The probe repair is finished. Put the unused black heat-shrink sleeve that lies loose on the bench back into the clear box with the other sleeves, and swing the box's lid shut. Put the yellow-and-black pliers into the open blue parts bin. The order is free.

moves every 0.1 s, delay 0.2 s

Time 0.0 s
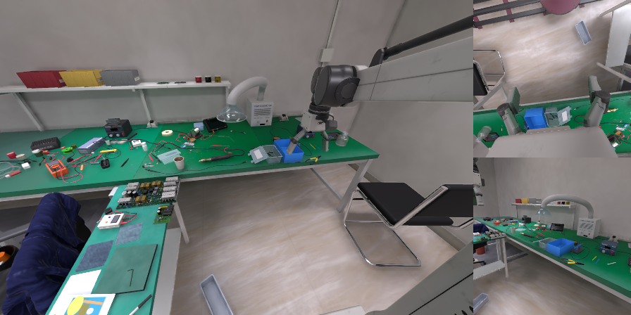C533 R567577381500600500401500483126e548491257

hold
B500496500
B500485500
B500470500
B500455500
B500444500
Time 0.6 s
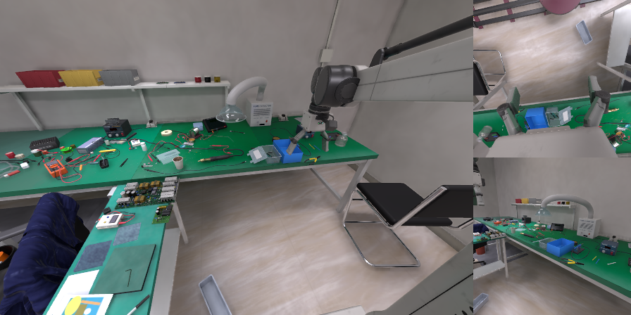C533 R568577381500600500401500483126e549491257

B500438500
B500437500
B500440500
B500447500
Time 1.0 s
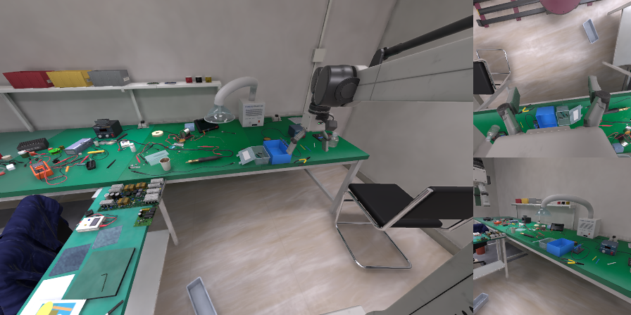C533 R567577381500600500401500483126e548491257

B500458500
B500472500
B500487500
hold
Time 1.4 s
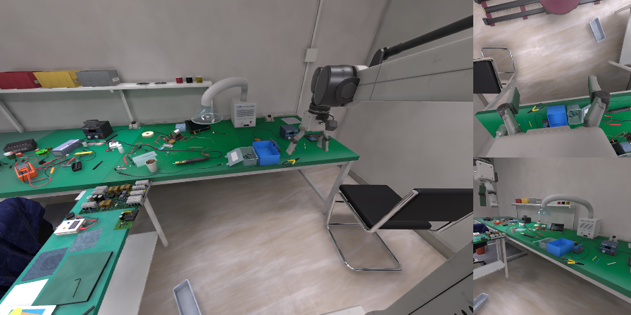C533 R567577381500600500401500483126e548491257

hold
hold
hold
hold
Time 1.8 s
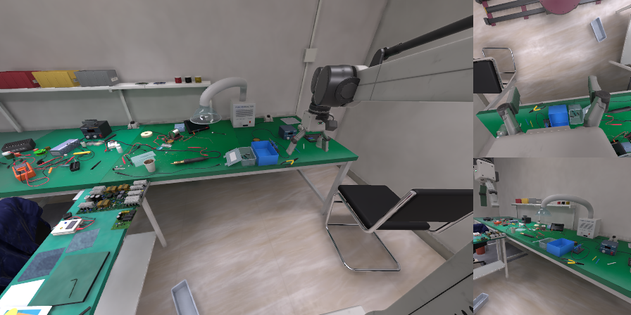C533 R567577381500600500401500483126e549491257

R500501500
R500505500e500505500
R500512500e500512500
R500520500e500520500
R500527500e500525501
R500533500e500527501
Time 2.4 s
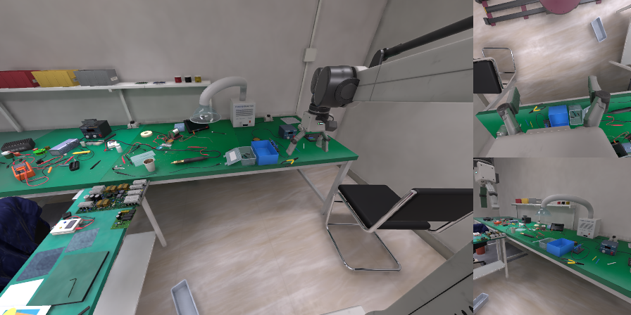C533 R567577381500600500401500483126e549491257

R500532500e500527501
R500529500e500527501
R500526500e500527500
R500526500e500527500
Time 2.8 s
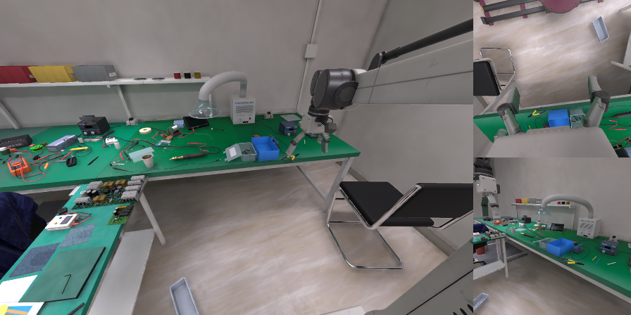C533 R567579381500600500401500483126e549491257

R500527500e500527500
R500527500e500527500
R500526500e500527500
R500526500e500527500
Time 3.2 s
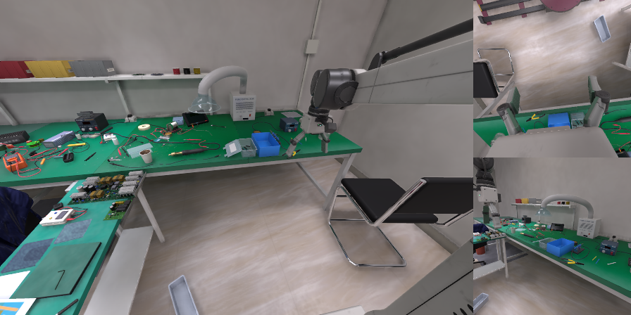C533 R567579381500600500401500483126e549491257

R500526500e500527500
R500527500e500527500
R500527500e500527500
R500525500e500527500
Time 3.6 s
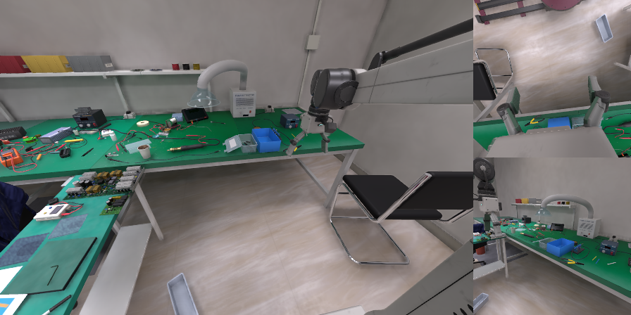C533 R567578381500600500401500483126e549491257

R500520500e500527498
R500513500e500520498
hold
R500502500
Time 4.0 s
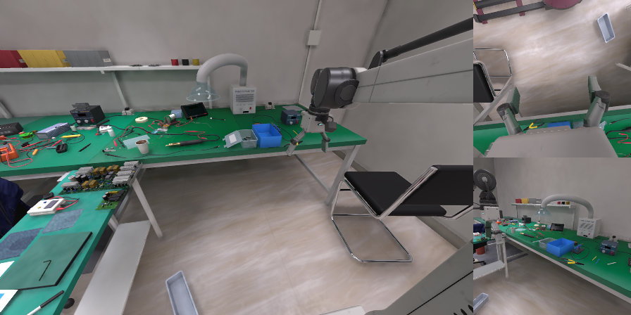C533 R567577381500600500401500483126e549491257

hold
hold
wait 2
R503503509501502500495
R506505520502505499487
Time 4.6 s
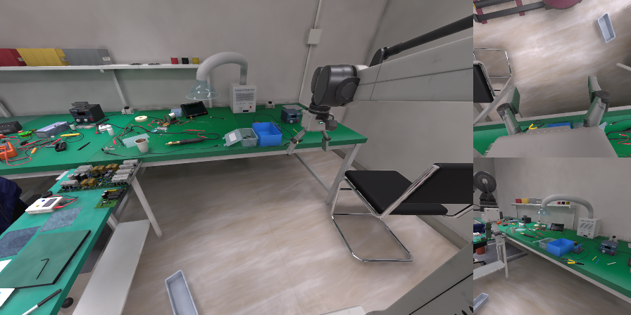C533 R567577381500600500401500483126e549491257

R510508536504509498500
R514510547506512497489
R517512556508515497500
R518513560508516497489
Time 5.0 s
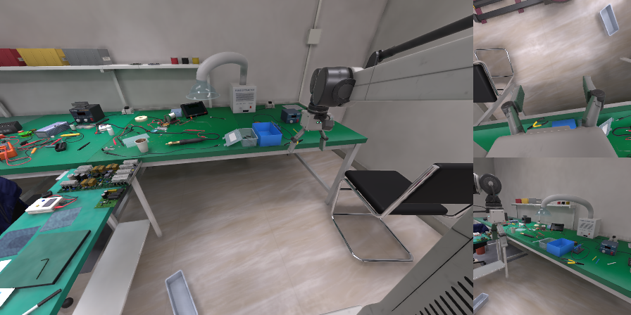C533 R570579390502600504400502492107e550492265

R519514562509517497500
R519514562509517497489
R519514562509517496500
R519513562509517496489
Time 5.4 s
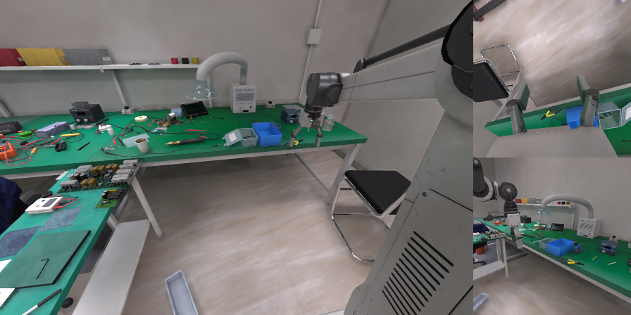C533 R576583411507599512401505511090e552495280

R519514563509518496500
R519513563509518496489
R519514563509518496500
R519513563509517496490
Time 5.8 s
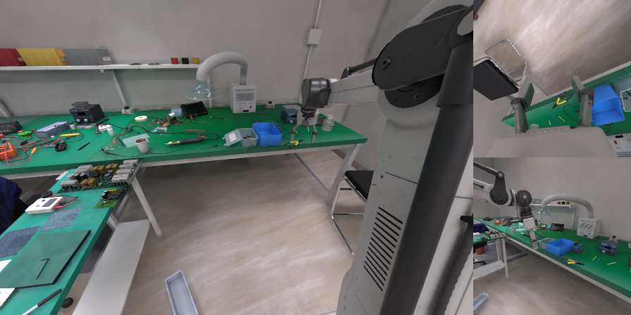C533 R583588432514597519406507532072e555501297

R519514562510517497500
R519513562510517497490
R519513562510517496500
R518513562509517496489
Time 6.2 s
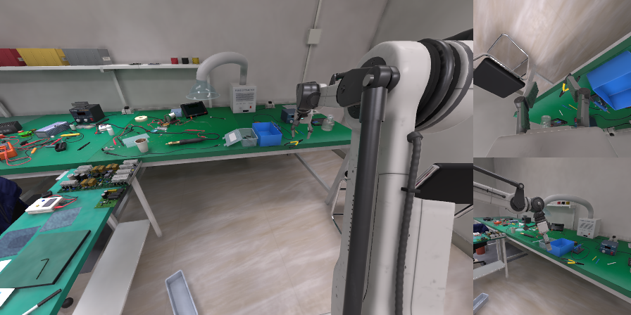C533 R589592453522594525414506551056e557511313

R518513562509517496500
R519513562509517496490
R519513560509516496500
R518512556508515497495
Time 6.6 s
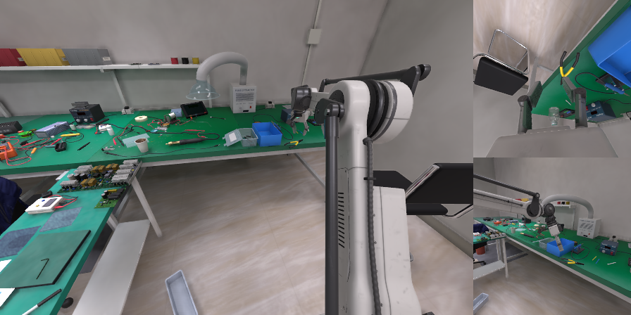C533 R595597474531591528427504568039e558525330

R514510545507512497500
R510507533505509498500
R506504518
R503501508
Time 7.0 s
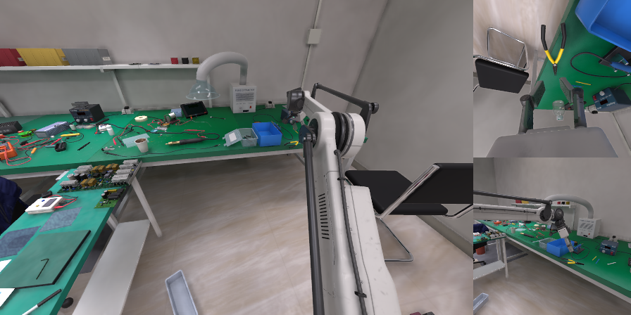C533 R600600490539587530438501578034e560544345

R501500502
hold
hold
hold
R503507503
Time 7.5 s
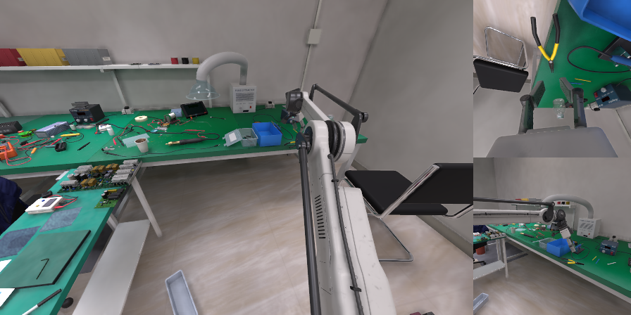C533 R601601492539587530439500580034e560547346

R507514505
R511525509500499500500
R514531510
R515536512500498500500
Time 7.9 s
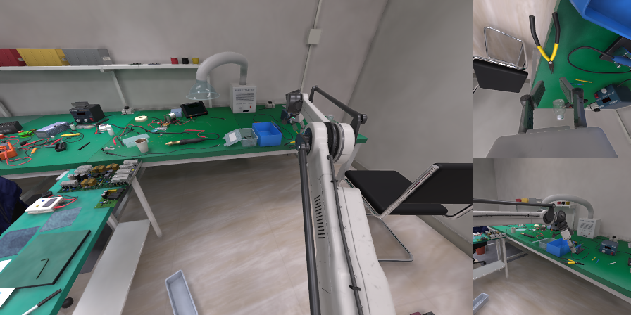C533 R603604494539587530439500579034e561550348

R515537511
R511532508
R507527505
R503520502
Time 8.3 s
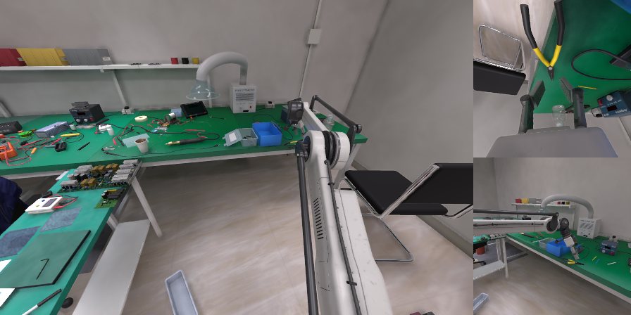C533 R608616497539587531438500578034e563559351

R501516501
R500510500
R500505500
hold
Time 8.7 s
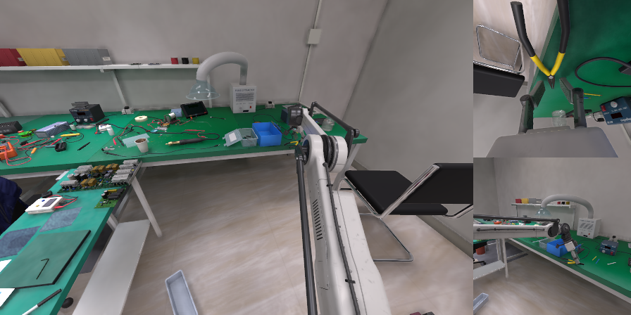C533 R608622498539587531438500578034e564561352

hold
R500500500
R500502500
R500505500
R500507500
R500507500
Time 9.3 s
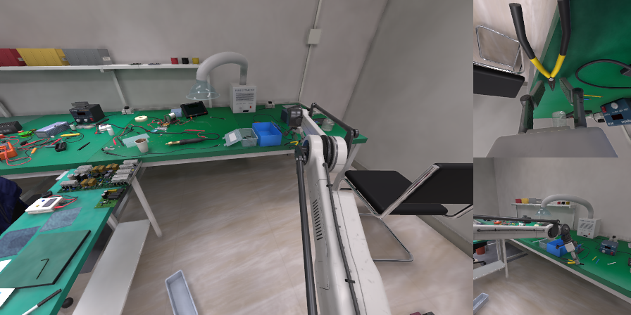C533 R608623498539587531438500578034e564561353

R500507500
R500500500
hold
hold
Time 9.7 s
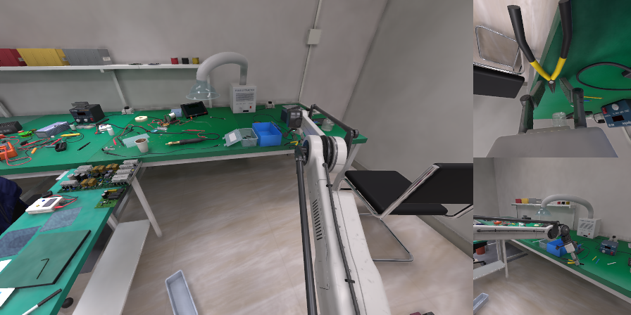C533 R609624498539587531438500578034e564561353

hold
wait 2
R499500500500500500490
R499500500500500500490
R499500500500500500490
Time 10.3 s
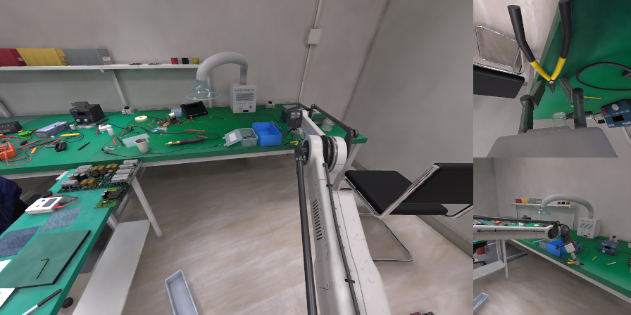C533 R608624498539587531438500578034e564561353

R500500500500500500477
hold
hold
hold
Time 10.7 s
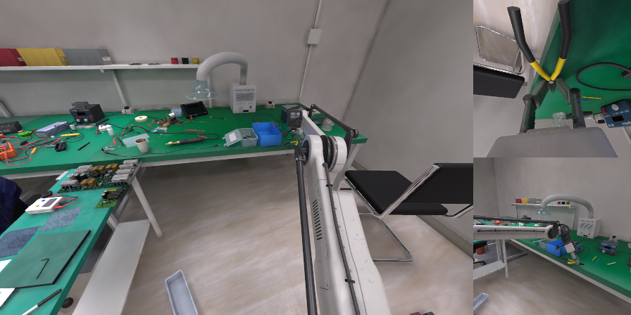C533 R608624498539587531438500578016e564561353

hold
hold
hold
R500491500500498499500
R500480500500497499500
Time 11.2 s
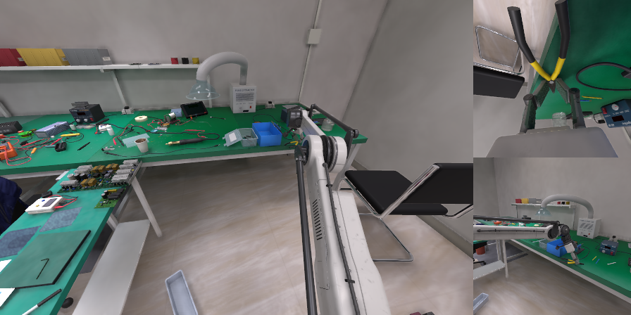C533 R608624498539587531438500578016e564561353

R499465499500496500500
R499454499500495501500
R497448499500493500500
R493447499500490500500
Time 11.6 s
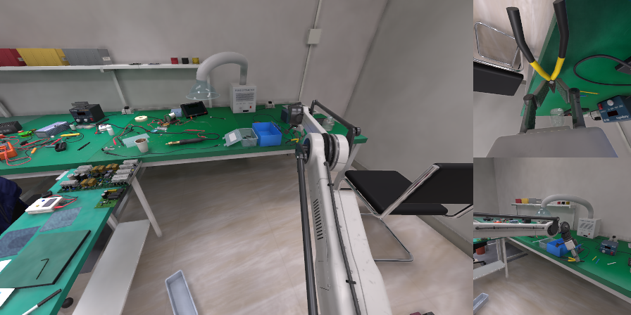C533 R608615498538587532435500576016e564558351

R483456500499486500500
R474467501499482500500
R465481501499479500500
R461491501499477501500
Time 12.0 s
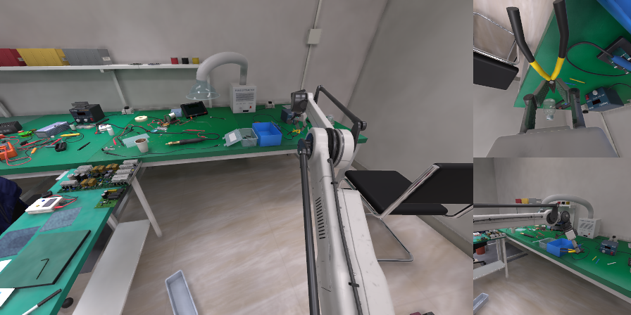C533 R604600498533587537424501565016e563552349

R459498501498477501500
R460500501498477501500
R460501502498477501500
R460500501498477501500
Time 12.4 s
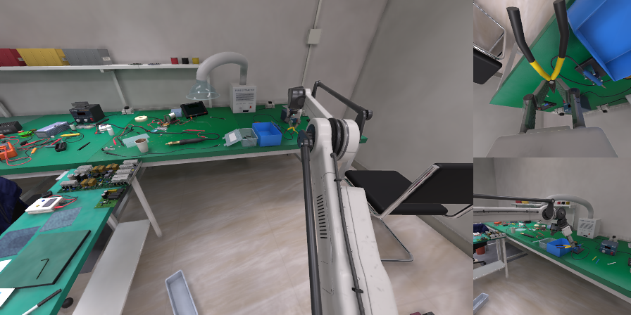C533 R590598498522588543410502543016e560544345

R460501501498477501500
R459501501498477501500
R460501501499477501500
R460501501498477501500
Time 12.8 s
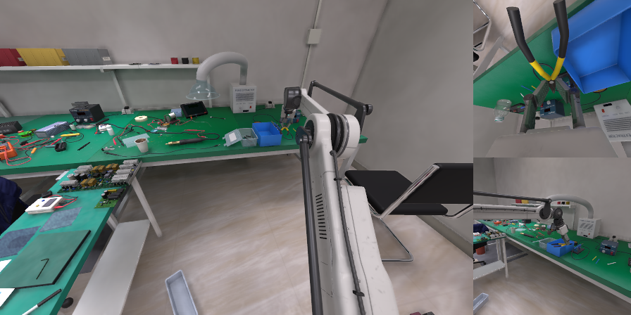C533 R577598499510589545402502518016e557541343

R461500501499478501500
R463500501498479501500
R470500501499483501500
R478500500499488501500
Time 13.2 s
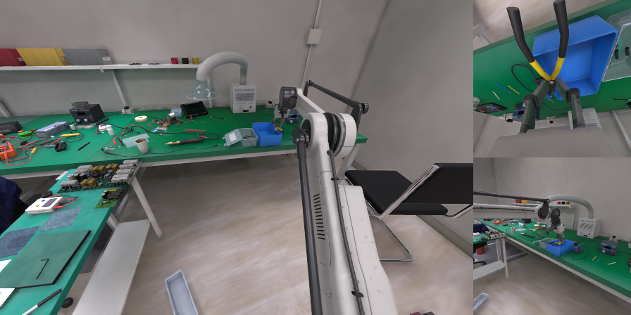C533 R564598499497589545400501492016e555542343

R488500500499493500500
hold
R498500500500499500500
hold
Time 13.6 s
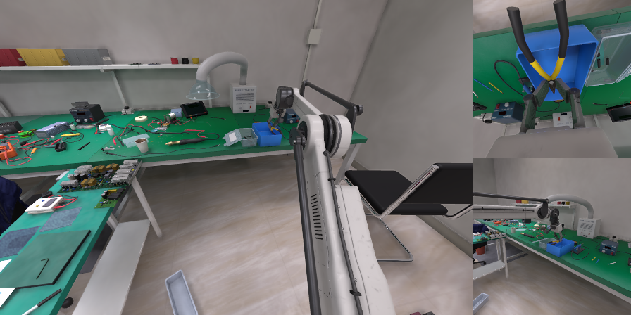C533 R558598499492590543402501480016e554543344

hold
hold
R497499508502500501500
R494498518504499501500
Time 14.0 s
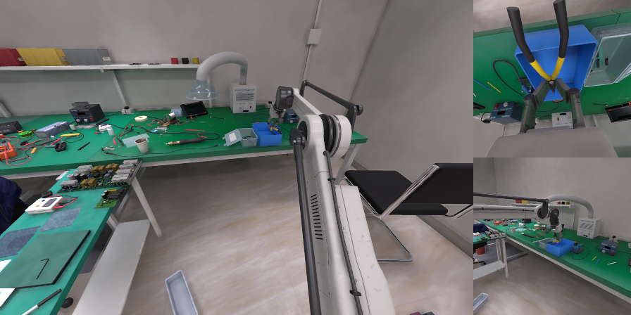C533 R558598499492590544402501480016e554543344

R488498533508499502500
R484500543511498502500
R484511542510499502500
R486526534
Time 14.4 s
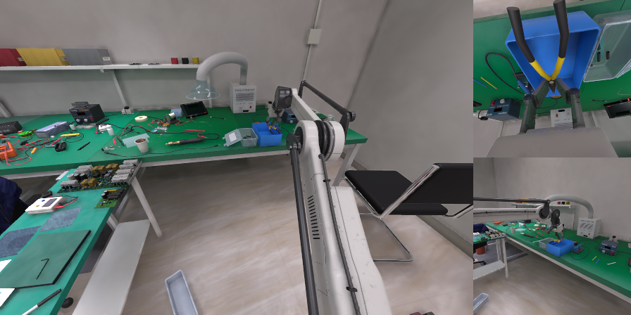C533 R554598508490586549402500479016e553552350

R491539521502499501500
R496547510498499500500
R499545502496499499500
R500541500495500499500
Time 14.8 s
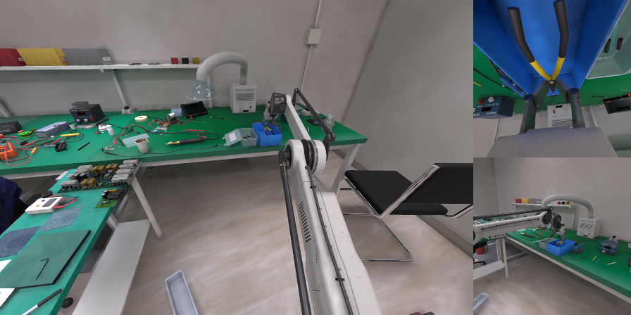C533 R551609517488584553402500478016e552569356

R500531500
R500522501
R500511500
R500505500500500500513
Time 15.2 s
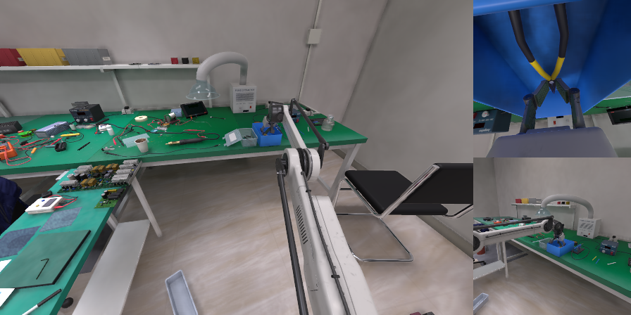C533 R551621517489586550402500478016e552577359

hold
hold
hold
hold
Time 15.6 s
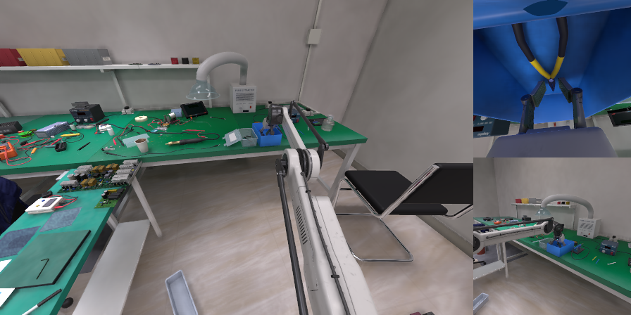C533 R551622517489586550402500478029e552576359

hold
R501490497
R501478495
R501462492
R500452490
R496452486502498498500
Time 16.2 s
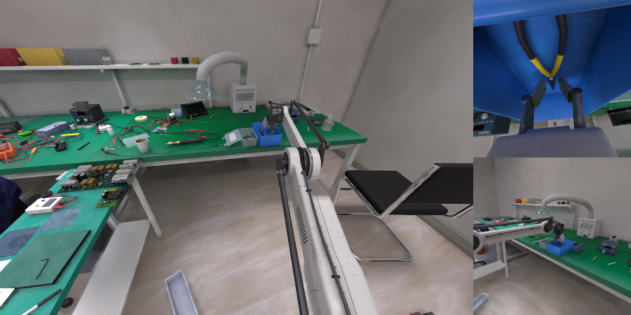C533 R551618516489586550402500478029e552572357

R492455482503496496500
R483467478506493492503
R474481474508490489503
R466493470510488486500
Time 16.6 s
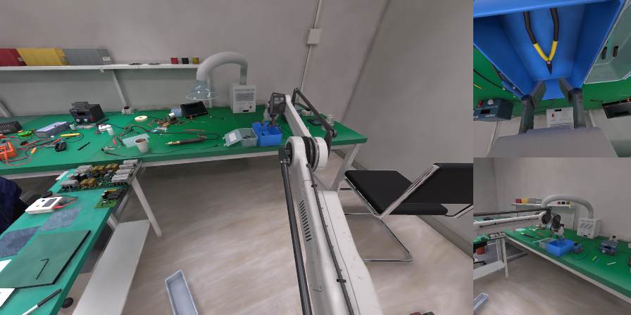C533 R549602512489585551403503475029e551553350

R462499469511486484500
R463501469512486484500
R462502469512486484500
R463502469512486484504
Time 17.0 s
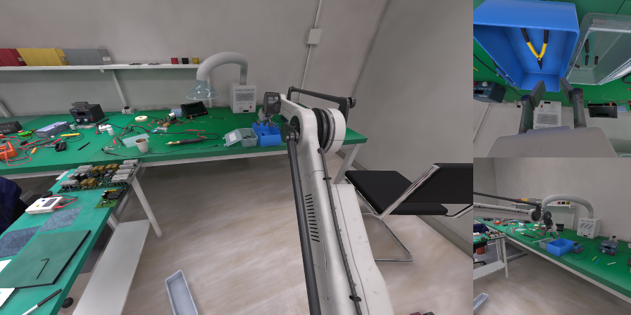C533 R539599502495580560409522464032e544531336

R462502470511486483500
R462502471511485483500
R462502471511485484500
R462502470511485484500
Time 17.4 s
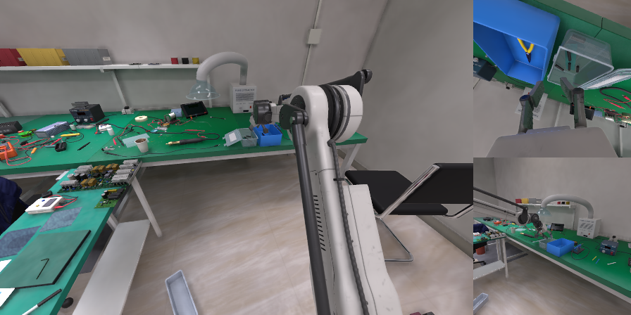C533 R526600492499571571423544454036e539520325

R463502470512486484500
R463503470512486484504
R463504471512486484500
R466506474511486484505
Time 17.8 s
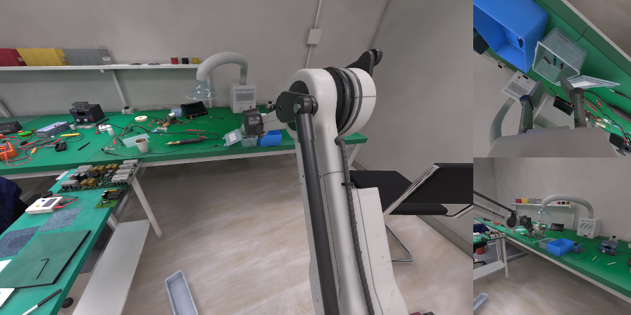C533 R513601482498560580441564450036e535514317

R471510479511486484500
R477515484511485484500
R482519488512485484500
R486522492512486484500
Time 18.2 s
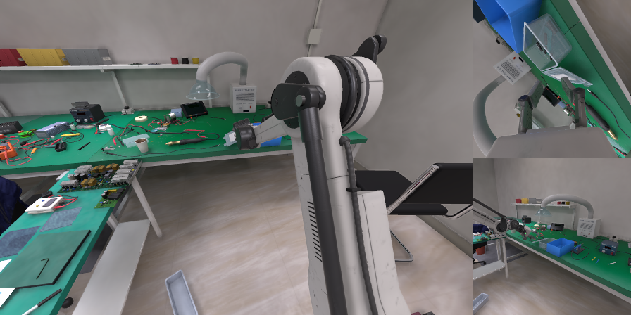C533 R502603473495549587463580452041e531512314

R489524495511486484500
R492523497510488486500
R495519498508490489500
R497513499505494493500
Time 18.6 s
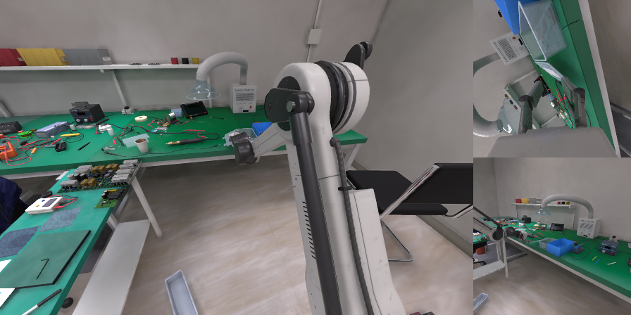C533 R497610470488539591487591460041e530515318

hold
hold
hold
hold
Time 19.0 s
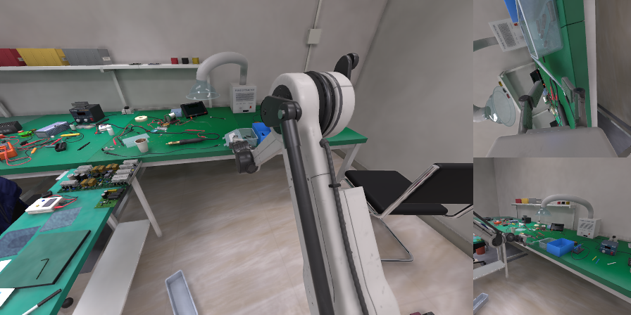C533 R496615470485534593497594465041e529517320

R499503509
R497506518500500501500
R496509525499500502500
R496507525499501505497
R496501517498503509500
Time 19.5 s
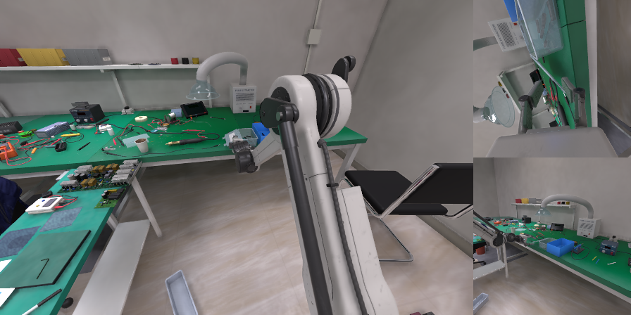C533 R496616473484534593497594465041e529520324

R497495509498505514497
R497491501497506517500
R498489499497507518500
R499488498497507518500
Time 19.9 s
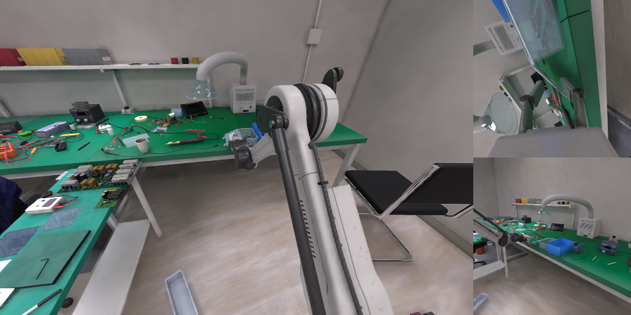C533 R495616479484535592485592463036e529522326

R500487498497507518497
R501487498497507518500
R501486499497507518500
R502486500497506518500
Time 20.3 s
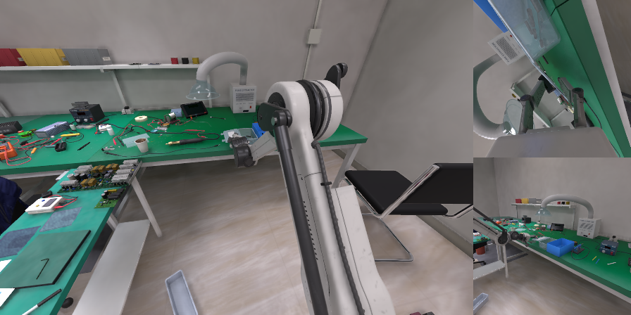C533 R494612478484535592463585462033e529520323

R504486500497506518500
R506486499497506518500
R507485499497507518497
R508485500497507518500
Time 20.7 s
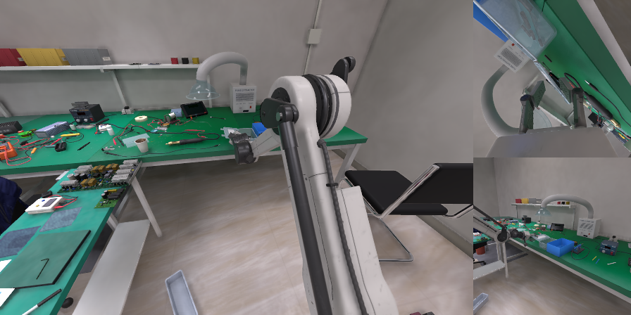C533 R495607478484535592443573462033e530518321

R508486501497507518500
R509487500498507518500
R510488500498507518500
R511488501497507518500
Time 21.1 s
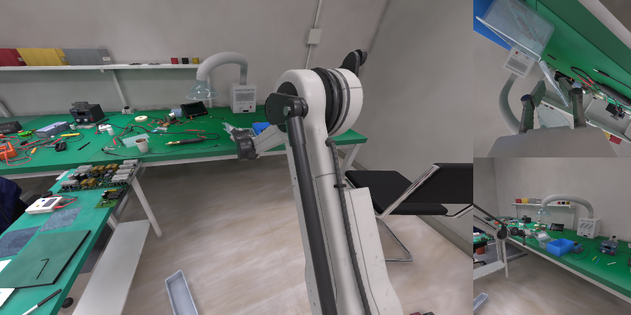C533 R498602478484535592426558465030e532515318

R512489501497507518500
R513489501497506518500
R514490501497506518500
R515491502497506518500
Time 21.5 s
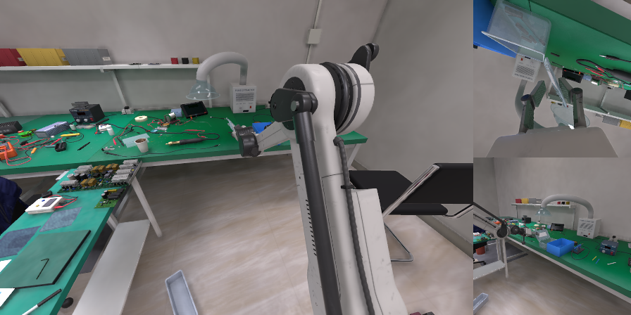C533 R501599478484534593413540470030e534514317

R515492502497507518500
R514494503497506516500
R514495502498506514500
R511497502498504511500
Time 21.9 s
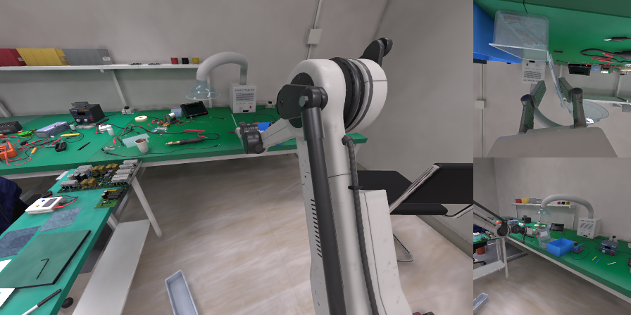C533 R506595479484534592405520476030e536512315

R509497501499504509506
R506497499499502506500
R505497494499502504509
R503498483
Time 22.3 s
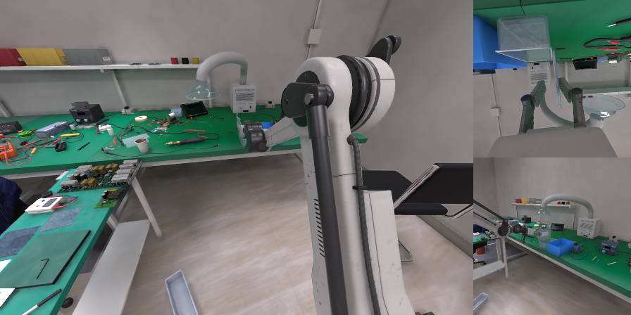C533 R510594480484534593402506481032e537512315

R501500473
R500501469
R499501472
R499501482
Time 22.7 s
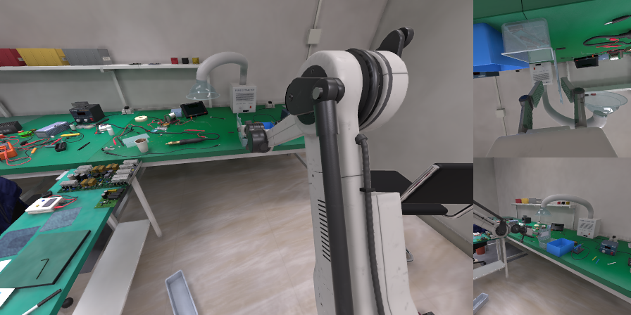C533 R511594474484535592402504482039e538509310

R499501491
hold
hold
hold
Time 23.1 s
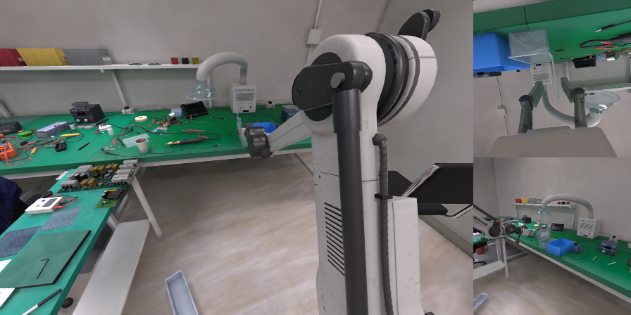C533 R511594468484535593402504482039e538507307

R500500500504492480523
R500500500507484459500
R500500500510478442500
R500500500511477437500
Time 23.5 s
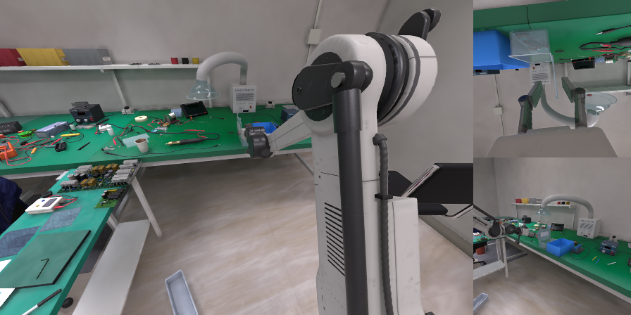C533 R511594468484534593406522475053e538507307

R500500500511476436500
R500500500511476435500
R500500500511476435500
R500500500511476436500
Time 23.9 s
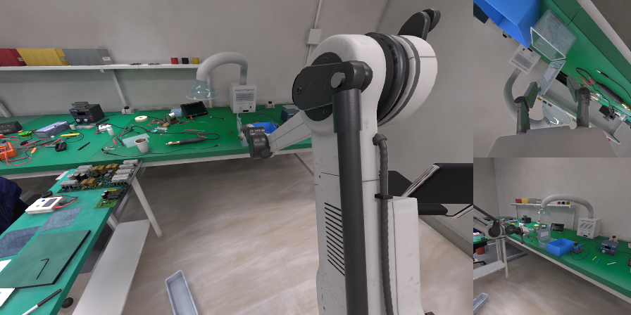C533 R511594468484534592455581462062e538507307

R500500500511476436500
R500500500511476436500
R500500500511476436500
R500500500511476436500
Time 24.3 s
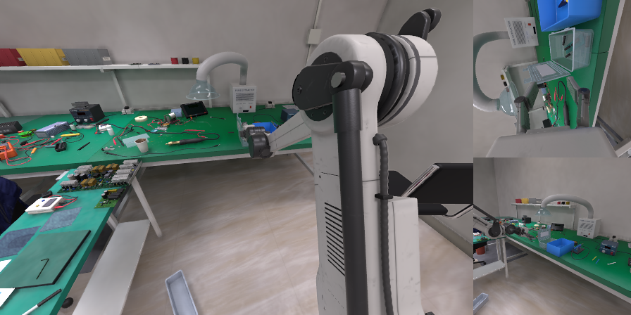C533 R511594468484535592533590472062e538507307

R500500500511476436500
R499500500511477439481
R491501500506485454500
R481503500501493471490
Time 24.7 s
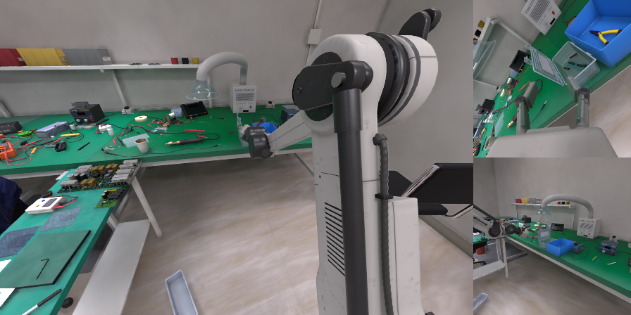C533 R511594468484535592590544499060e538507307

R465506499496501483500
R455508500494505486516
R447510505493507485500
R447512513493508485503
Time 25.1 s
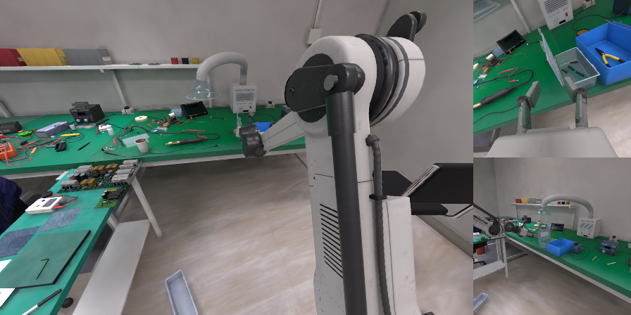C533 R501596468490540591599516503059e533508308

R458515529494506488500
R472518543496504493500
R487519555498502497500
R495519559
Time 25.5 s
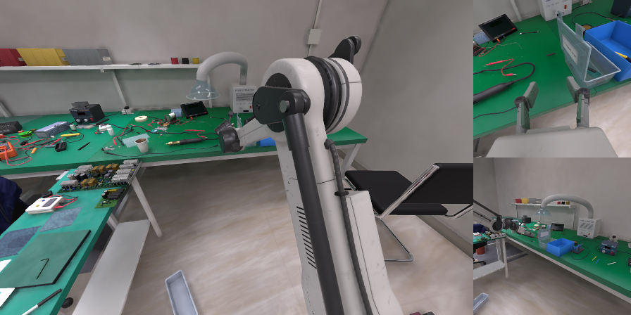C533 R486600475504547588600501495062e523515316

R498519561
R500519561
R500519559
R501517555
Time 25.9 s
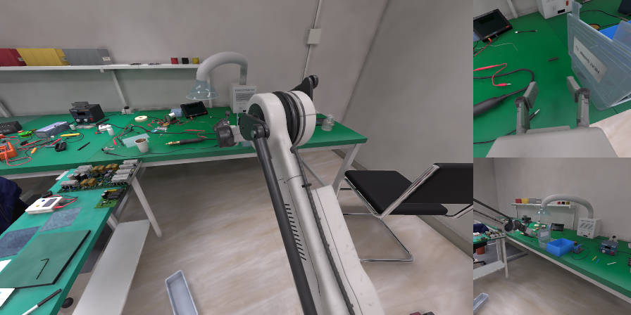C533 R484607495505548588600500494062e520530331

R500514544
R500510532
R501505518
hold
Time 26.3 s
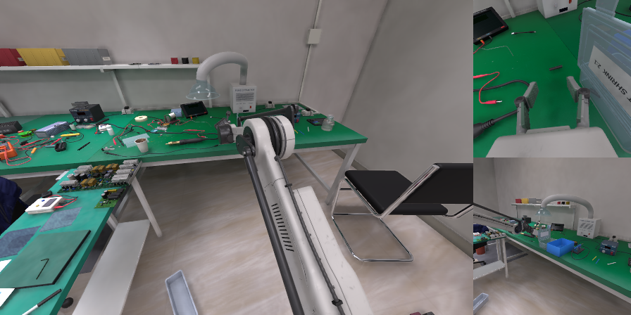C533 R484612512505548588600501494062e518545341

hold
hold
R500503509
R501506519500500499500
R501511532
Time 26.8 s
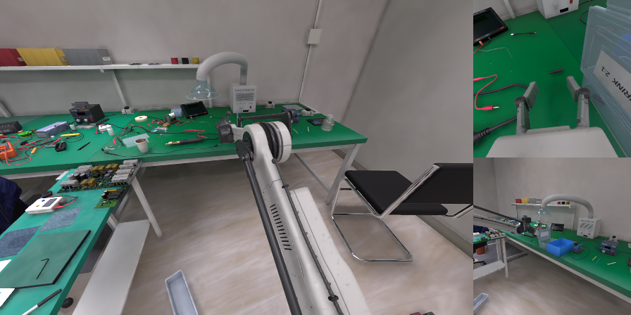C533 R485613514504547588600501495062e518548343

R502513540499500499497
R502514540
R503514538
R505513530
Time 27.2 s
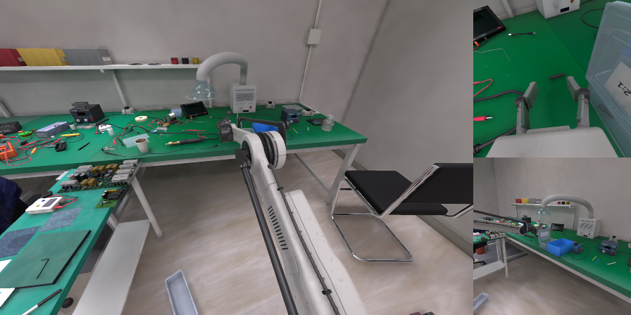C533 R485616524505549587600500494059e518565351

R509514522
R511515512
R508515506
R504513502
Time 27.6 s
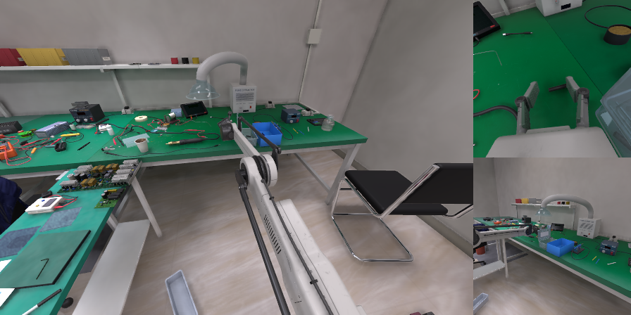C533 R487621534505549587600500494059e518586357

hold
hold
hold
hold
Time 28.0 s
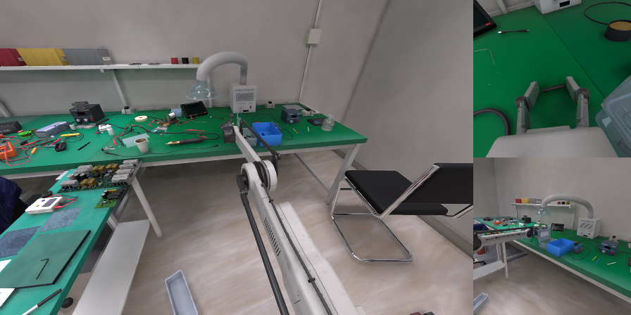C533 R489624535505548588600500494059e519588357

R500501500500500500483
hold
hold
hold
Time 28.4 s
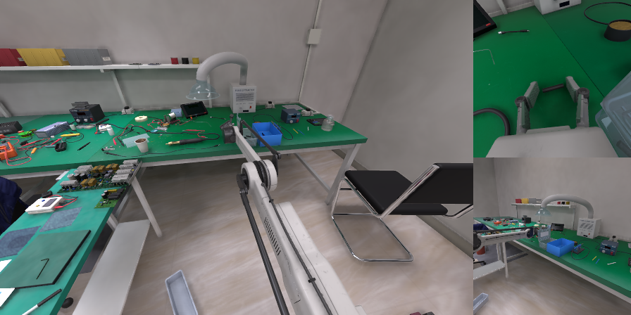C533 R489624535505548588600500494054e519587357

R499501500499500500492
hold
hold
hold
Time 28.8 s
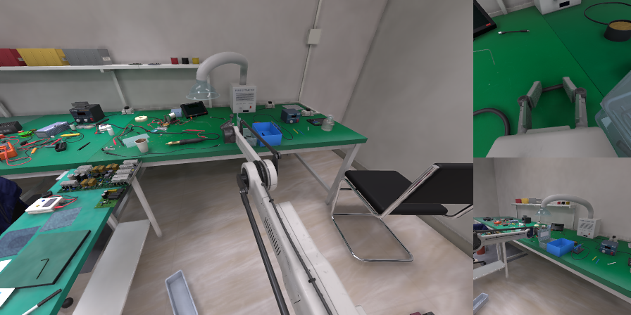C533 R489624535505548587600500494046e519588357

R500501500500500500507
hold
hold
hold
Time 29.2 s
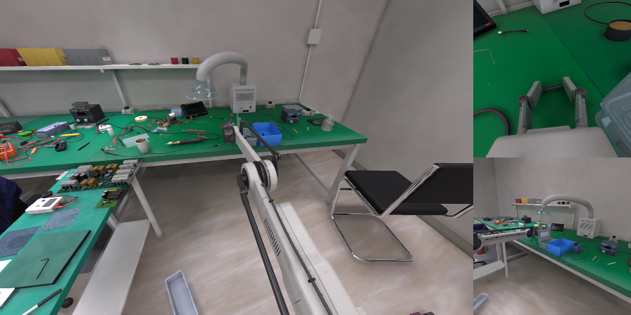C533 R489624535505548587600500494046e519587357

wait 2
R496492498
R492482494
R487466489499501500500
R485454484499502501500
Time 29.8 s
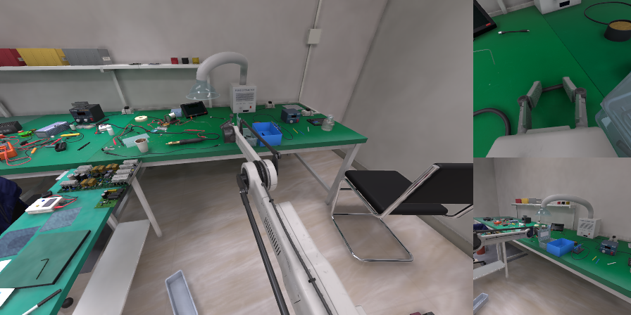C533 R488622534505548587600500495046e518585356

R486445479497503503500
R489441475496504505500
R493440472494505507500
R495440471493506508500
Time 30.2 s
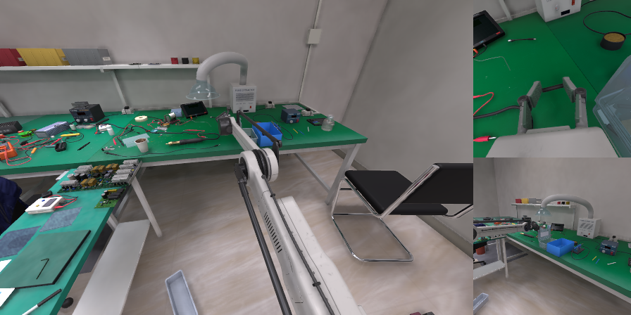C533 R483606528506551586600503492046e517569352

R497440470492507508500
R499441470492508508500
R502442469492508509500
R508446468491509511500
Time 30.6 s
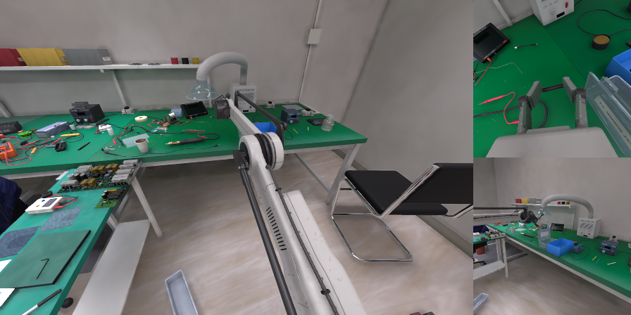C533 R482585518507559580598511483046e516555346

R519457470489510513500
R530470474488511514500
R541484478487512515500
R546493481486512515500
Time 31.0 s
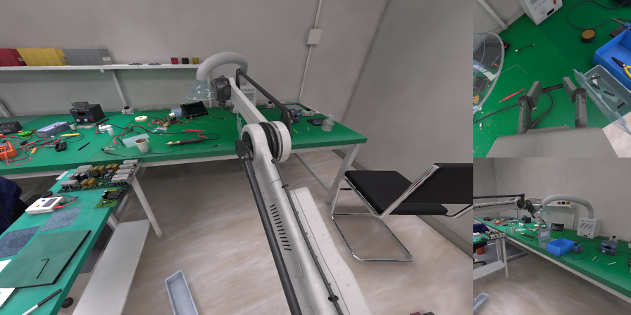C533 R487570508507569572593521471046e519546342

R549499482486512515500
R550502483486512515500
R549502483486513515500
R546505484486513515500
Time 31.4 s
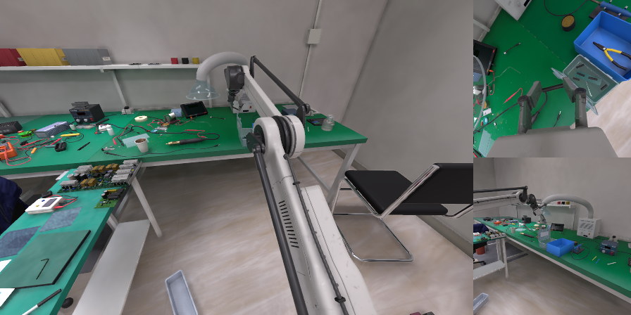C533 R503568501503580560583531454046e527542342

R538517487486512515500
R529530491486512515500
R517546495486512515500
R508558498486512515500
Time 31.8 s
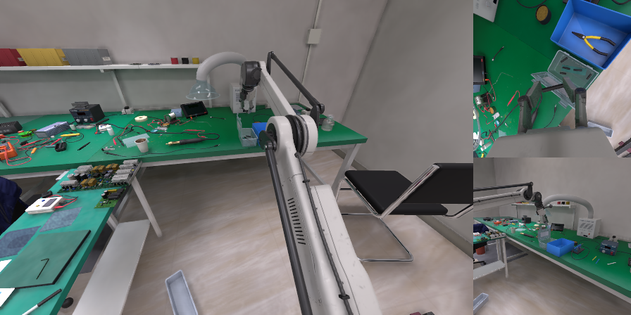C533 R517572497496589546569536437046e535544344

R503563500487512514500
R502561500488511513500
R501550500490509511500
R501537500492506508500
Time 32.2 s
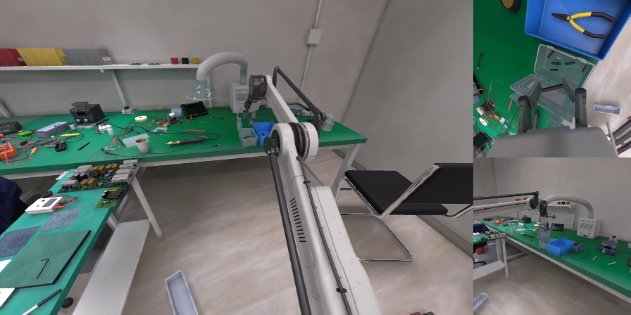C533 R519592496486593534553536423046e539552349

R501521500
hold
hold
R499500500500501500500
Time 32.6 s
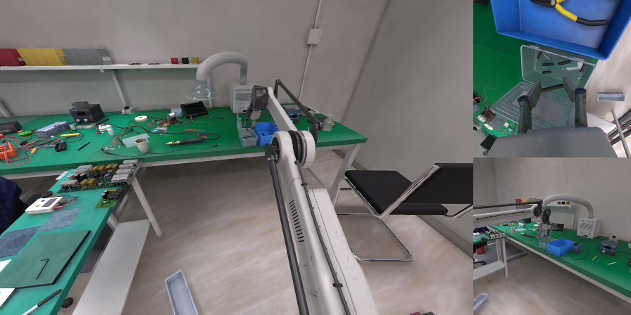C533 R519602496481594528546534418046e540557352

hold
hold
hold
R498506503501499501500
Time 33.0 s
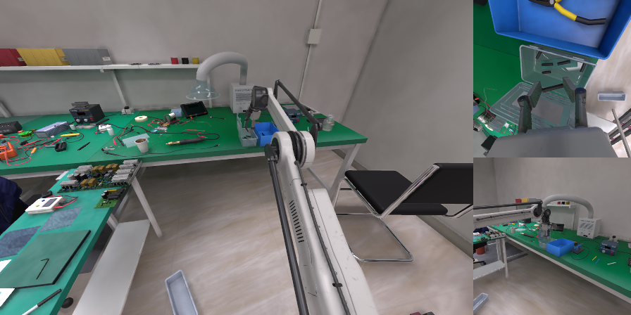C533 R519602496481594528545534418046e540557352

R496514505502499502500
R495525507
R495532506502500502500
R497535504
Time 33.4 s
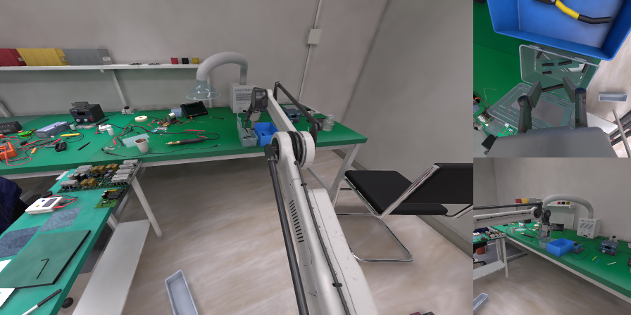C533 R518606498480593529546536418046e540557352

R498533502
R500527500
R500520500
R500512500
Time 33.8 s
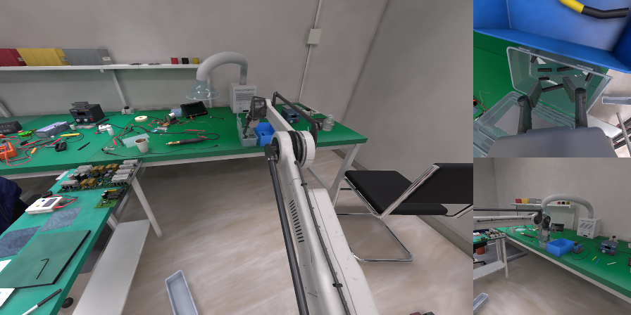C533 R517617499479593531545537419046e540557352

R500506500500500500510
R500502500500500500508
hold
hold
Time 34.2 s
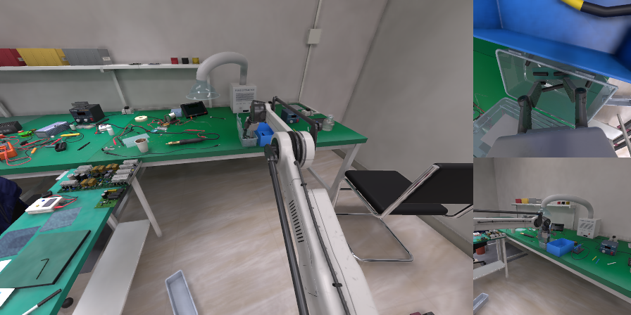C533 R517620499479593531545537419055e540557352

hold
hold
hold
hold
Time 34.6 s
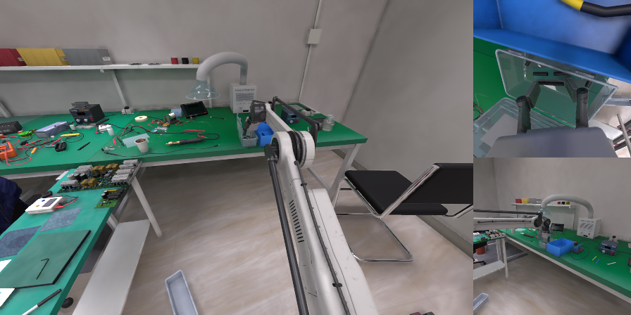C533 R517620499479593531545537419054e540557352

R500497500500500501497
R499494500499502503500
R498494500497504506489
R496496500495506509482
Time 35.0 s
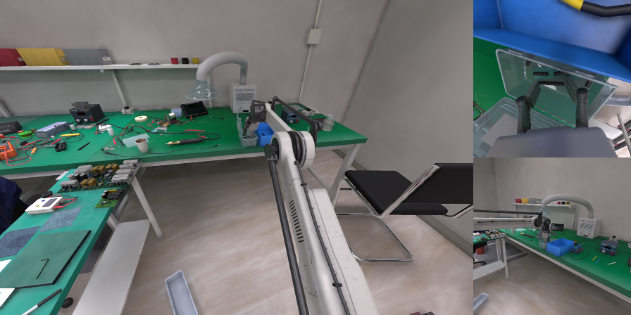C533 R517619499478593530544537419051e540557352

R495499501494507511500
R495500501494507513490
R495501501494508513500
R496501500494508513490
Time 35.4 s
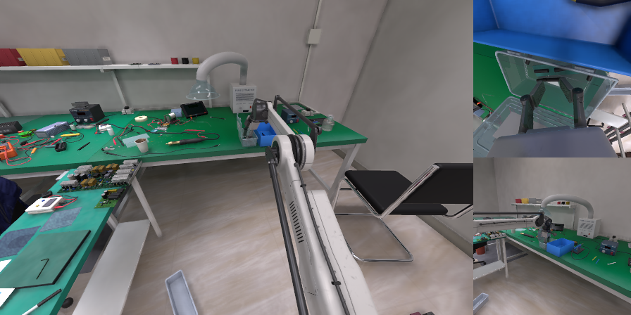C533 R515618499469591527534537413027e542563354

R495500500494508512500
R494501500494507511497
R492501500496505509500
R489501499497503506500
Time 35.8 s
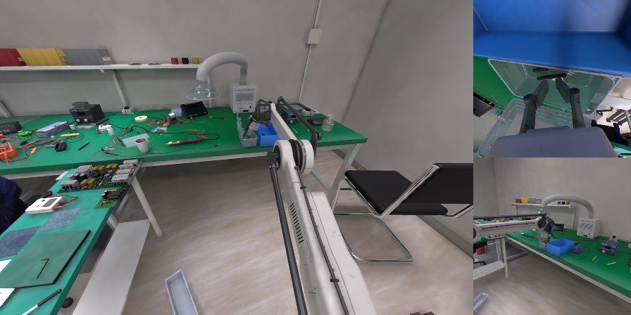C533 R514618499459588524520534408014e544568356

R487500498
R485501497
R485501497
R486501497
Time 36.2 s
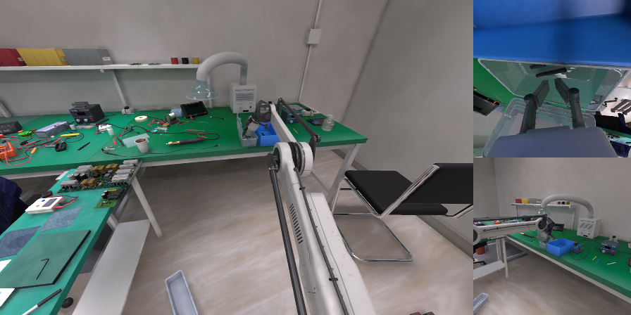C533 R510619498455586523516533407014e543568356

R490501499
R496500499500500500518
R503499501
R509497501
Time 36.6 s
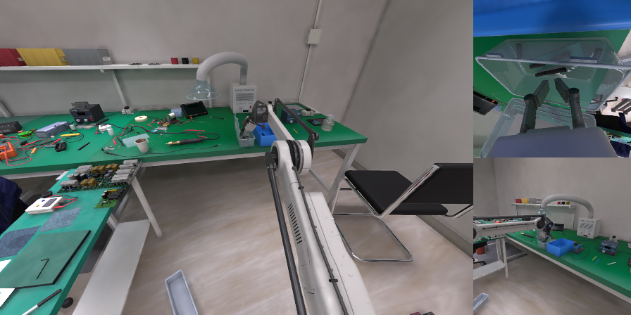C533 R506619498455586523516533407015e541567356

R512496502500500500492
R513496502
hold
hold
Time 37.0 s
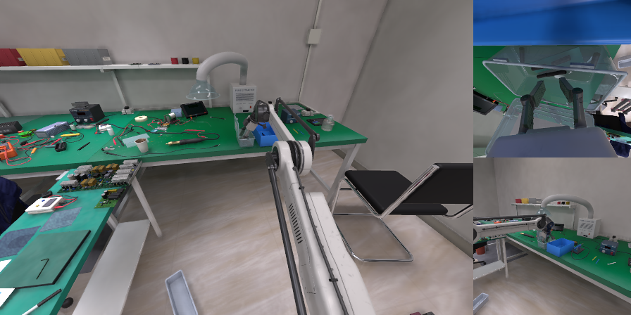C533 R509618498455586523516533407024e543568356

R501499500
hold
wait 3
R501490499
R503479497
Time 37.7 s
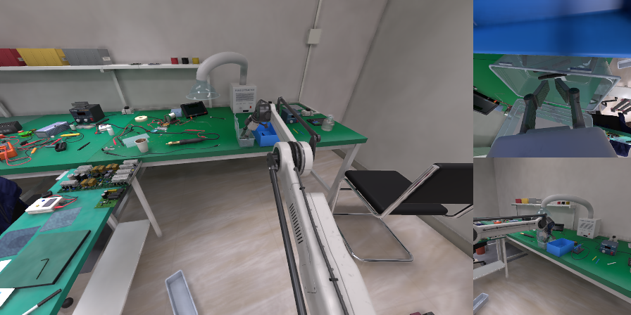C533 R511618498455586523516533407015e543568356

R505465493501503502500
R506459489501506504503
R506462485503511507500
R505471482504515509500
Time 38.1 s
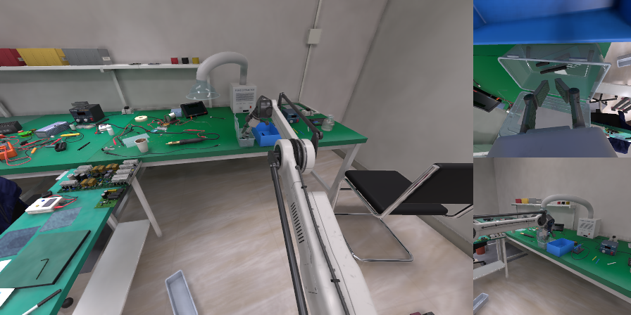C533 R512608497454585525513534407017e544560353

R503481480505518511500
R503487479505519512503
R502491480505519513500
R503492480505519512500
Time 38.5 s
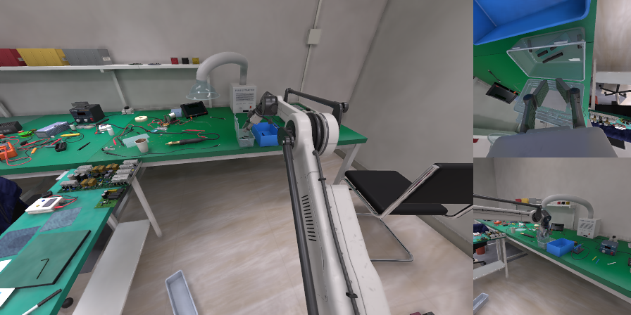C533 R513600491450578538491539408021e546536340

R502493481505520512500
R502493481505520512504
R502493481505520513500
R502493481505519513500
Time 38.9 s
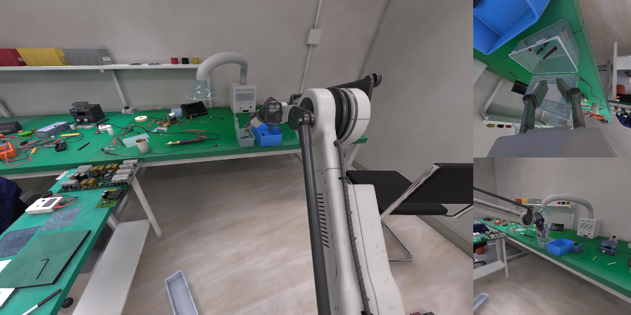C533 R514598484450568554465541416025e546522328

R502493481505519512500
R502493481505519512504
R501493482505520512500
R499493483505520512500
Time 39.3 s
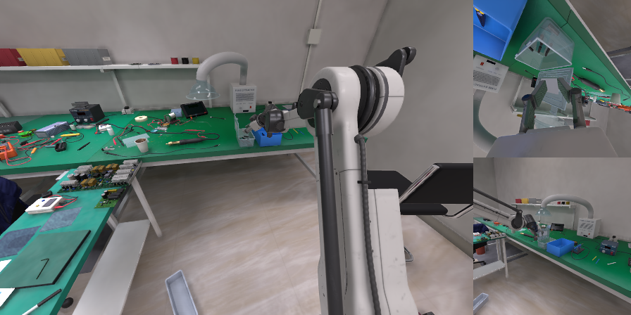C533 R515595478455557569441539429029e546513318

R495494485505520512500
R492495487505519512505
R488497490505520513500
R484497493505520513500
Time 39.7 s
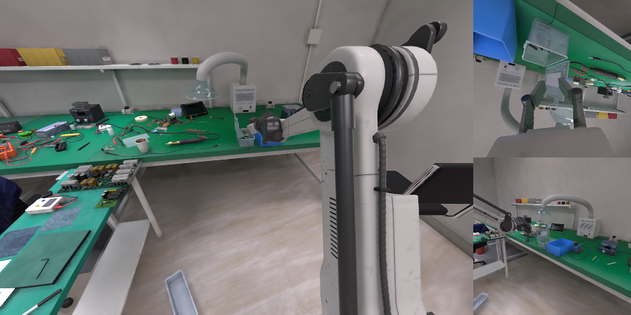C533 R514593472465547581421532448034e543508310

R480498496505519512500
R478498499504518511504
R480499500504515509500
R485499501503512508500
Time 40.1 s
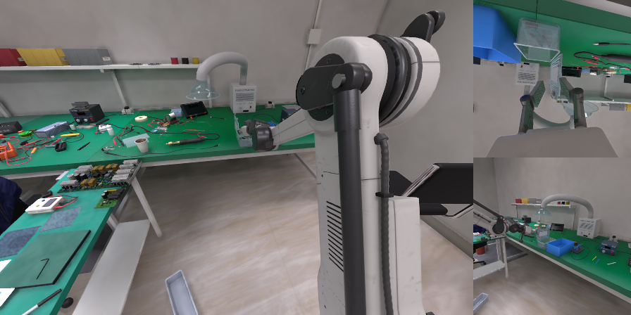C533 R508592470478538590408522468038e538507308

R491499500
hold
hold
hold
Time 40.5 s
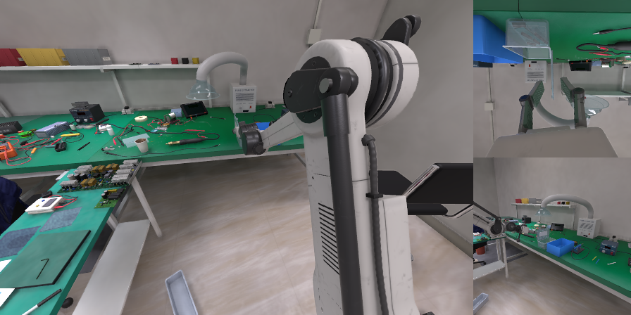C533 R504592471485534593404516478038e535508308

hold
R500503509500500500495
R500506518500501501492
R502507524500502504500
R505506523499503507500
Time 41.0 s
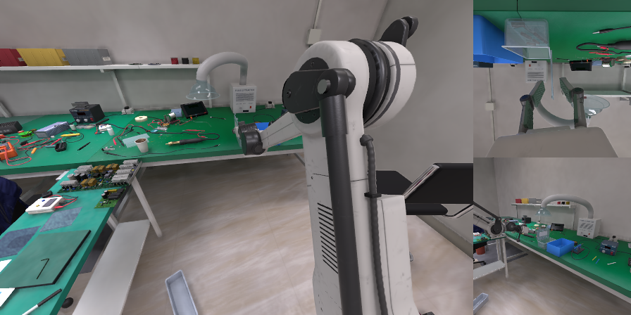C533 R503593473485534593404516479030e535509310

R510502516498505512500
R515500510498506516500
R518499505497507518500
R520501504497507519500
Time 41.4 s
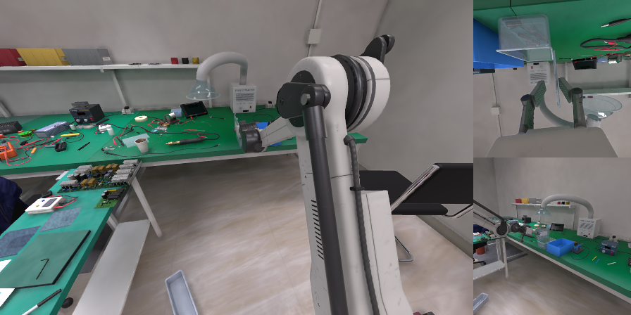C533 R506594479486534593401504483030e535512315

R519504504495507518500
R518507504495507518500
R517509503493507518500
R517511503493508518504
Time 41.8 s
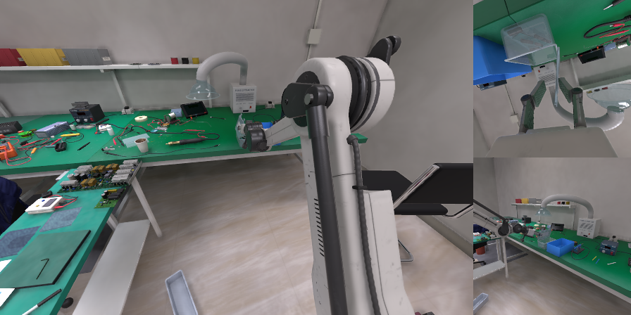C533 R513595480486536592402483492030e537512316

R516512503491508517500
R513513502490508516506
R511513502488508515500
R508512501488509514500
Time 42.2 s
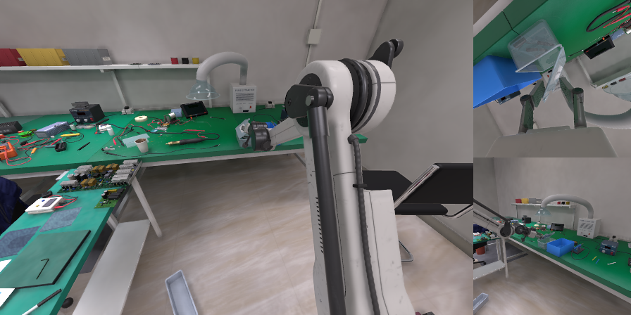C533 R518599481486542590407463503038e539513317

R505510500488508513500
R502509498488508511506
R500508497487507510500
R498508497486507508500
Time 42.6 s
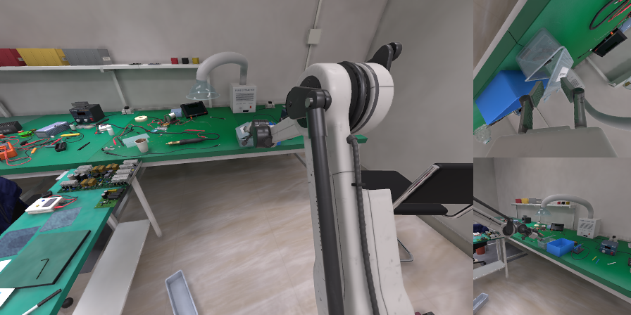C533 R520603482487552585415450518043e540514318

R498507497487507507500
R499507498488506506504
R500508497490505505500
R500509497493503504500
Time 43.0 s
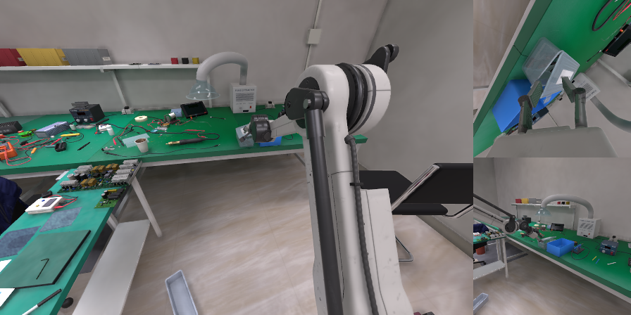C533 R520605481489563577422447533048e540515319

R500509495496502502500
R500508495498501501500
R501506496
hold
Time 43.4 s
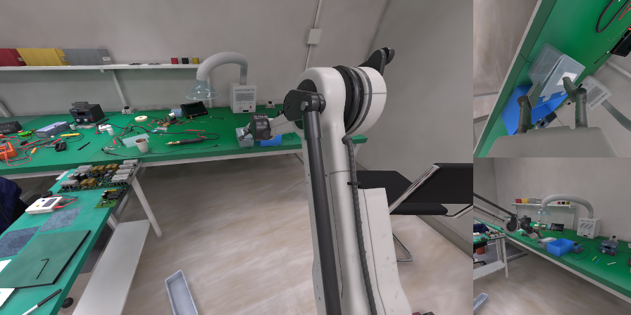C533 R520608479489568573425446539047e539515320

R500501499
hold
hold
hold
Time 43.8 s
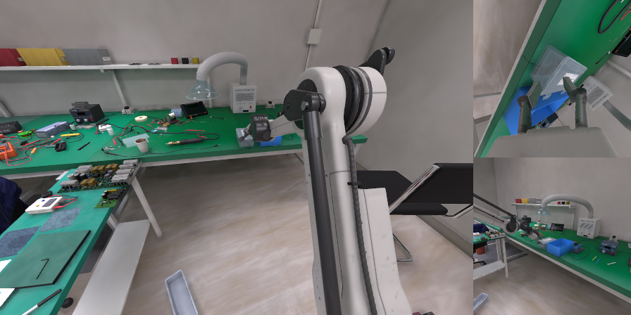C533 R520609479489568573425446539047e539515320

R501495494
R502488488500500500510
R504478477
R505471470500500500532
R506468465
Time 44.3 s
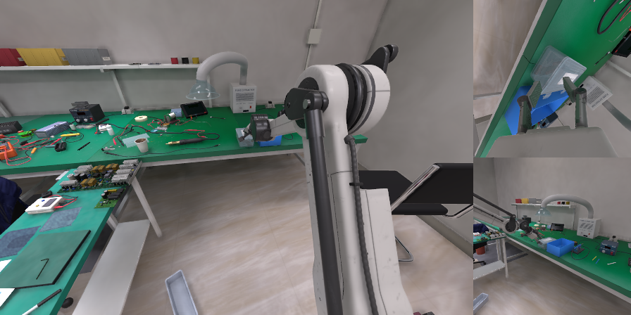C533 R520607476489568573425446539052e540513316

R506468465500500500522
R505474471
R503480478
R502489488
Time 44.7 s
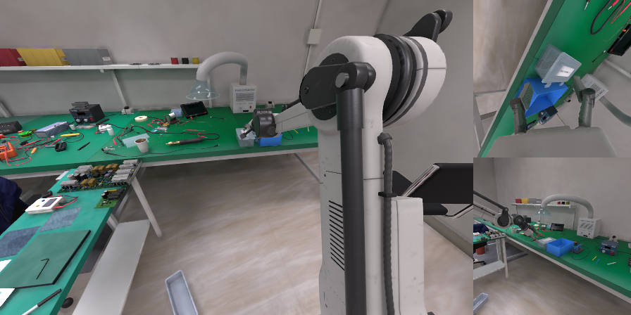C533 R522596465489568573425446539090e542504303

hold
hold
hold
hold
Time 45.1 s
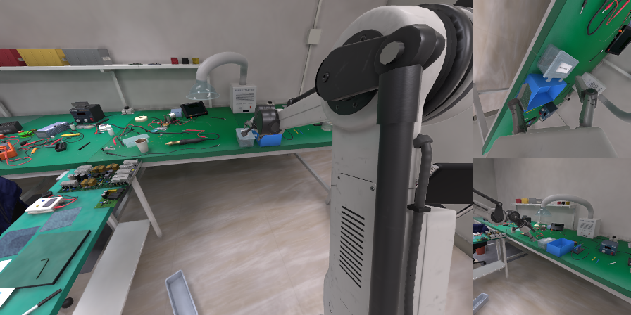C533 R523592461489568573425446539090e542502300

hold
hold
hold
hold
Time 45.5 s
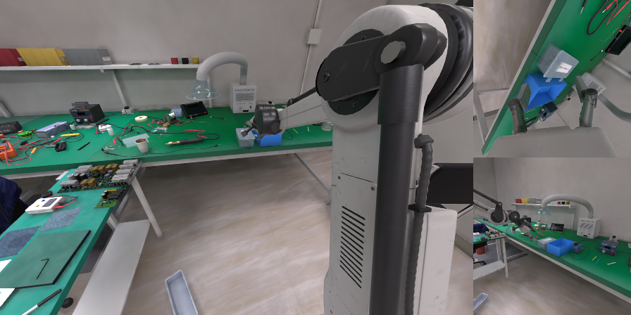C533 R523592461489568573425446539090e542502300

hold
hold
hold
hold
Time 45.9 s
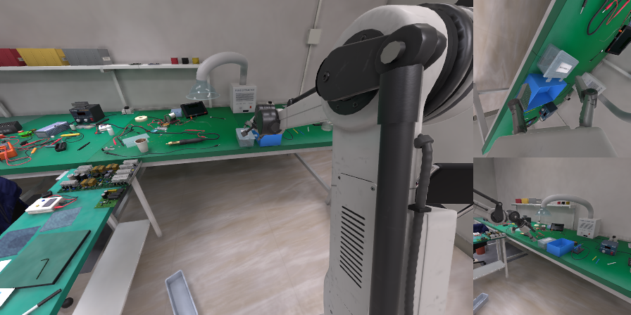C533 R523592461489568573425446539090e542502300

done
